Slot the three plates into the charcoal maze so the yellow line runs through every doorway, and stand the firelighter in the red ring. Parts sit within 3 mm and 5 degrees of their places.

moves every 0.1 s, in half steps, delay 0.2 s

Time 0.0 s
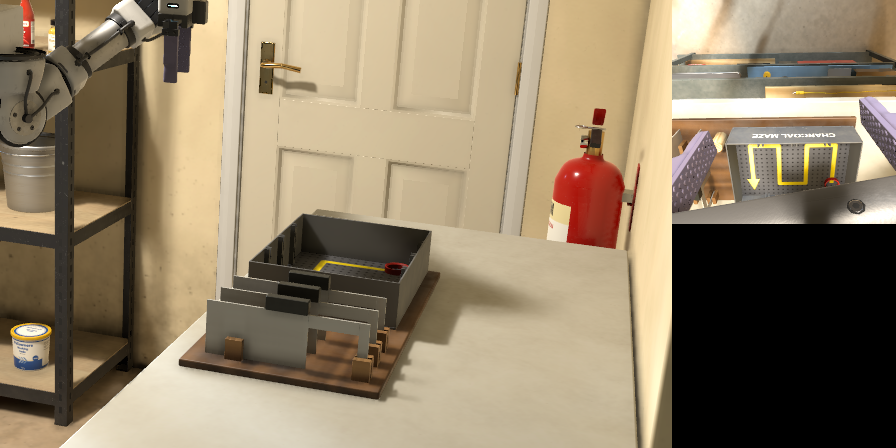C516 R439563692499600500503500600110e418541771

hold
B503497500
B512489500
B523479500
B531472500
B533469500
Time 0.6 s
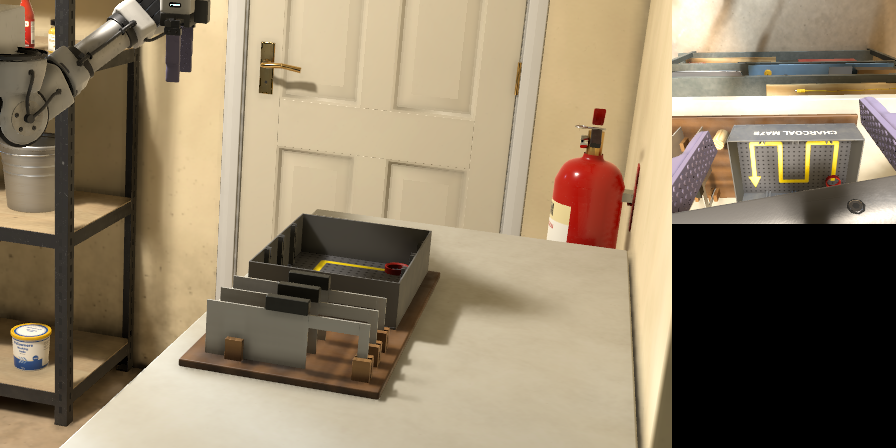C516 R441562690500600500503500600110e420541770

B529473500
B520481500
hold
hold
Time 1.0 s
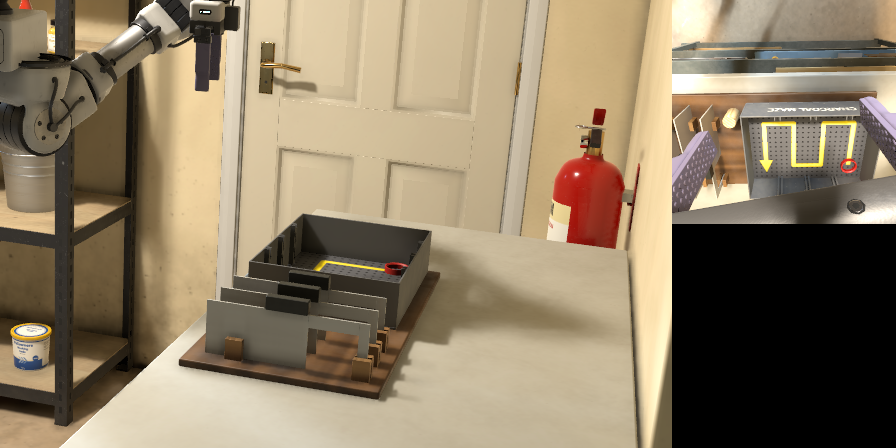C516 R454563677499600500503500600110e432541758

hold
hold
hold
hold
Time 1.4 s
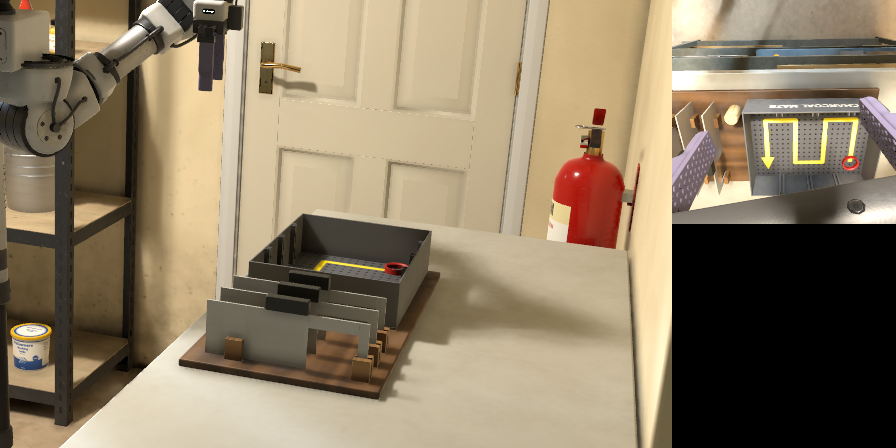C516 R454563677500600500503500600110e434541756

hold
R510508486500502500460
R522520471500504500460
R539534450500506500460
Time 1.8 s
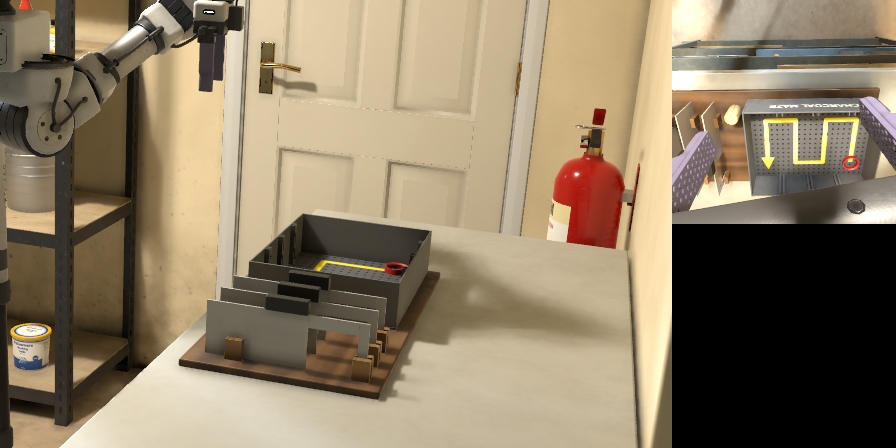C516 R455563676499600500503500600110e434541756

R552544437500506500500
R558552425499508498460
R561554421499508498460
R561554419499508498464
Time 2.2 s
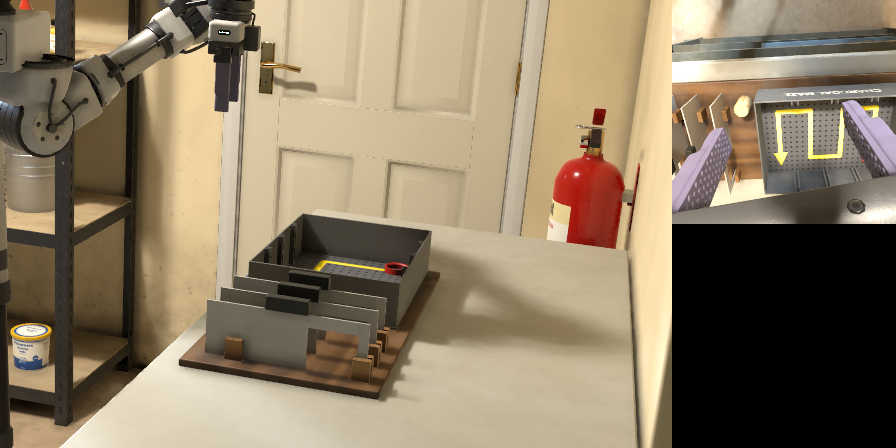C516 R463570666499600501507499600079e441542749

R562554420499508498500
R562556420499510498500
R562556420499510498500e540522426
R562554420499508498500
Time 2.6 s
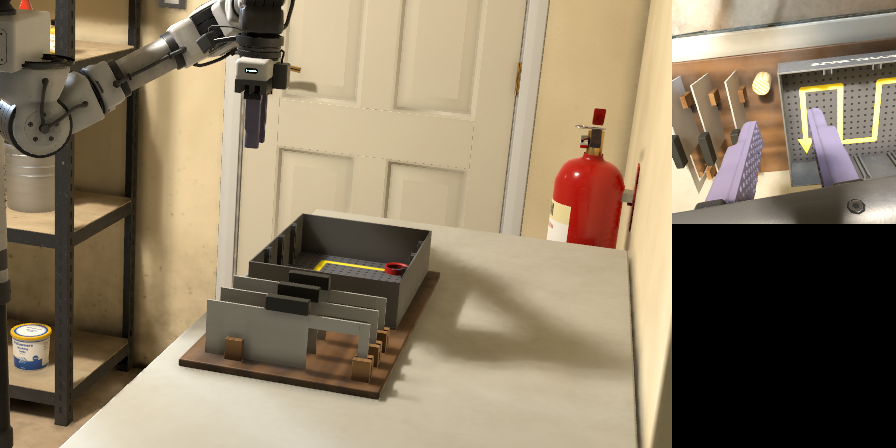C516 R476581650499600500513500599036e452546735

R561554421499508498500
R558556425499508498500
R556558429499508498500
R548558439499506498500
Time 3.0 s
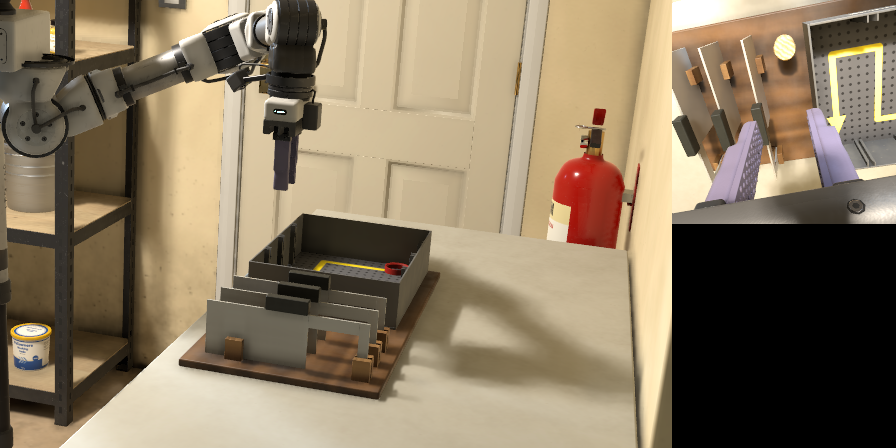C516 R488593634499600500519500598036e460551719

R539560450499506498500
R525556469
R511548488
R503528498
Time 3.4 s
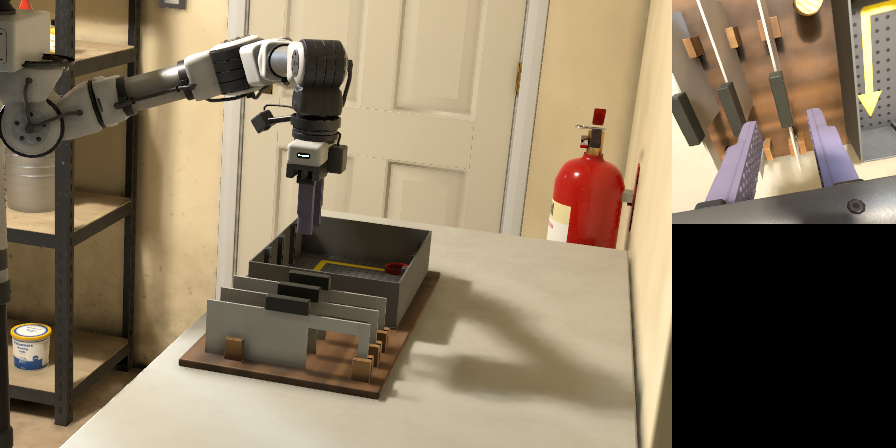C516 R498605622500600500524500597036e464558706

hold
hold
hold
R498512501
R498528501
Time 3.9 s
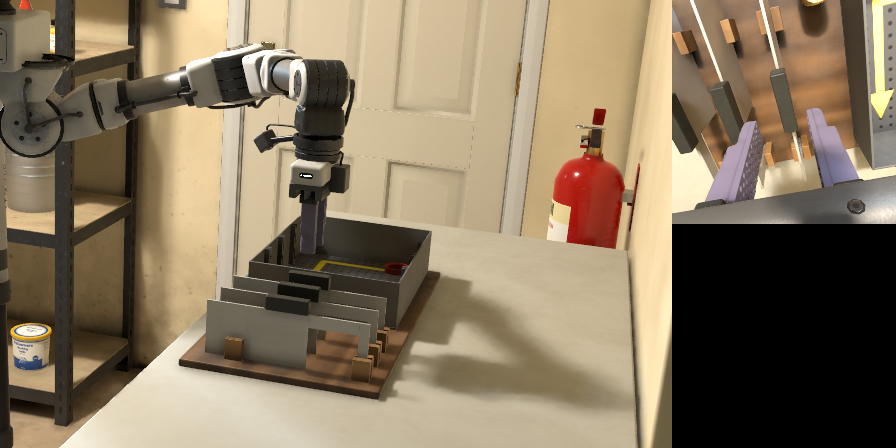C516 R498610622500600500524500597036e465561705

R500550500
R500562500
R501564502
R500558500501502502490
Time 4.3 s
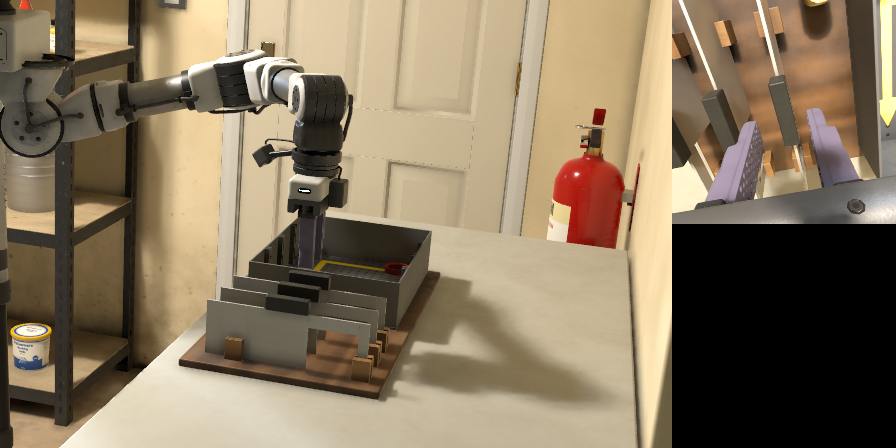C516 R498617622500600500524500597036e466564706

R500544500
R500532500500500500500
R500516500
hold
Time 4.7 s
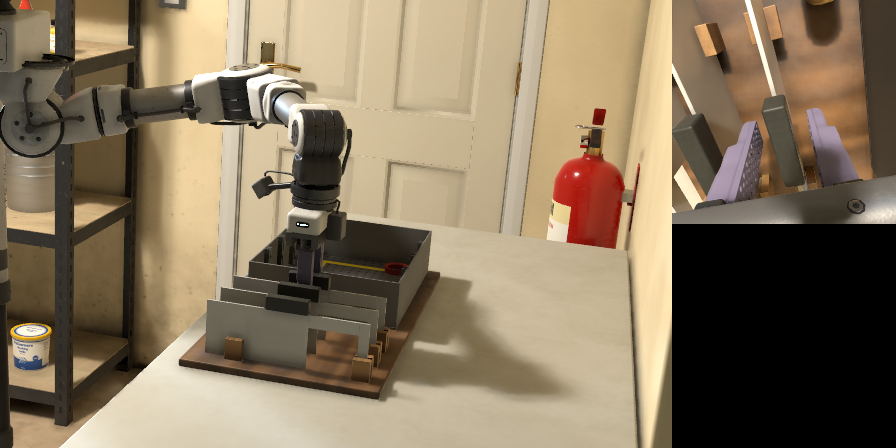C516 R498627622499600500525500597036e467569706

R500500500
R500500500500500500474
hold
hold
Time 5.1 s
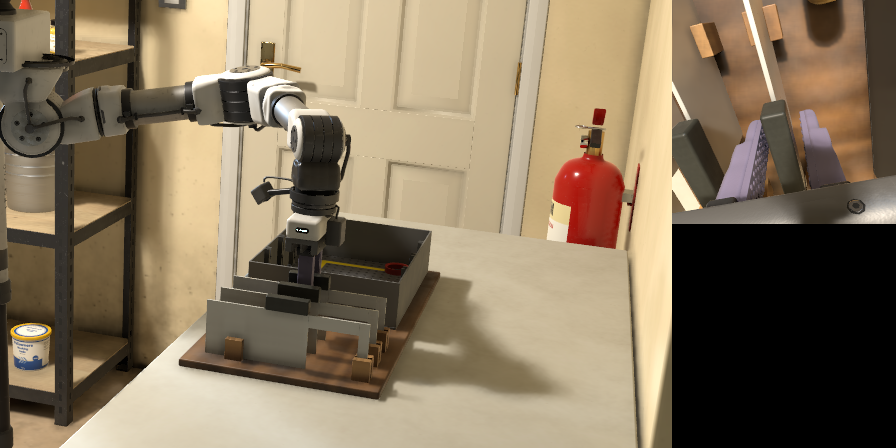C516 R498629622500600500524500597019e468570706

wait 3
R500480500
R500458500
R500424500
R499400503500498500500
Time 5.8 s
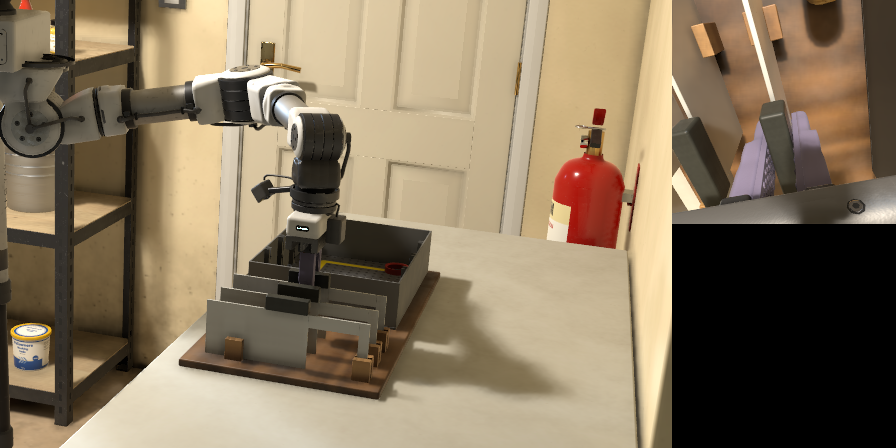C516 R498627622500600500524500597014e467570706

R503388512500486500500
R505394526500468500500
R513420549499442498500
R518450567499420498500
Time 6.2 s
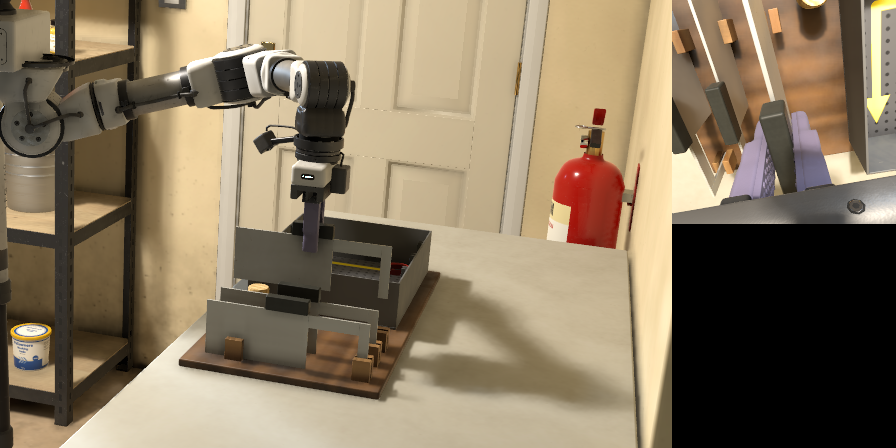C516 R499607623500600500518500598014e465561706

R521478579499408498500
R520492578498406501500e479472562
R520498578498406501500e485494560
R520496578497408499500e488506561
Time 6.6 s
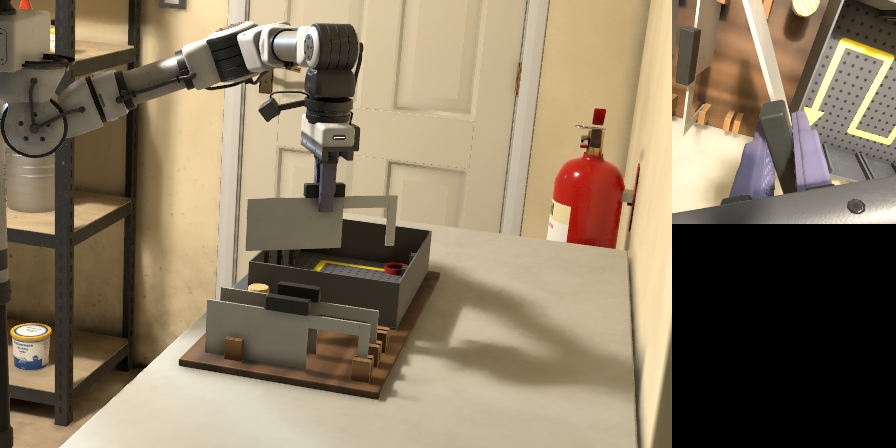C516 R502599637501600500463501593014e462554715

R521498579499408498500
R520498578497408499500
R519498576497406499500e483506554
R520496578497406499500e482508553
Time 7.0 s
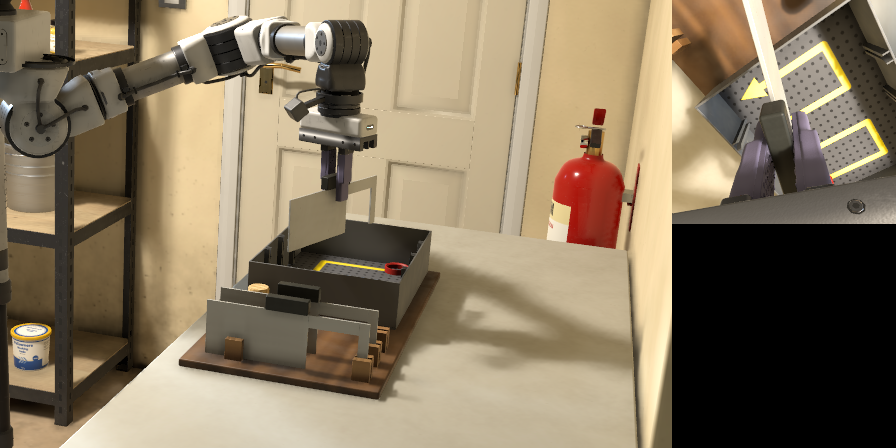C516 R506599653502600500414502550014e458553727

R521498579497406499500e477498549
R521496579497406499500
R519496576494408499500e479506548
R519496576494408499500e480514547
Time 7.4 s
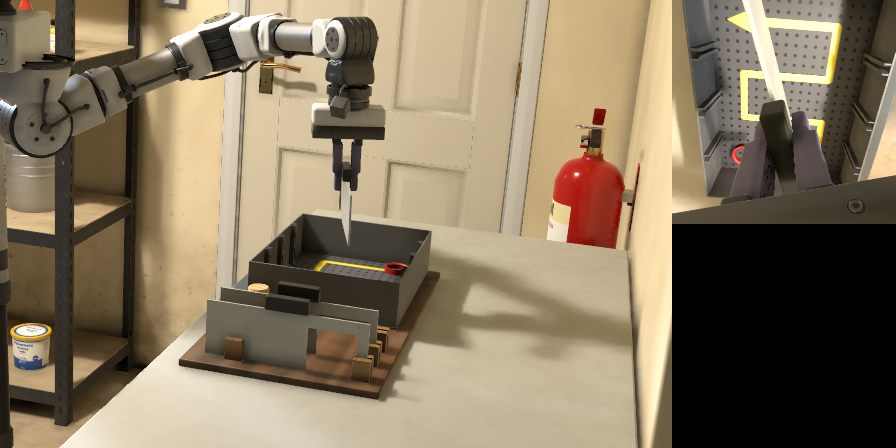C516 R510599669503600500401503486014e454553738

R520500578494406499500
R520498578496406501500
R521500575496410501500
R518506567496420498500e484518534
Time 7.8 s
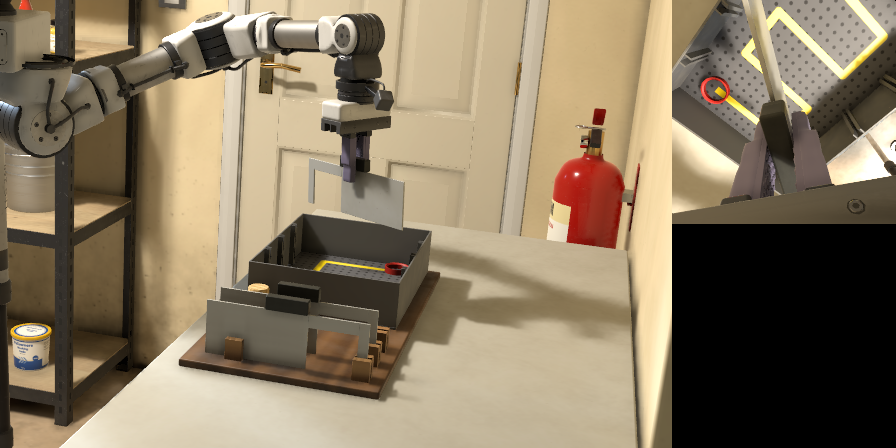C516 R514599685504600499431502428014e449553747

R512520547497444499500e493530529
R505528526497470499500
R503520508
hold
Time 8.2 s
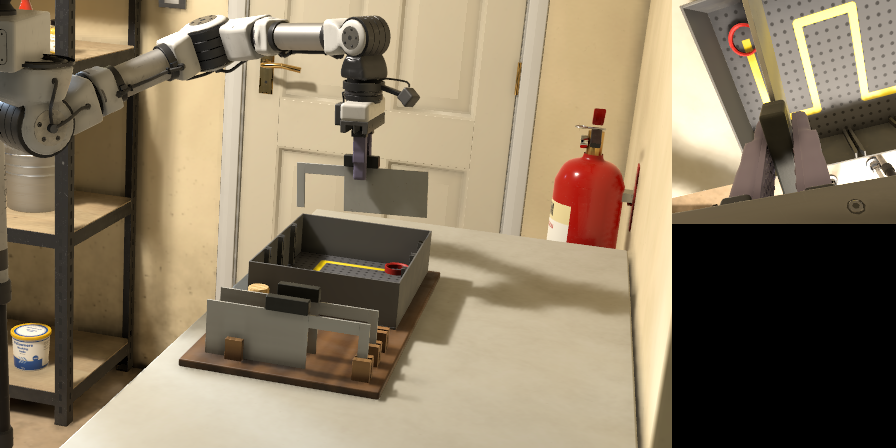C516 R517601697505600498473500404014e446556754

hold
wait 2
R496508498501498502500
R493518497
R494522499
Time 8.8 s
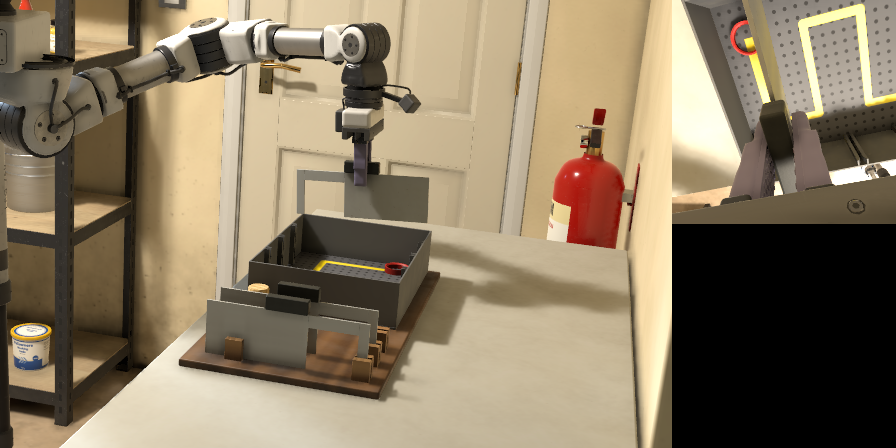C516 R517603697505600498475500403014e445557755

R497518499
R498514501500498500500
R498510501
R497510502
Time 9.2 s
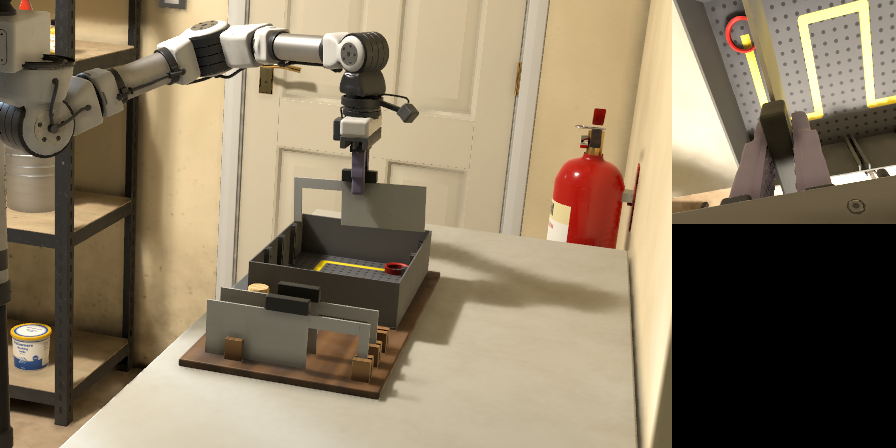C516 R516607697504600499476500403014e446558755

R496510501
R496514501
R497518499
R500530500501500504500
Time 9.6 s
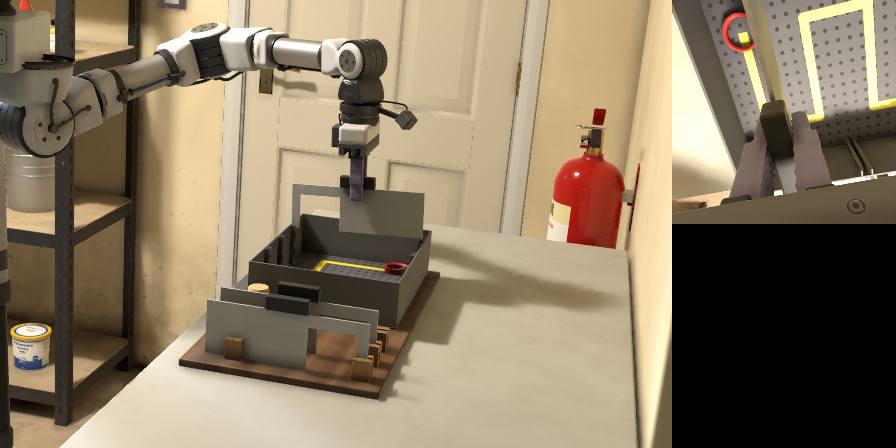C516 R516610697504600499477500403014e445559756

R503540498503500508500
R503550498503500508500
R502552499502500506500
R503546501
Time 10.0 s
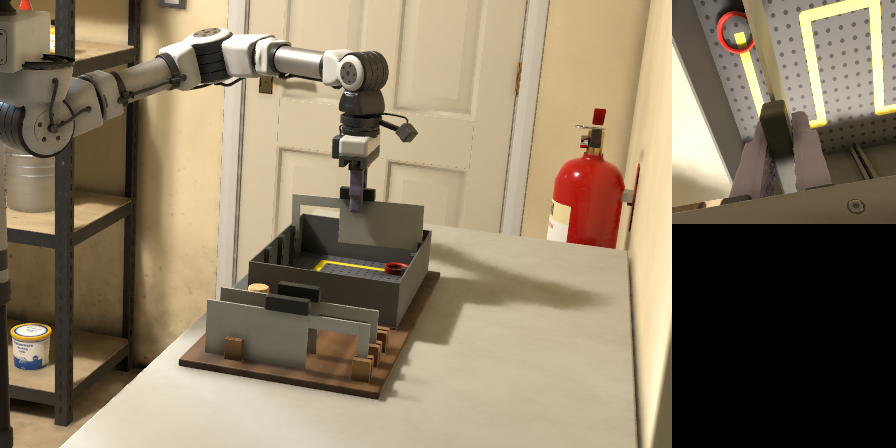C516 R516616697502600500477500403014e447562755

R501536502
R500524500
R500514500
hold
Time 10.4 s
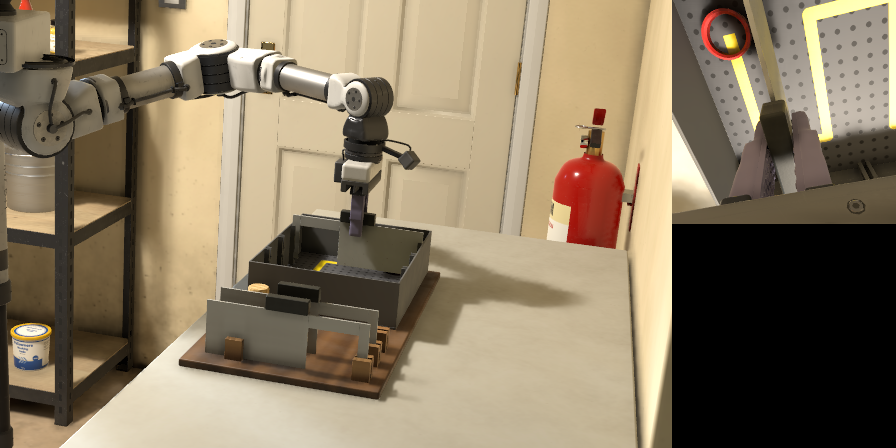C516 R517626697499600500477500403014e449567755

hold
R498502501500500500510
hold
hold
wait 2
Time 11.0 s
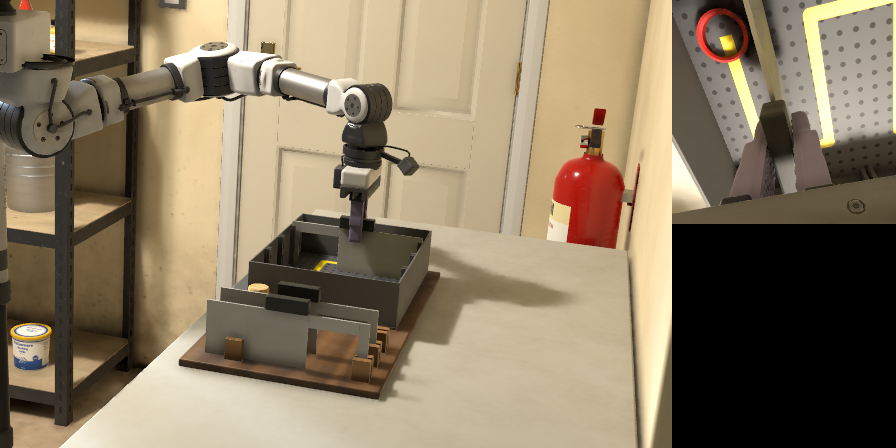C516 R517628697499600500477500403014e449568755

hold
R500498500500500500503
R500482500
R500462500500500500506
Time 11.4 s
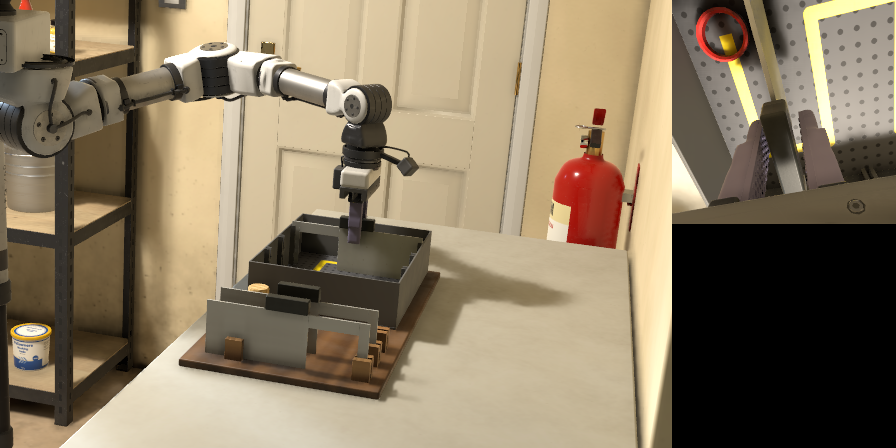C516 R517628697499600500477500403024e449568755

R501432497
R498414489500500500503
R490422459
R480446427
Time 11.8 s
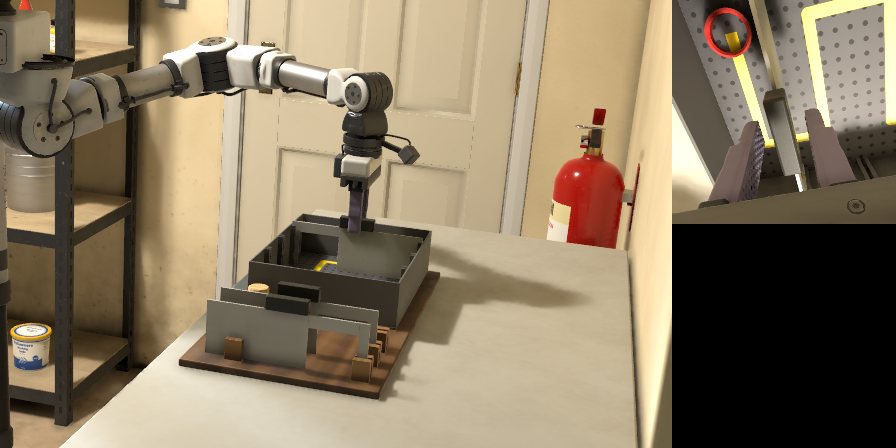C516 R517621697499600500477500403033e448564755

R475474401
R472494396
R471502392
R471504392
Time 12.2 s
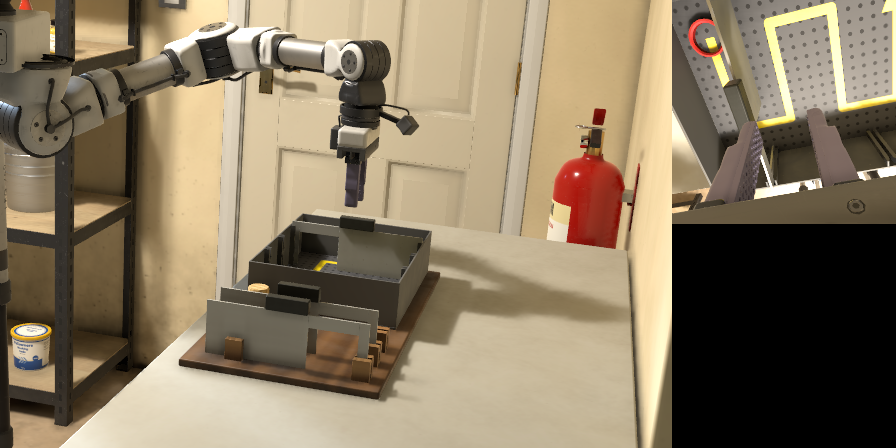C516 R514609684499600500477500403036e451558748

R471504392
R471506392
R471504392
R471504392
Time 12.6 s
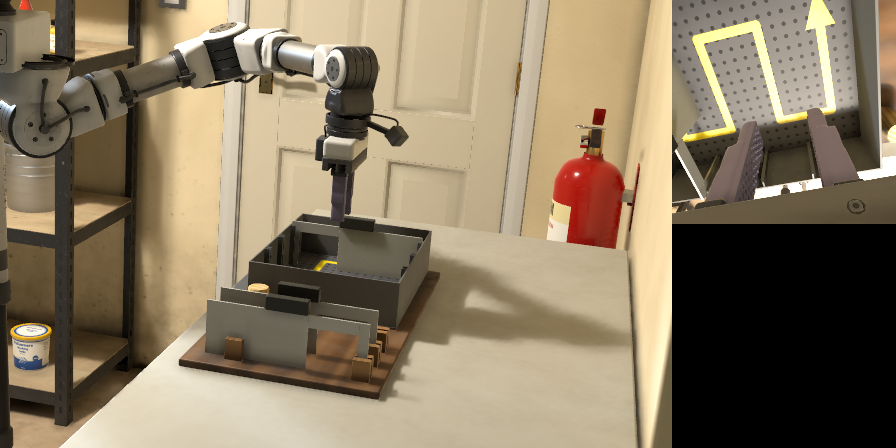C516 R508609662499600501477501403036e457556735

R471504392
R471504392497502499500
R470506393
R471506395
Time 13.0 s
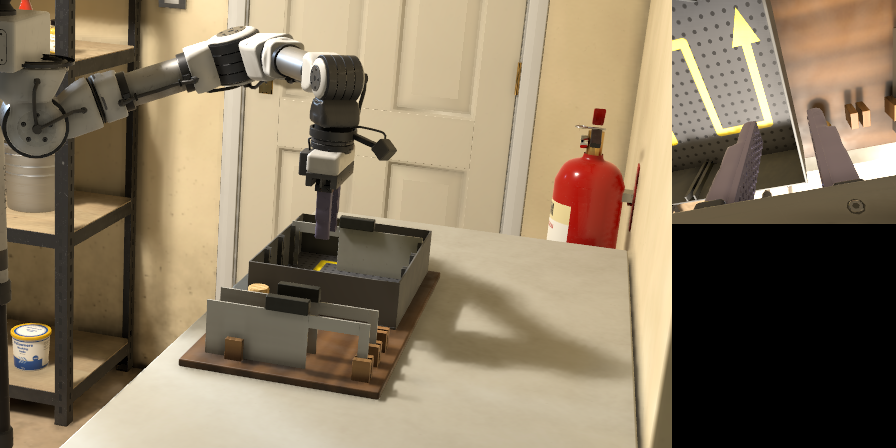C516 R502610640499600501477501403036e462556719

R473508398500500500500
R476512406
R482520433
R490524463
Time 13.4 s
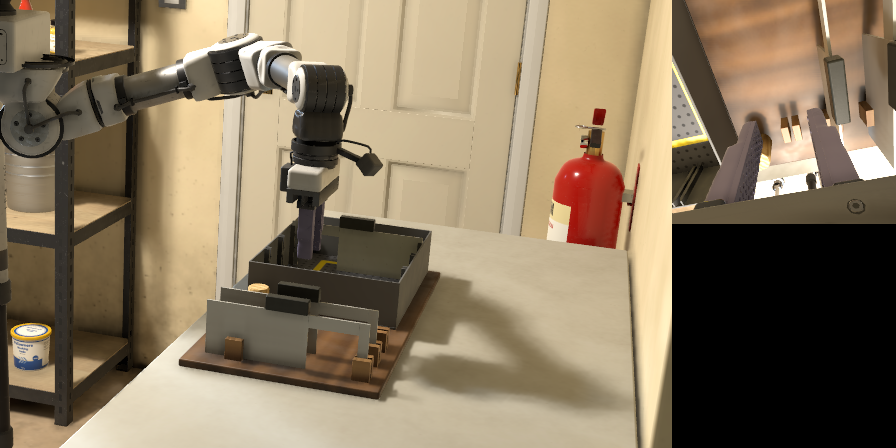C516 R497611618499600500476500403036e464557701

R498518487
R499508496
hold
hold
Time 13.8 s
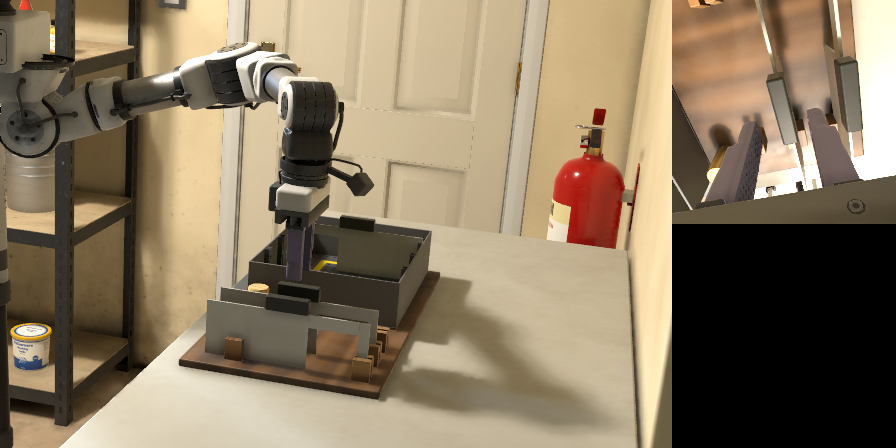C516 R495616609499600500476500403036e465560693

R503514501
R504530502
R504548502501500502500
R503552501501500502490
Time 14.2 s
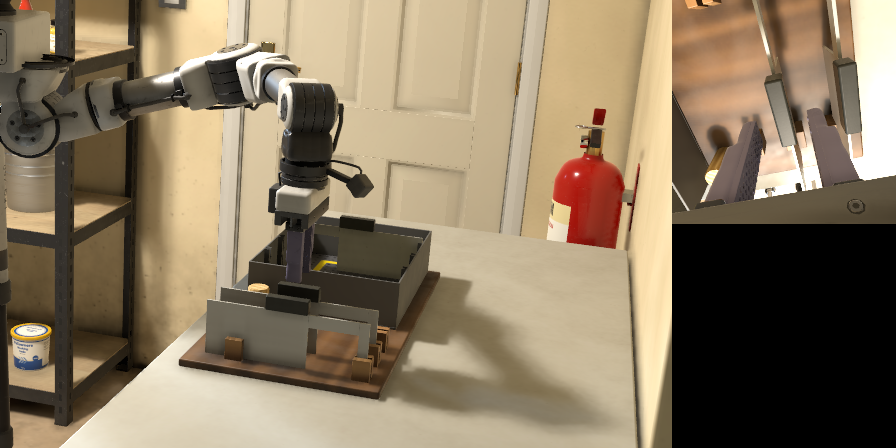C516 R495616608499600500476500403036e465560693

R500548500
R500536500
R500518500
hold
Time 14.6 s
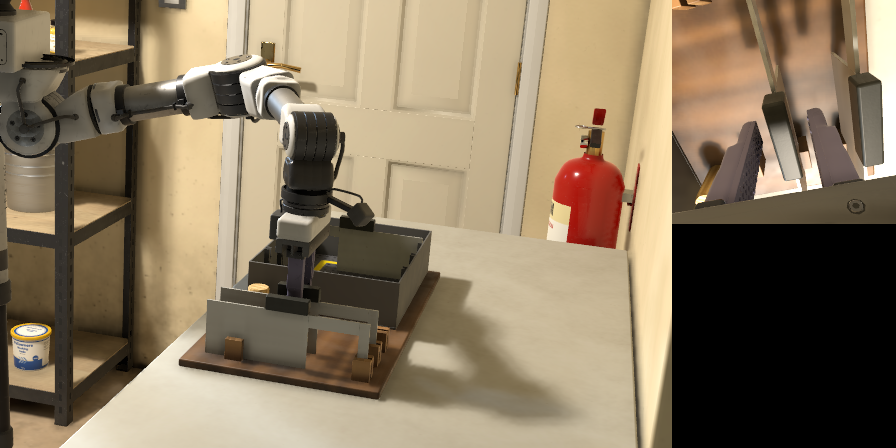C516 R495626609498600501476500403036e466565693

hold
R500500500500500500474
hold
hold
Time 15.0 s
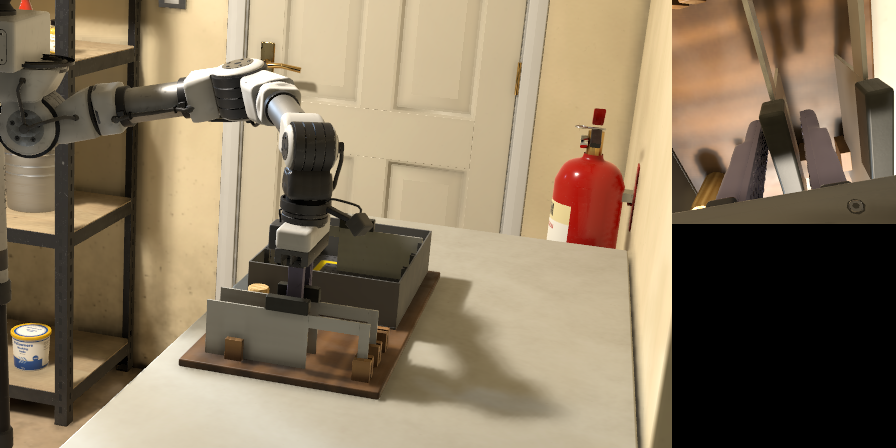C516 R495629609498600501476500403026e466566693

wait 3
R500482500
R500462500
R500430500
R499408503
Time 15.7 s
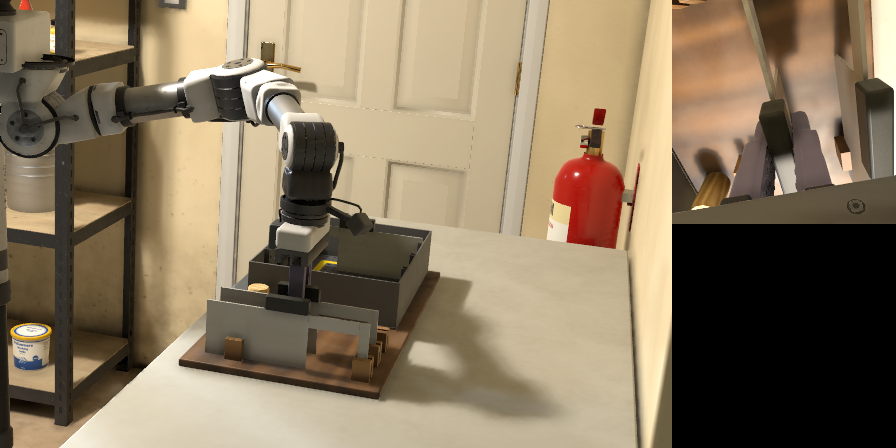C516 R495628609498600501476500403014e466566693

R502398518
R508404538
R517426566
R523452585501500502500
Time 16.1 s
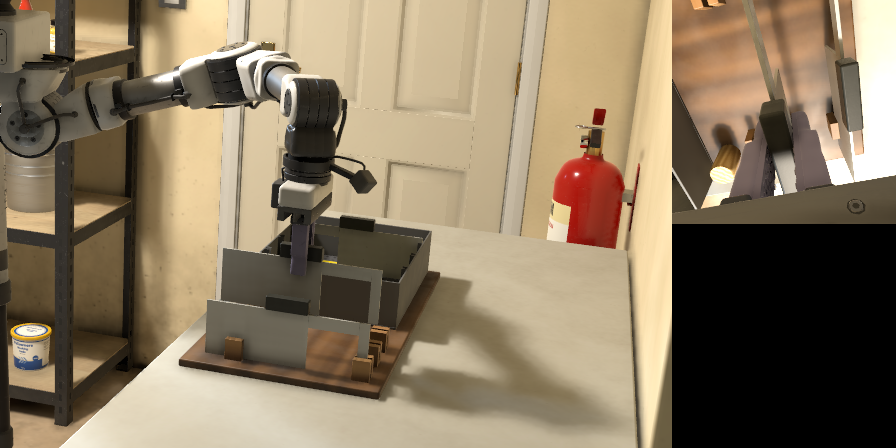C516 R495612610499600501476500403014e464558693

R527476599
R528490604502500503500
R526496605e493506584
R526496605
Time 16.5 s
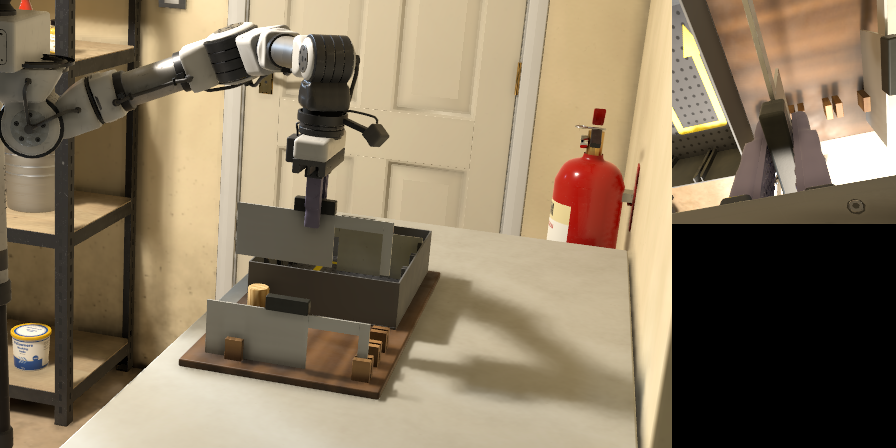C516 R499601626498600501476500403014e462553706

R527498607499500503500
R527498607501500504500
R526498605
R527496602
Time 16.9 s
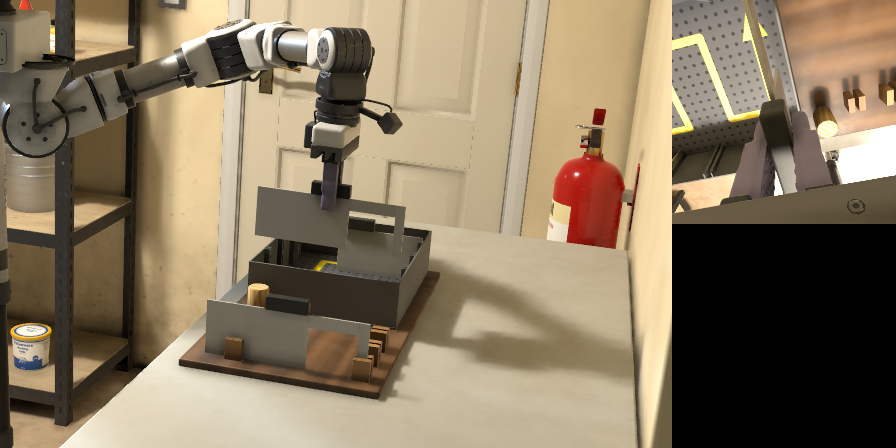C516 R505601647497600501476500403014e460554723

R527498599501500502500
R526500593
R519508569
R510514541501500502500
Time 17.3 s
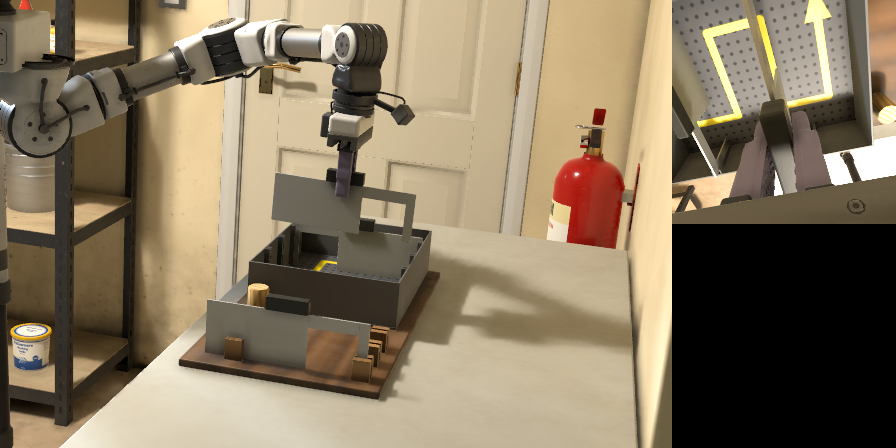C516 R510600668495600501475500403014e456555736

R504512517
hold
hold
hold
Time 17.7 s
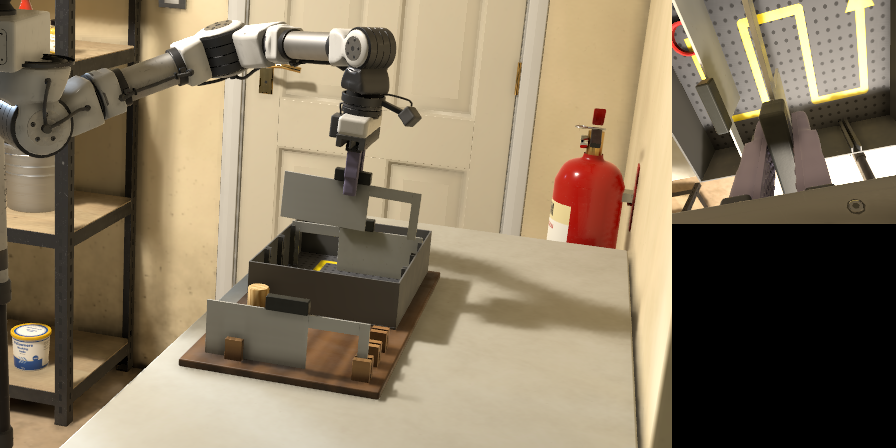C516 R512603679494600502475500403014e454556742

hold
R497508499501498502500
R497520499
R498524501
R500518500
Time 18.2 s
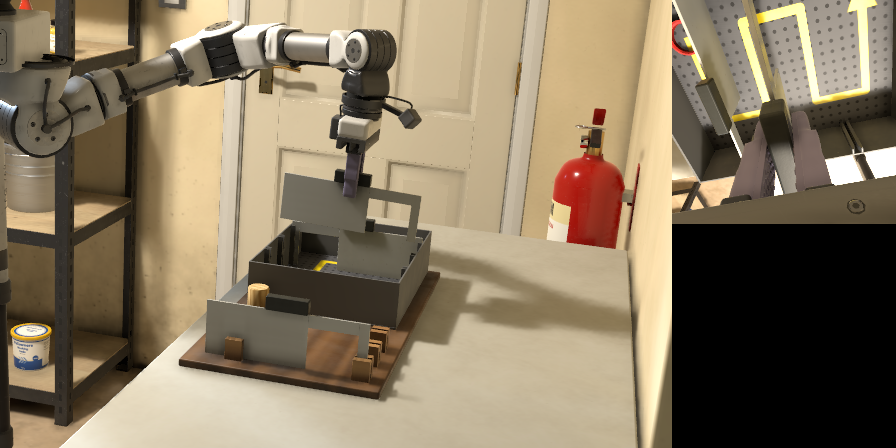C516 R512604679494600502476500403014e454556742

R500512500
R500510500
R503510501
R504512499
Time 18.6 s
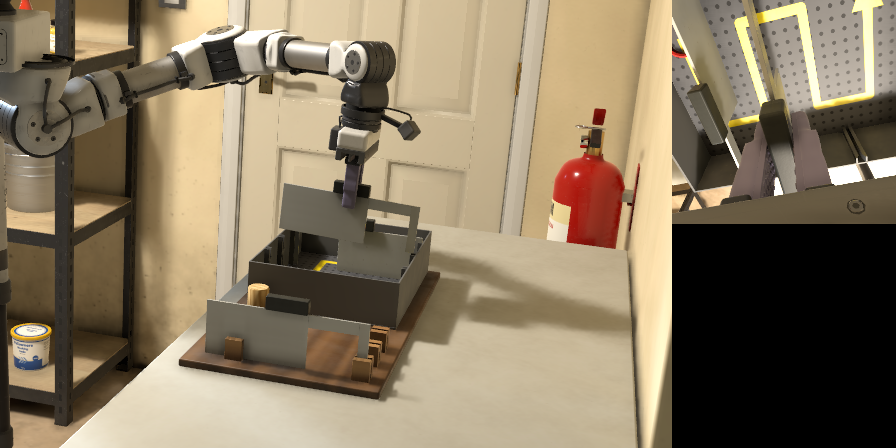C516 R512608679494600502476500403014e454558742

R503514498
R502518499
R497528499498500497500
R496538501497500492500
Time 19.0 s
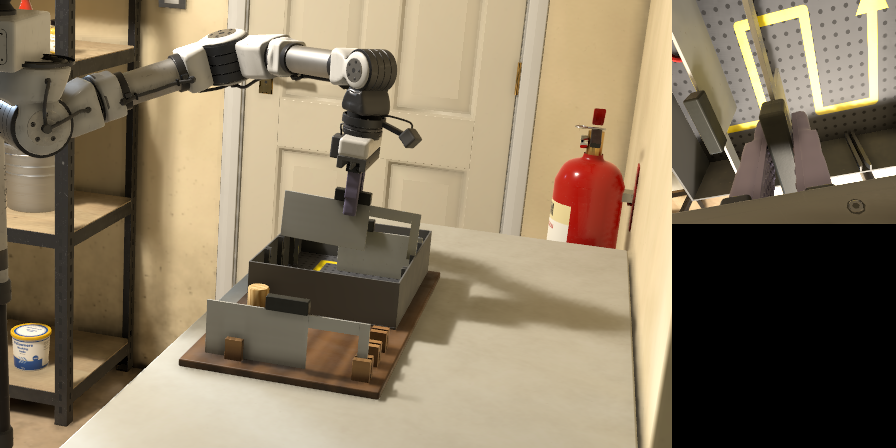C516 R513612678494600502476500403014e455560742

R495548503497500492500
R496552501
R497546502
R498536501500500500500
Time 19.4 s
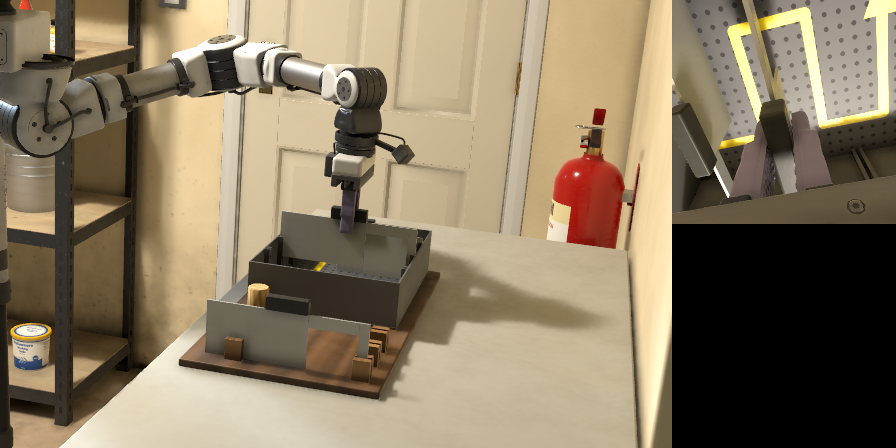C516 R512620679498600501476500403014e454563746

R500524500
R499514498
R499504498
hold
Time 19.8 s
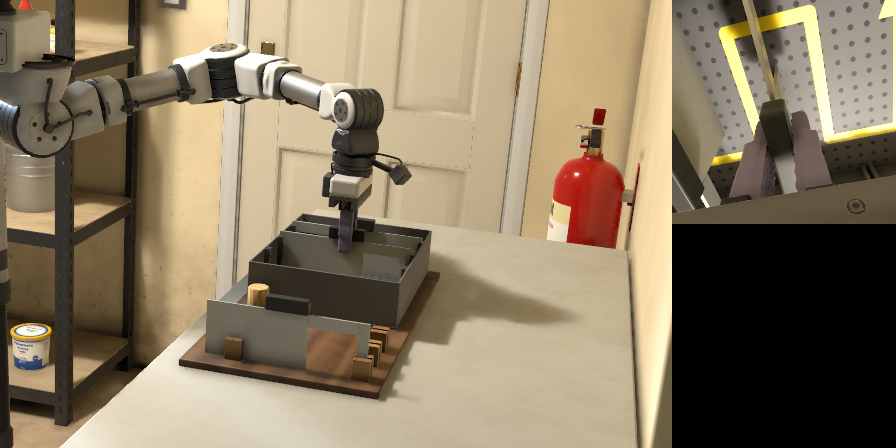C516 R512628679498600500476500403014e454567747

hold
R500502500500500500510
hold
hold
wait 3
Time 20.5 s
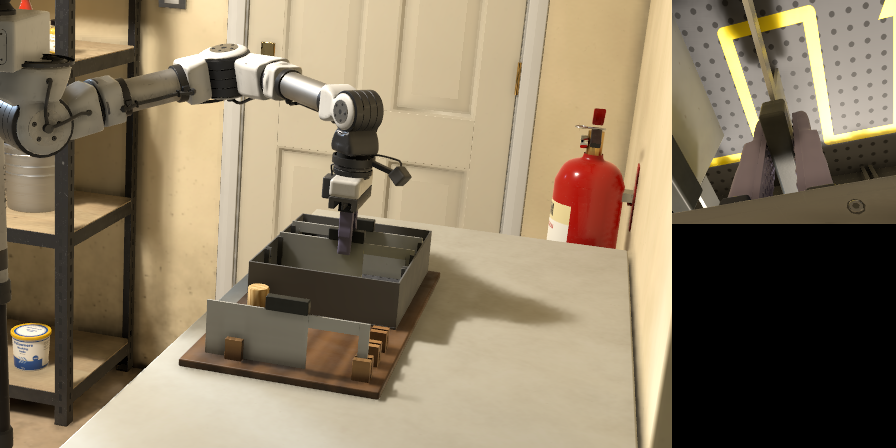C516 R512628679498600501476500403022e455567747

R498490501500500500503
R500472500
R499442498500500500507
R498414494
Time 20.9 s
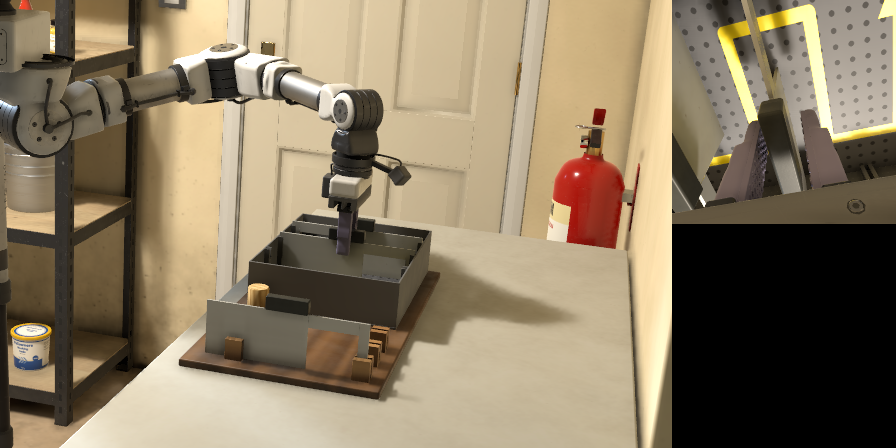C516 R512627679498600501476500403027e454567747

R493412471
R484436432
R475468401
R472492389
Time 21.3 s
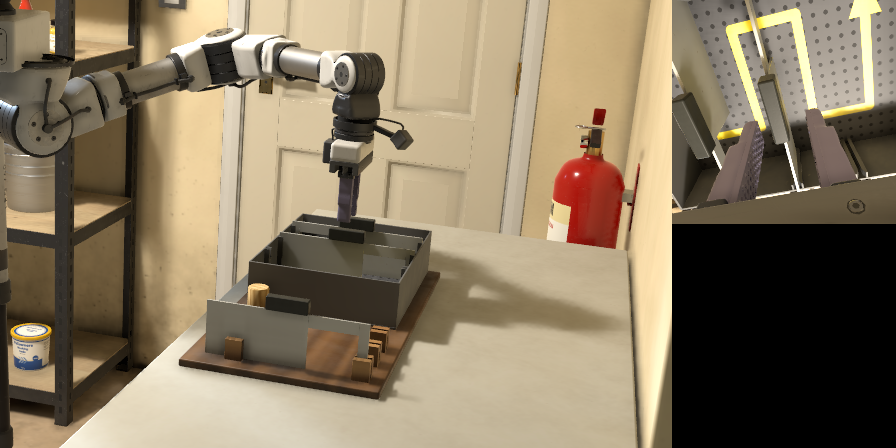C516 R511611675498600500476500403034e454560744

R471502387500500500503
R470506386
R470504386499500498500
R470506386
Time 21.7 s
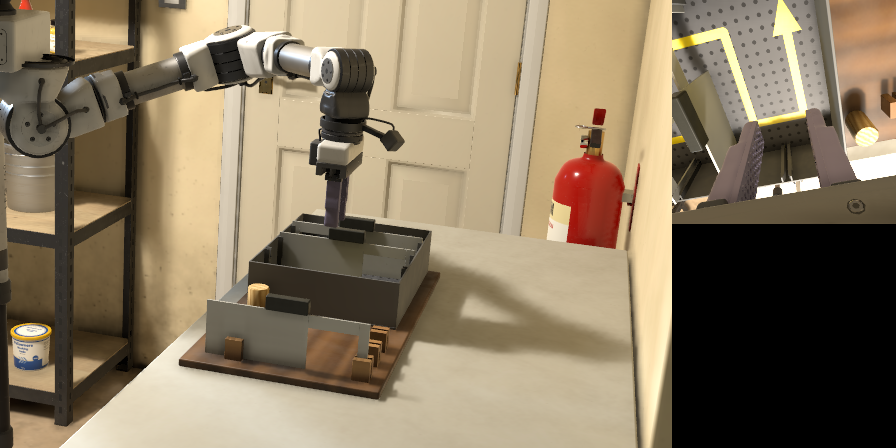C516 R506609652498600501476500403034e459557730

R471506387
R471506387
R470504386
R470504386
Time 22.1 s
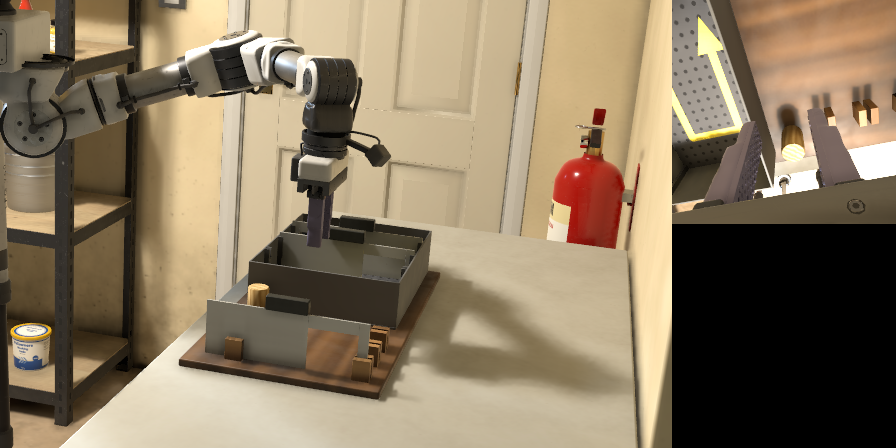C516 R500610629499600501476500403037e463557713

R471506387
R473510393
R478516412
R486524442
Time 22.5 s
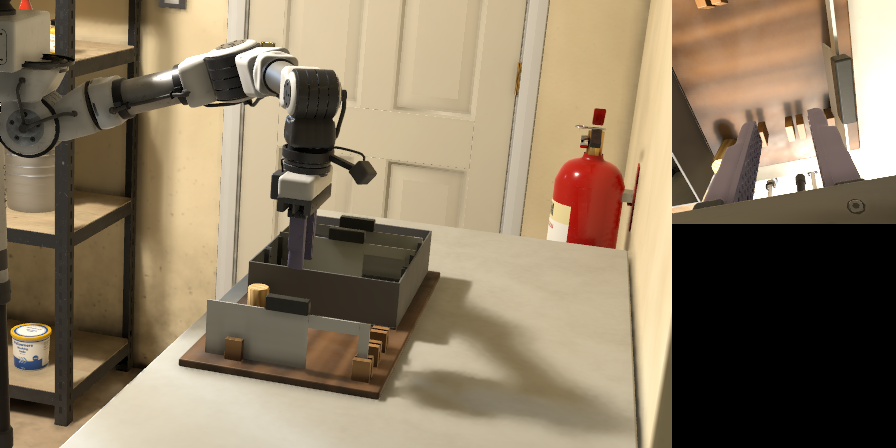C516 R494611606499600501476501403037e464559692

R494524473
R499514491
hold
hold
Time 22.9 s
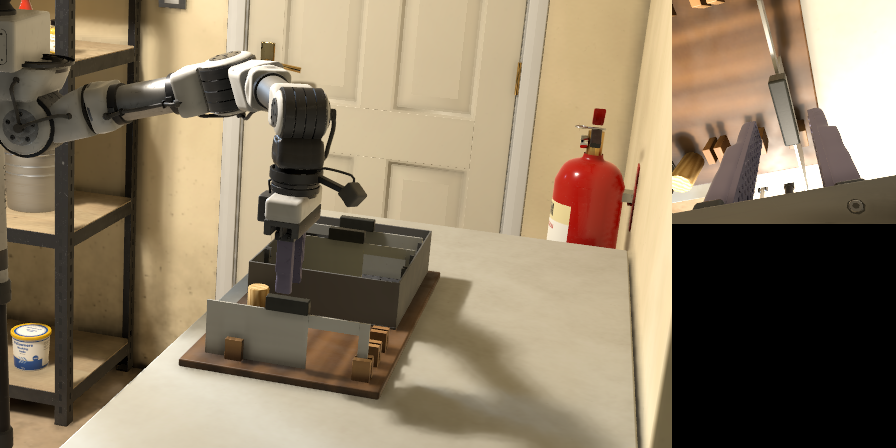C516 R492616595499600501476500403037e463562680

R500514500
R500530500
R500548500
R501554502500502500489
R501548502
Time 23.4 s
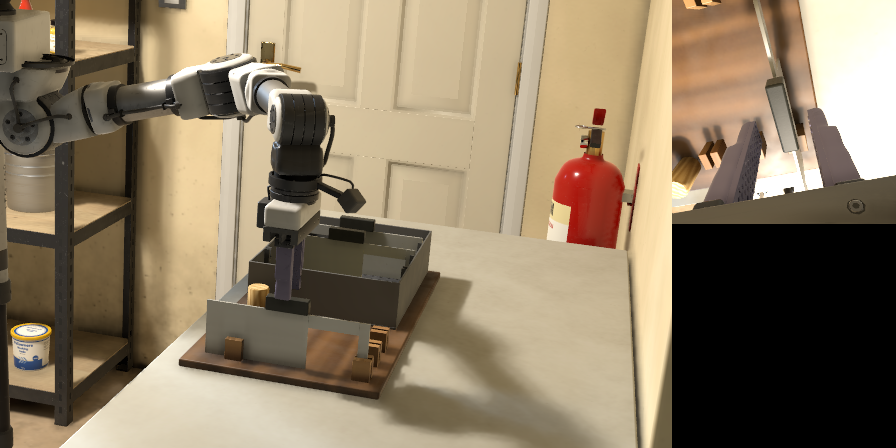C516 R492619595499600501476500403037e463563680

R500534500
R499518498
hold
hold
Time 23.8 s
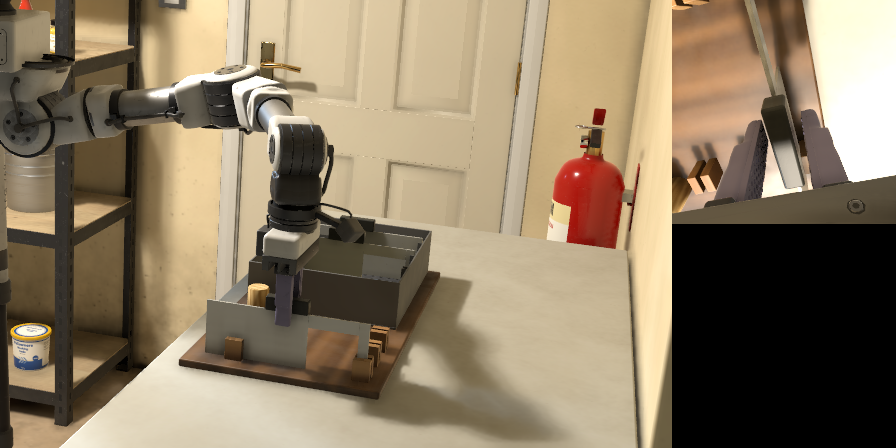C516 R492628595499600501475500403026e465567681

R500500500500500500474
hold
hold
hold
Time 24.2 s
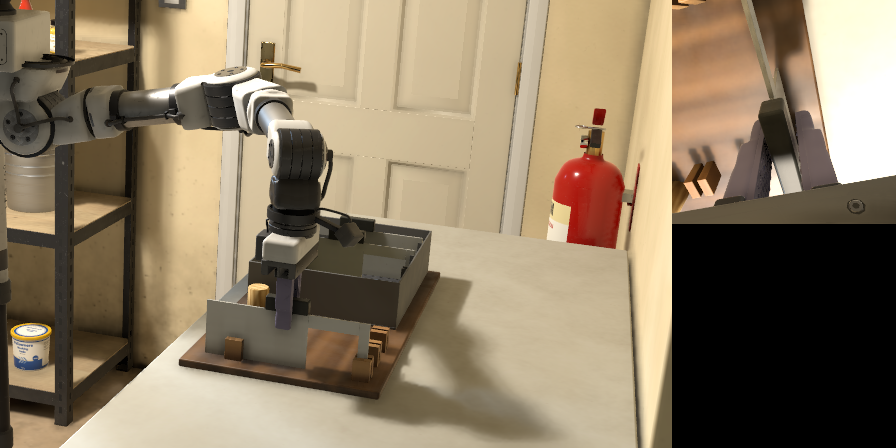C516 R492629595499600501475500403014e465568680

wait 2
R500482500
R500460500
R500426500
R498400501500502500500
R502388511499514498500
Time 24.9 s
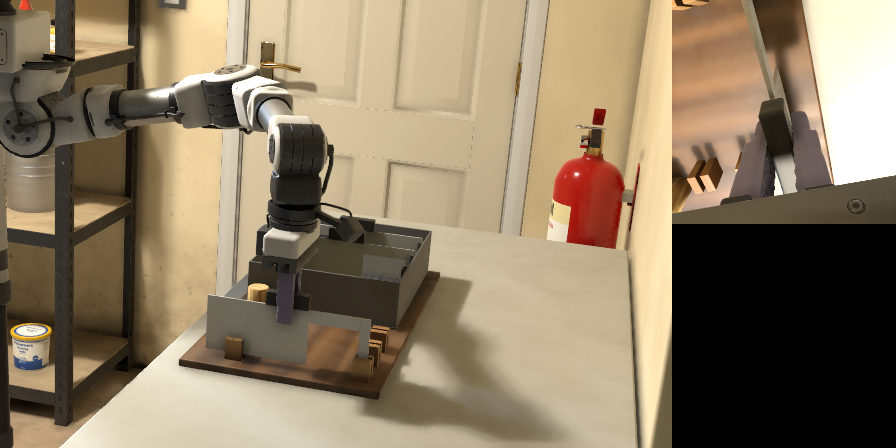C516 R492626595499600501475500403014e464566680

R504394524499532498500
R513420544500556500500
R514448558500578500500
R518476567502590499500
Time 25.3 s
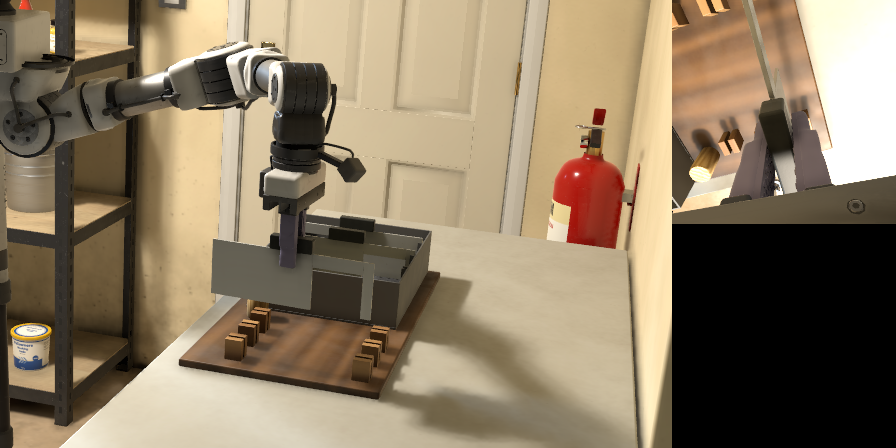C516 R492605597500600500465500406014e462557681

R516490568501594497500
R518498567502594499500
R518498567502594499500
R518498567502594499500
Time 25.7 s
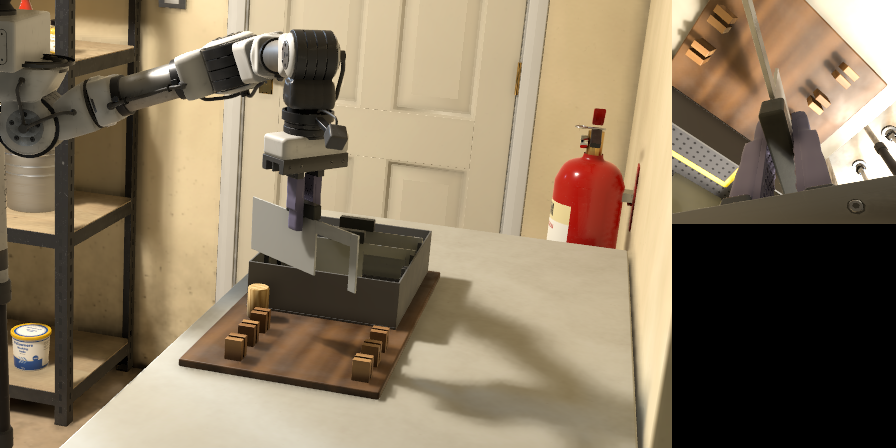C516 R495598610501600500418501442014e463555693

R516498568502592499500
R518496567503592498500
R518496567503594498500
R518498567503594498500e500522555
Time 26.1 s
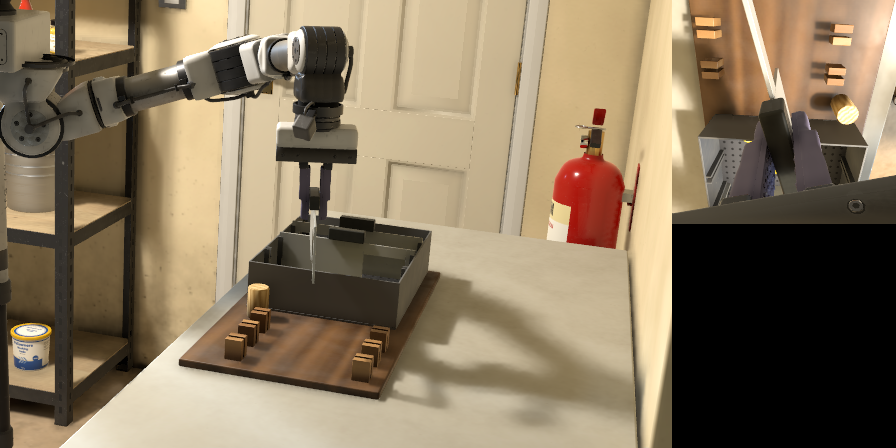C516 R499598624502600499400502505014e464558706

R516498568503592498500
R515498567506592498500
R518496567505594497500e488498554
R518496567505594497500e483490554
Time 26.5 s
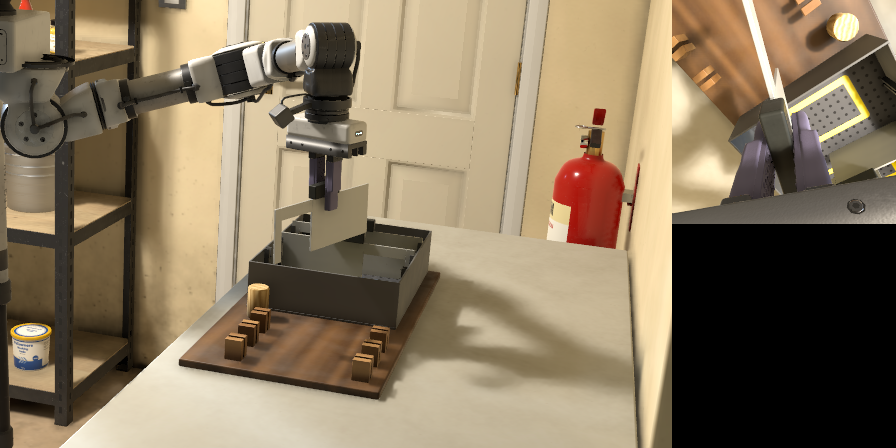C516 R502598638503600499424503565014e464562718

R516496568505592497500e483496554
R516500564506590498500
R515506559506582498500
R510520541503558498500
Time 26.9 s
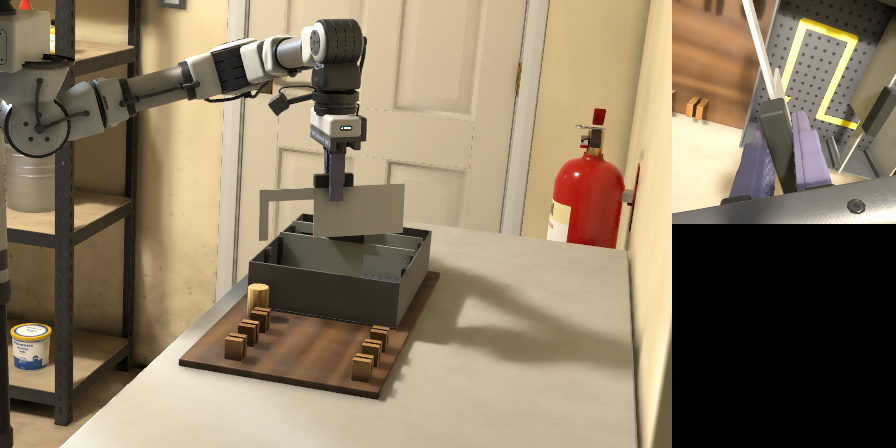C516 R506598651505600499480502598014e461562729

R505528523502532499500
R502520506
hold
hold
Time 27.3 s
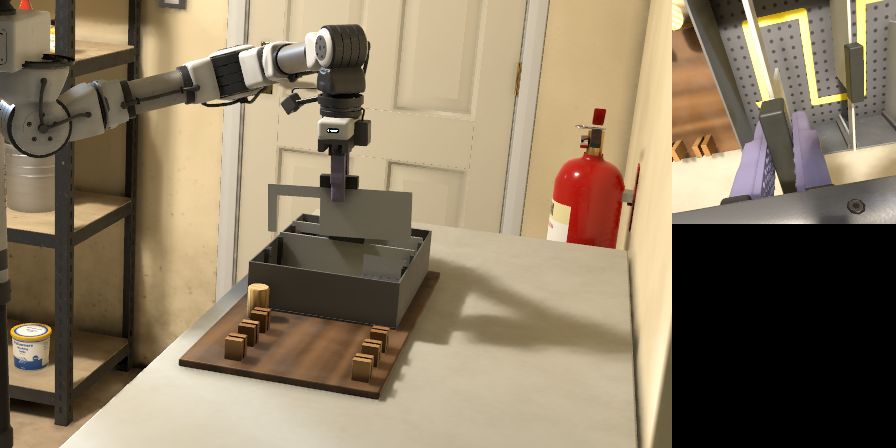C516 R508602660505600499523500597014e460566736

hold
hold
hold
R500510500499502498500
R500520500
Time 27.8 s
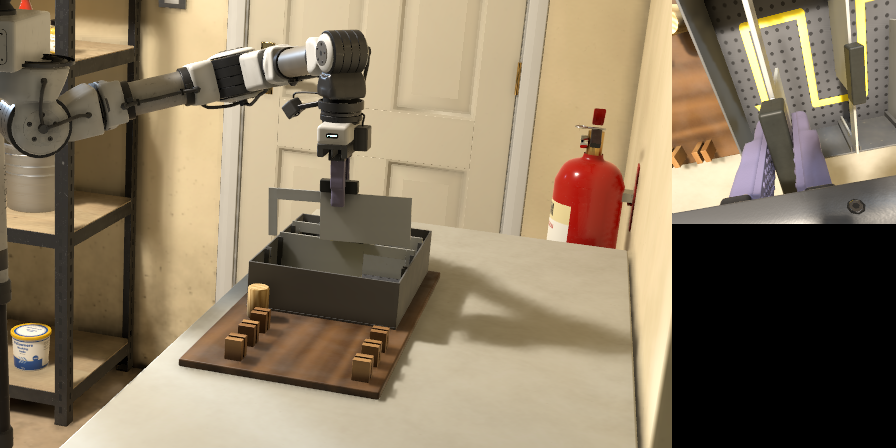C516 R508603660505600499524500597014e460566736

R501524502
R501518502
R498514501
R497510499
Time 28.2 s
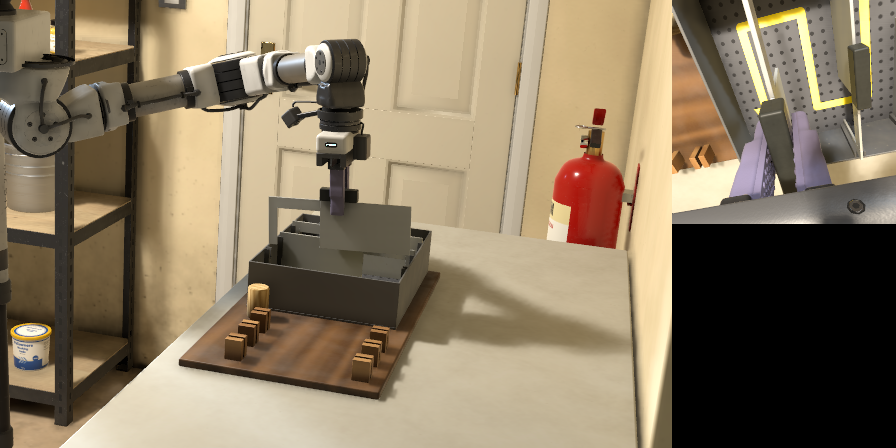C516 R508607661506600499524500597014e460568737

R496510501
R494510502
R497514502
R498518501499502503500
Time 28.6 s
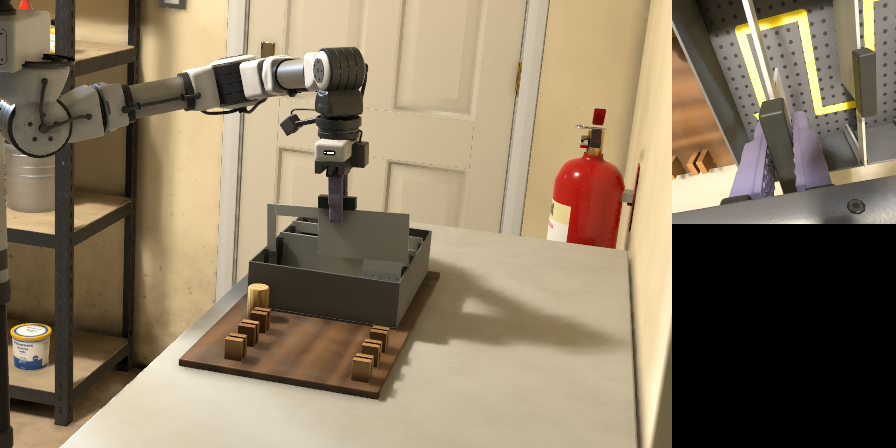C516 R507610661506600499524500597014e460570737

R502528499501502504500
R503540498502500506500
R504550499503500508500
R504552499
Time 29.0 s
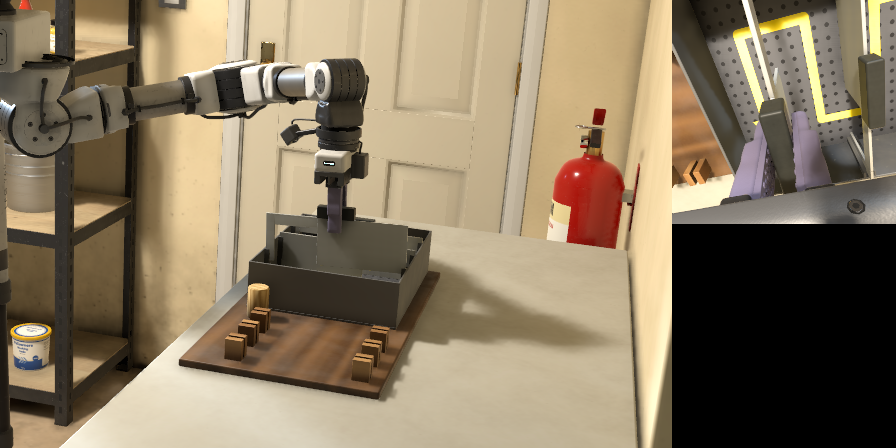C516 R507615661504600499525500597014e460572738

R502546499
R500536500
R500522500
R500514500
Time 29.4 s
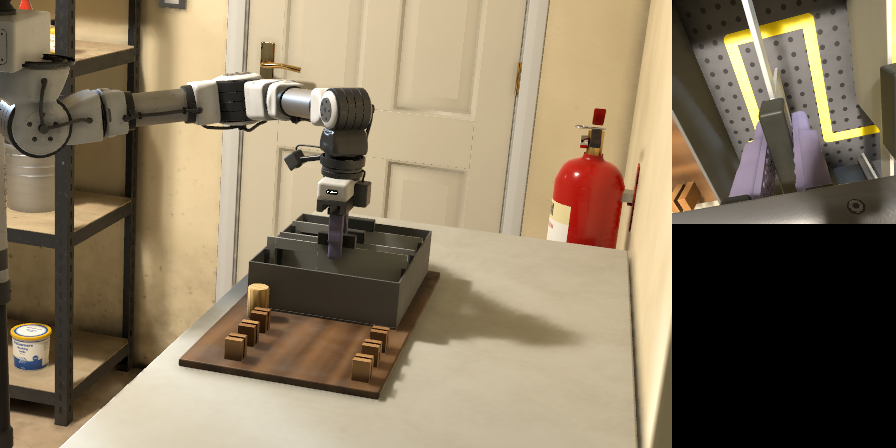C516 R508625660500600500525500597014e461577737

hold
hold
R500498500
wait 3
R500500500500500500510
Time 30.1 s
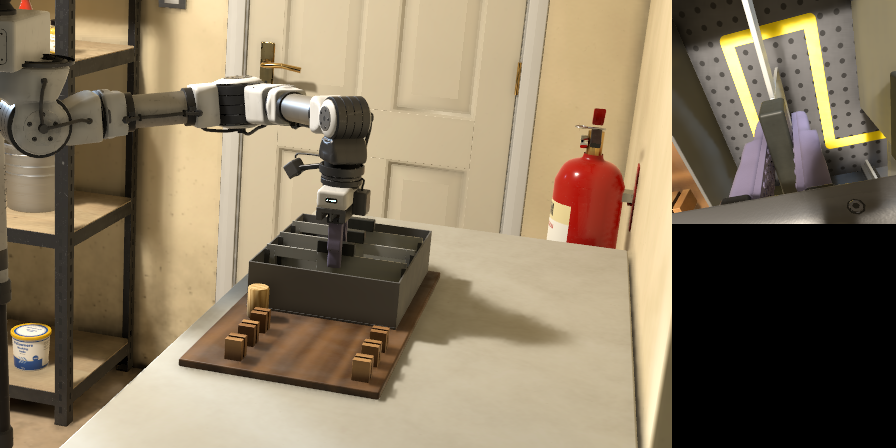C516 R508628660500600500525500597014e462579737

hold
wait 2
R500498500500500500503
R500486500
R500468500500500500508
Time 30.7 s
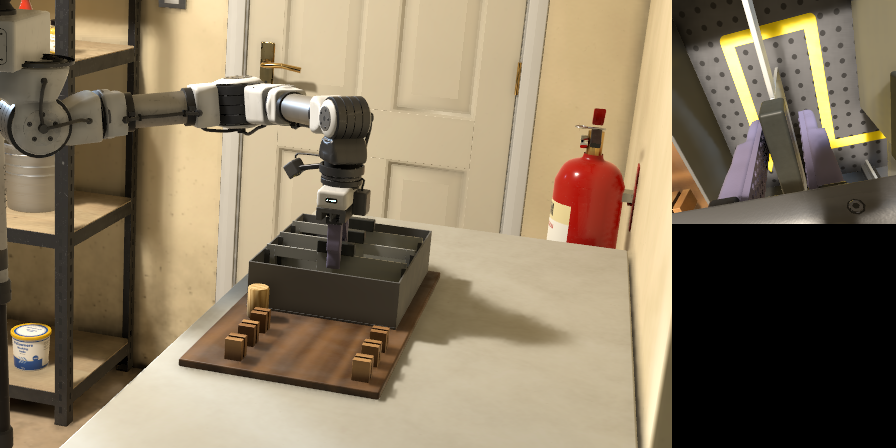C516 R508628660500600500525500597027e462579737

R496438498500496500500
R491414494500488500504
R473422482500460500500
R455454468501428502500
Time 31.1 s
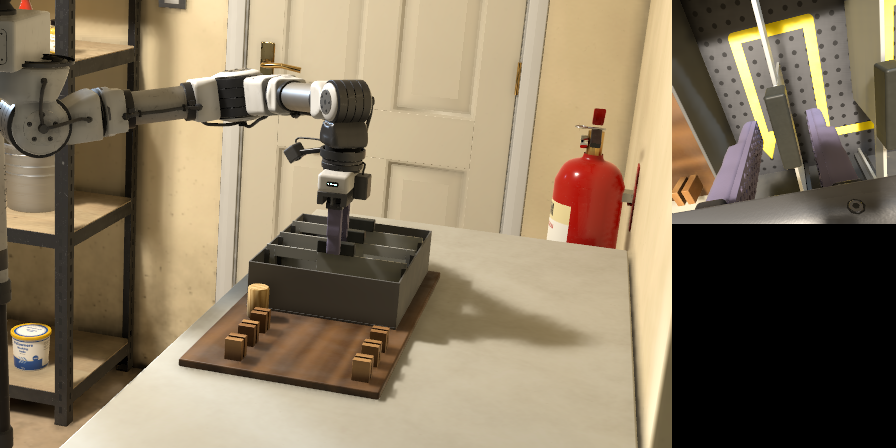C516 R508619660500600500523500597039e461576737

R444486458499410503500
R440500456498406501504
R438504457500404500500
R440504456500404500500
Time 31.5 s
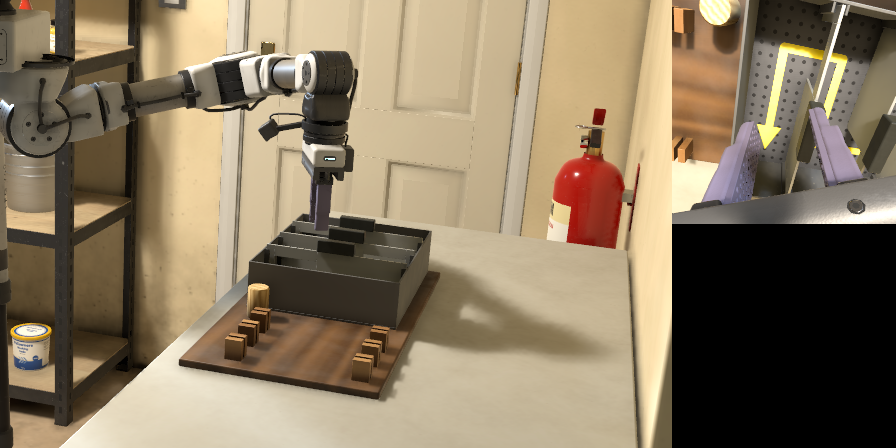C516 R499611653500600500474500596043e461568734

R439508454498404501500
R440512456498404501503
R448534465499418503500
R462558472501438502500
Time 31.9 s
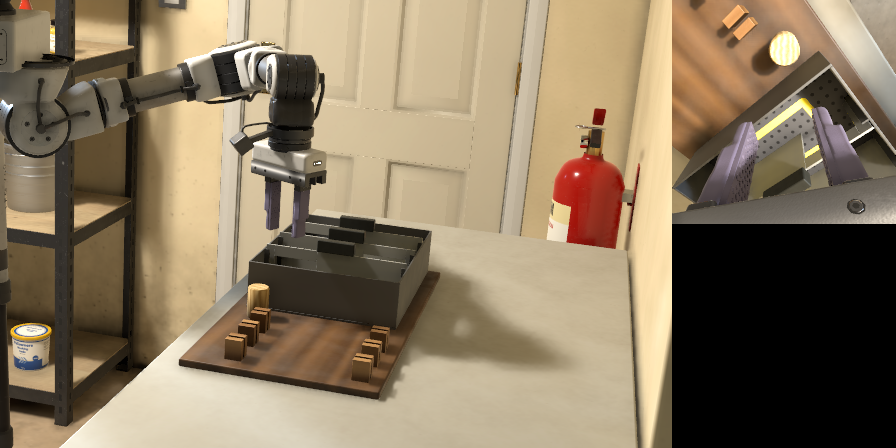C516 R486612644500600500419500559046e461563731

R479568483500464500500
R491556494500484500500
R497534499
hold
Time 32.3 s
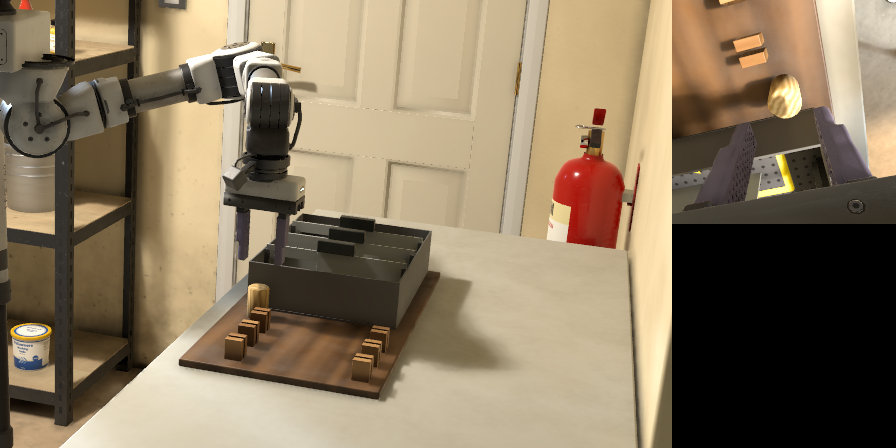C516 R479623639500600501403499525046e462563727

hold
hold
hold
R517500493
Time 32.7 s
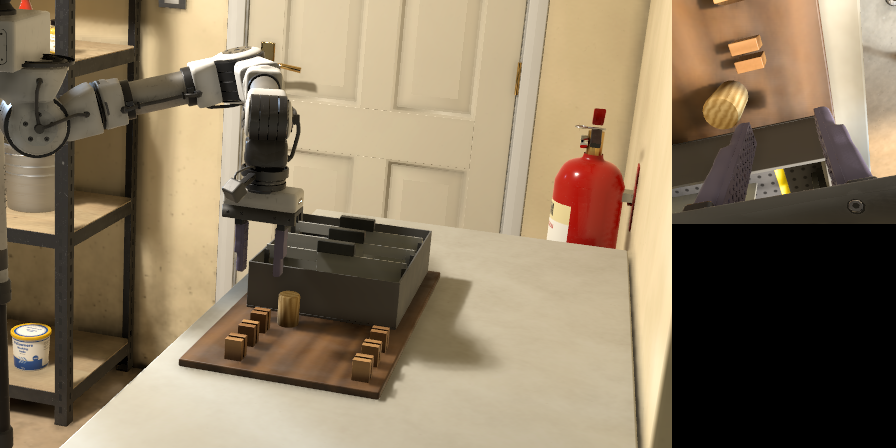C516 R479626639499600501403499524046e463565727

R535502484
R555506471
R564512467
R550534474
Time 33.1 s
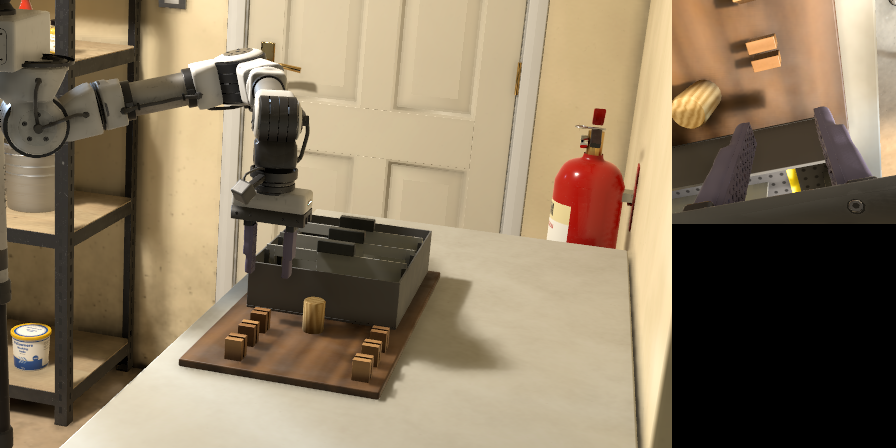C516 R484626637499600501403499524046e463566725

R526556485499500498496
R508558494
R502548499
R500550500501500504486
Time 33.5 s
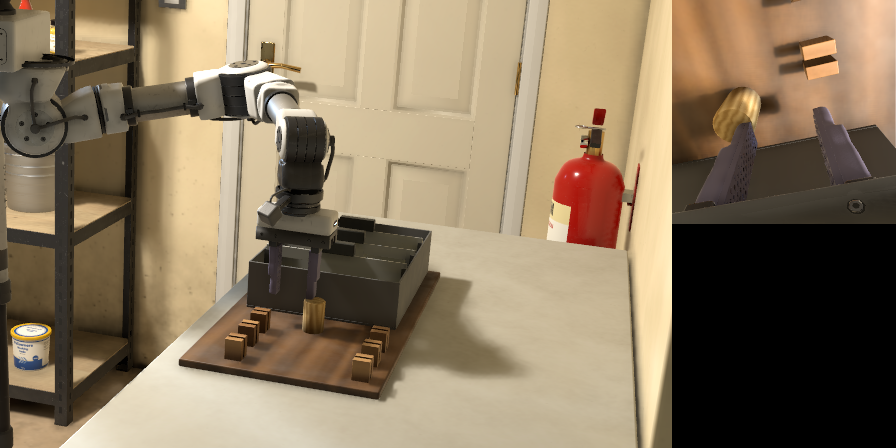C516 R492632633500600500403500524045e466570718

hold
hold
hold
hold
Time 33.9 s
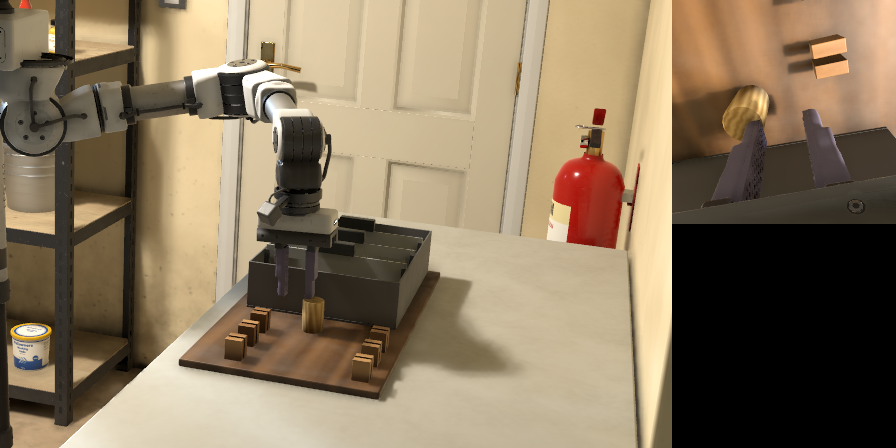C516 R494632633504600498403504524030e466570719

hold
R491536501
R491520501505502511516
R493498500
R496476498
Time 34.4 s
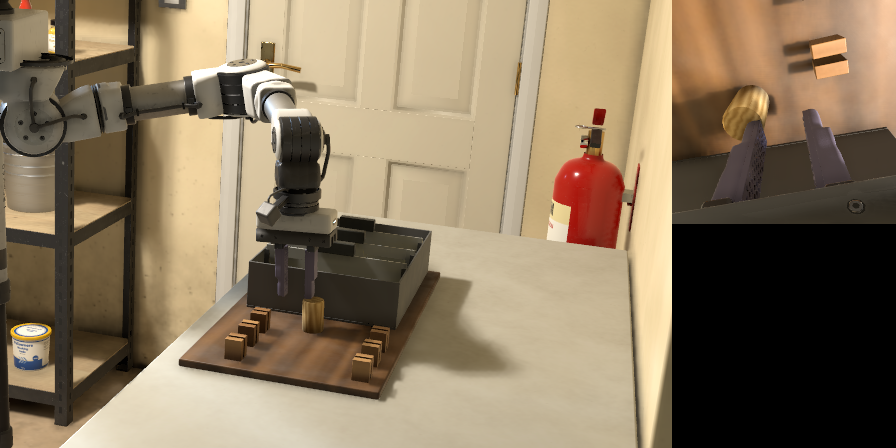C516 R494632633504600498403504524030e466570719

R514468488
R530470480
R536484478
R533494481
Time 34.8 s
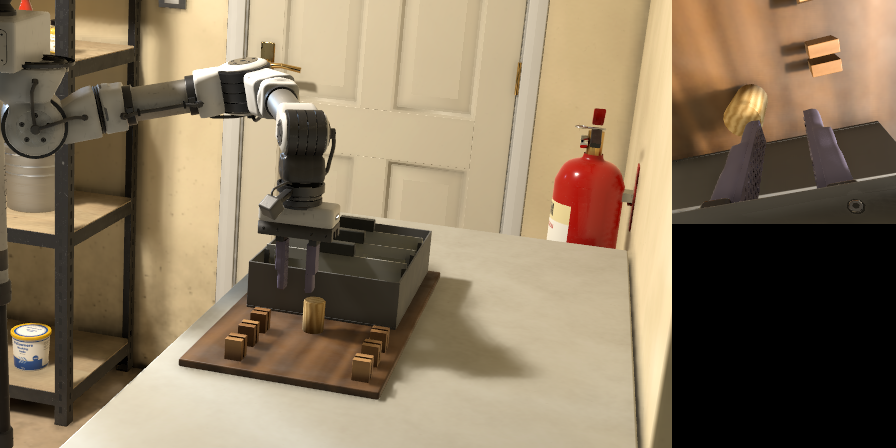C516 R494628632501600500403501524038e466568717

R519498490
hold
hold
hold
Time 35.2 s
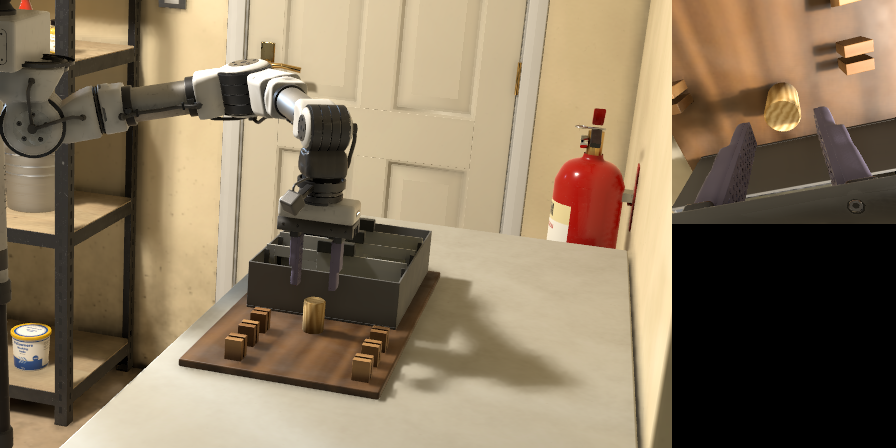C516 R500626628499600500403499525046e467568711

R501514502500498500500
R502528503
R502544503
R501550502500500500496
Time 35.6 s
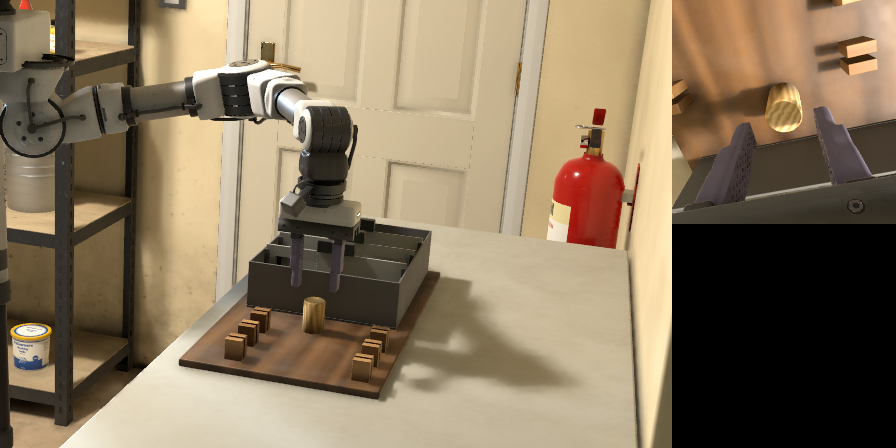C516 R501627628499600500403499524046e467569711

R501548502
R500534500
R500518500
hold
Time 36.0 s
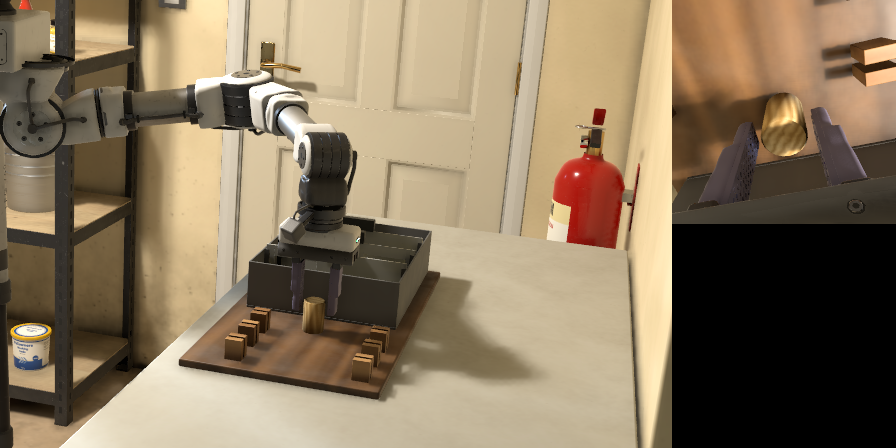C516 R501637629499600500403499524042e468573712

hold
R500500500500500500487
hold
hold
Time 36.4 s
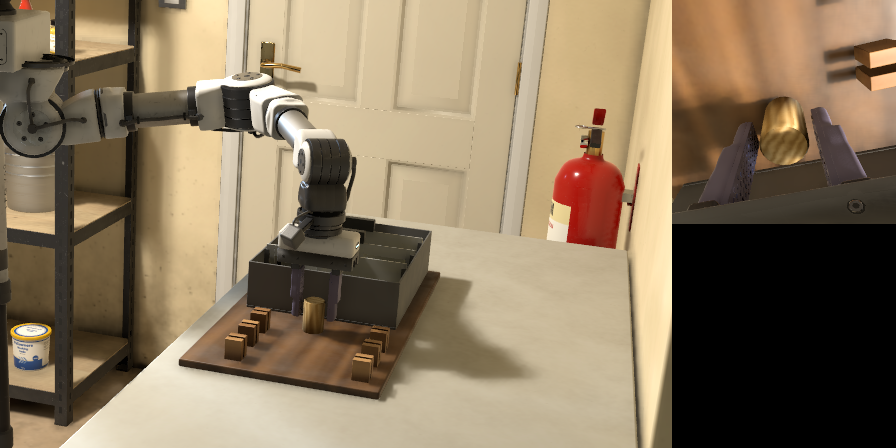C516 R501638629499600500403499524035e468574712

hold
R500500500500500500496
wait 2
R500480500
R500456500
R500422500
R501400502
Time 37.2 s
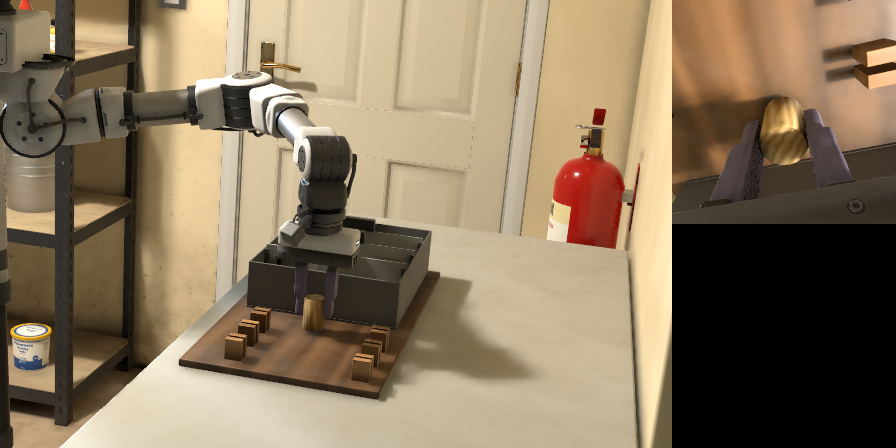C516 R501636629499600500403499524031e468574712

R507388510
R511394524
R526424554
R542458585
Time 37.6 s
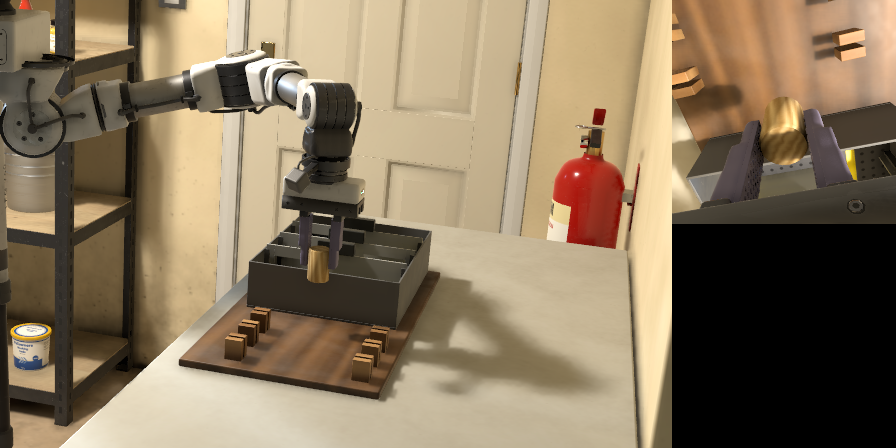C516 R502616630500600500403500524031e466565712

R552486604
R553498609
R552502607
R554500606
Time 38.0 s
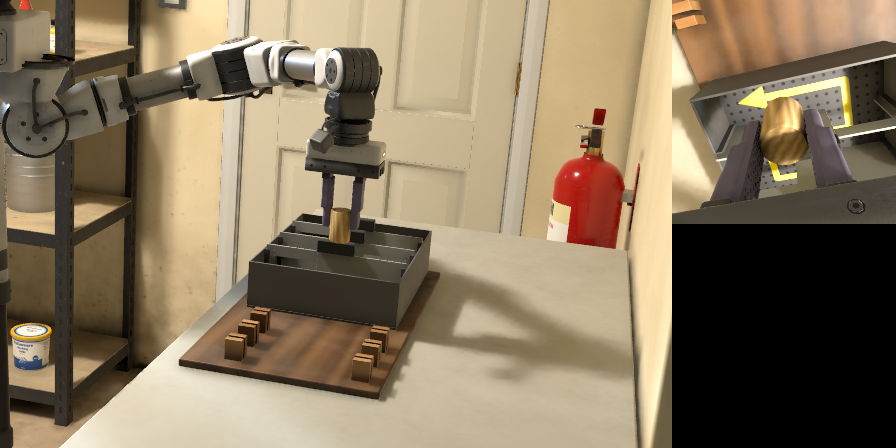C516 R510607647499600500403499524031e463560721

R554500606
R552500607
R552502607
R552500607
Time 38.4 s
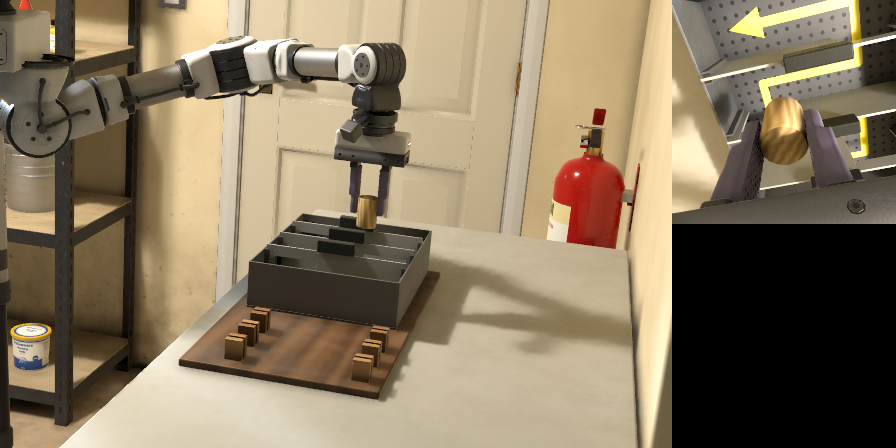C516 R520607669499600500403499524031e460562733

R552500607
R550506604
R542534585
R531564561503500501500
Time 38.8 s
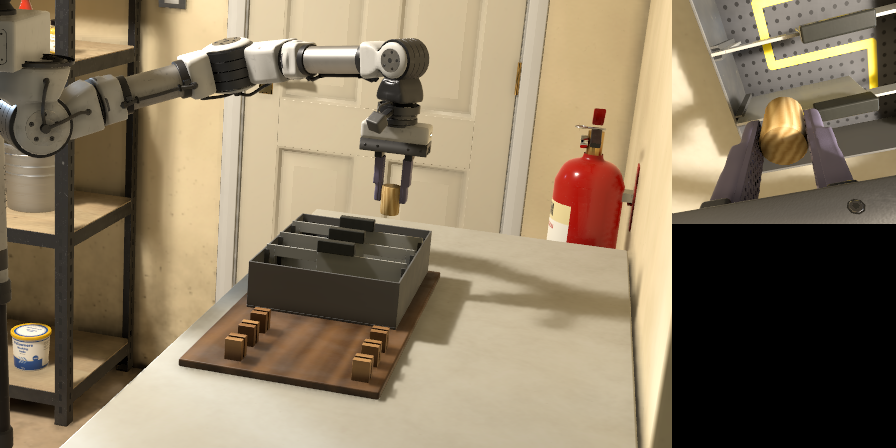C516 R531608691499600500403499524031e457563740

R517586529
R506590508
R500578500
R500558500
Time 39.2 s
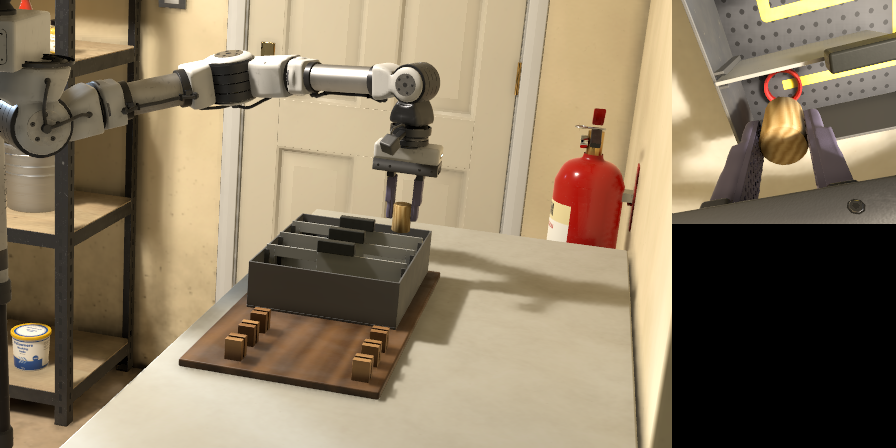C516 R536621702499600501403499524031e457569743

R500532500
hold
hold
hold
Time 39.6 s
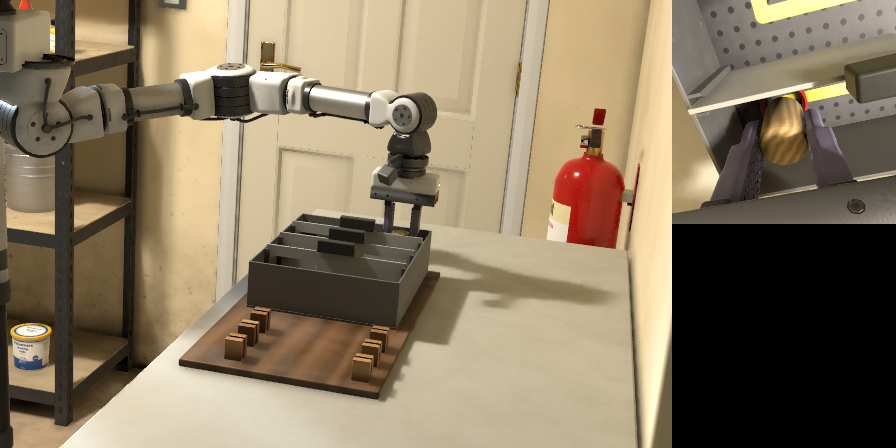C516 R536631702499600501403499524031e457575745

hold
R500506500499500498500
R500514500
R498518501
R500518500
R500518500
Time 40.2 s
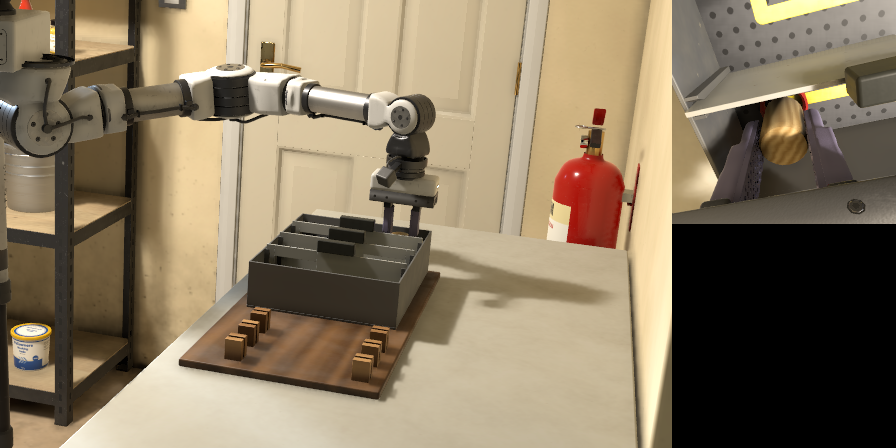C516 R536632702500600500403500524031e457576745

R500516500
R500512500
R500508500
hold
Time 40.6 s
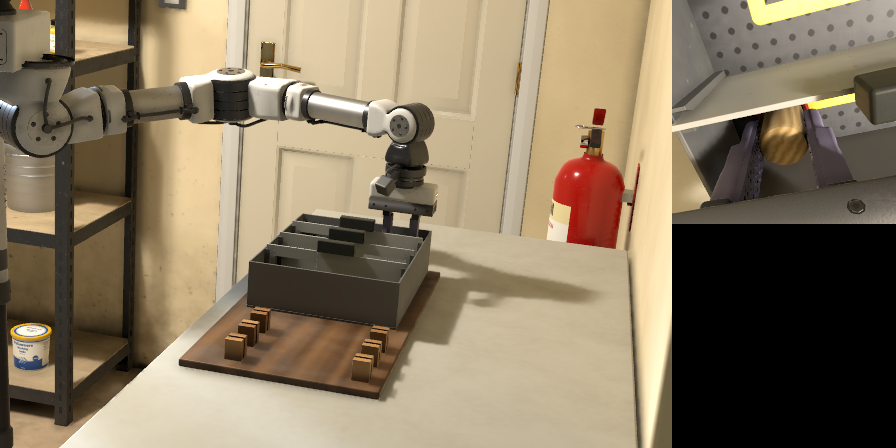C516 R536636702500600500403500524031e457578746

R499502498
hold
hold
R500500500500500500510
hold
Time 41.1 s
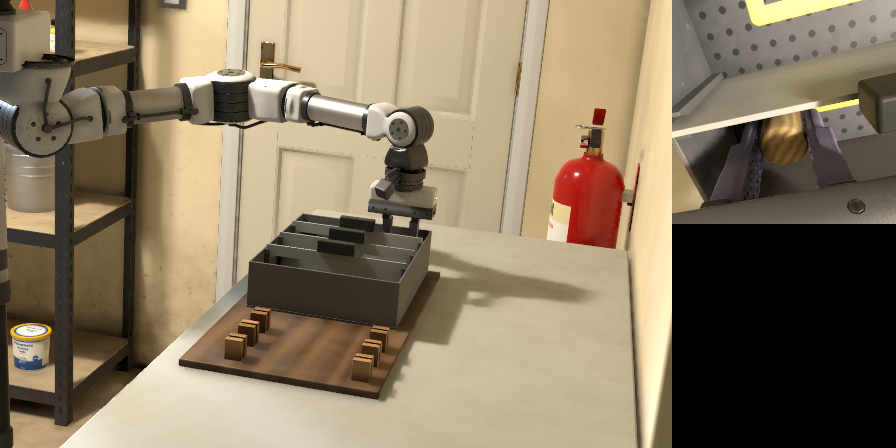C516 R536637702500600500403500524031e457578746

hold
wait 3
R500498500
R500486500
R500466500
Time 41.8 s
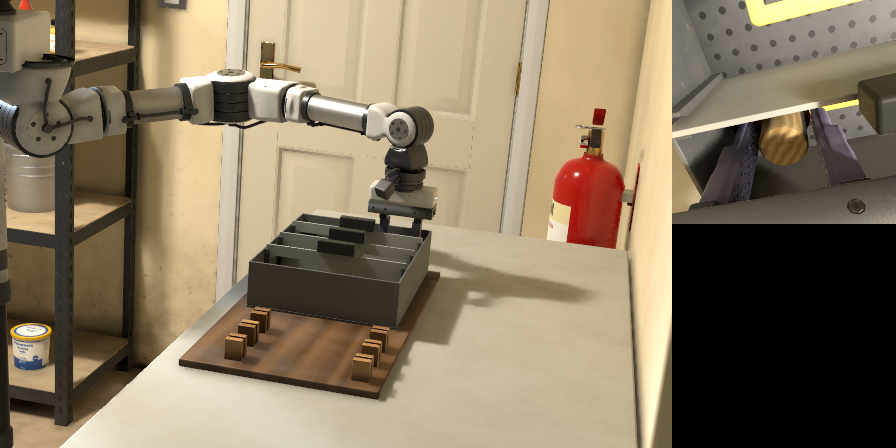C516 R536637702500600500403500524041e457578746

R500440500
R500418500500500500505
R500404500
R500400500500500500522
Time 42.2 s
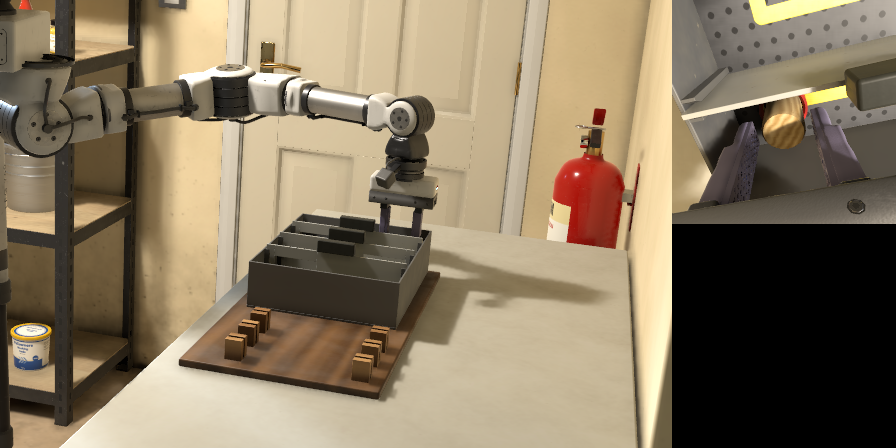C516 R536631702500600500403500524041e457575745

R500402500
R501410502500500500529
R500430500
R500452500
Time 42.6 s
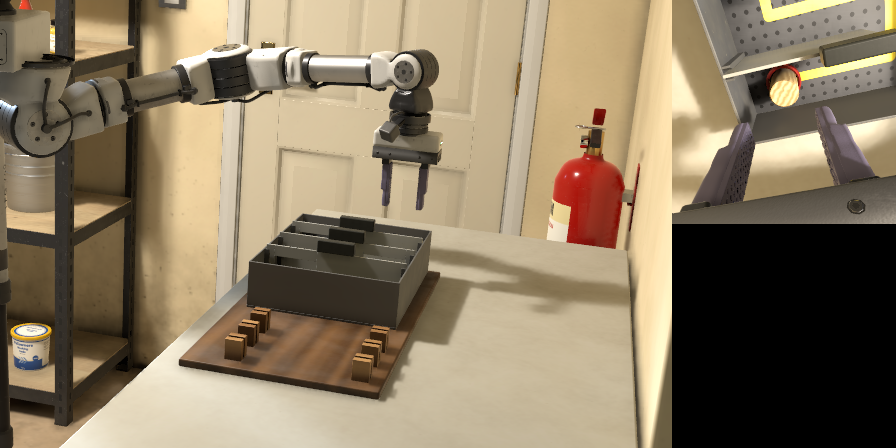C516 R536611702500600500403500524055e456565743

R500476500
hold
hold
hold
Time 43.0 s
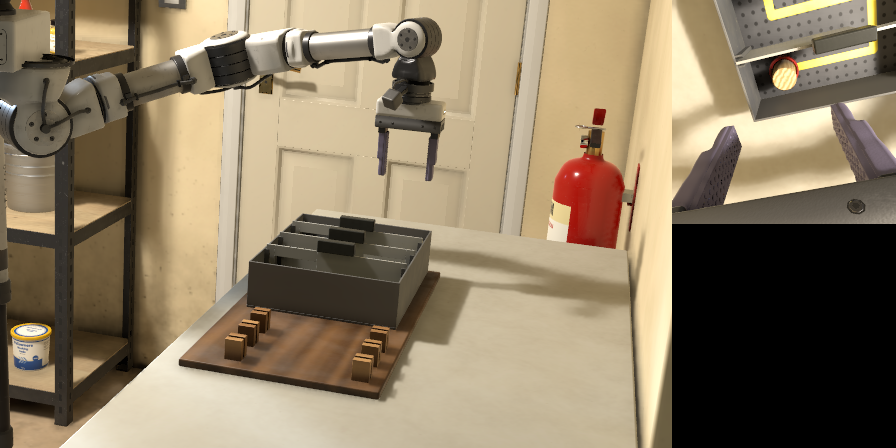C516 R536600702500600500403500524070e456560740

R500500500
hold
hold
hold
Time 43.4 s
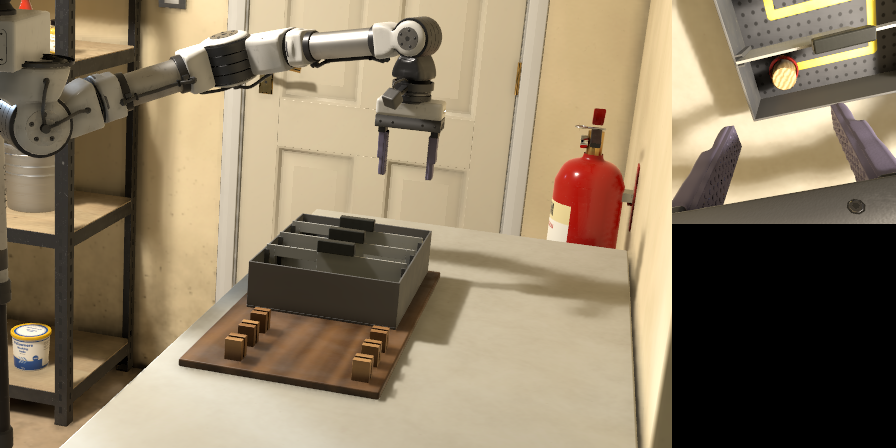C516 R536600702500600500403500524070e456560740

hold
hold
hold
hold
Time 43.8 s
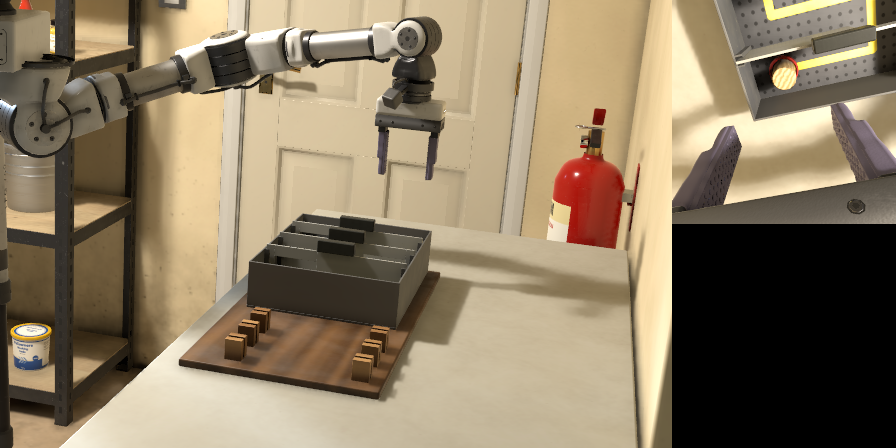C516 R536600702500600500403500524070e456560740

done
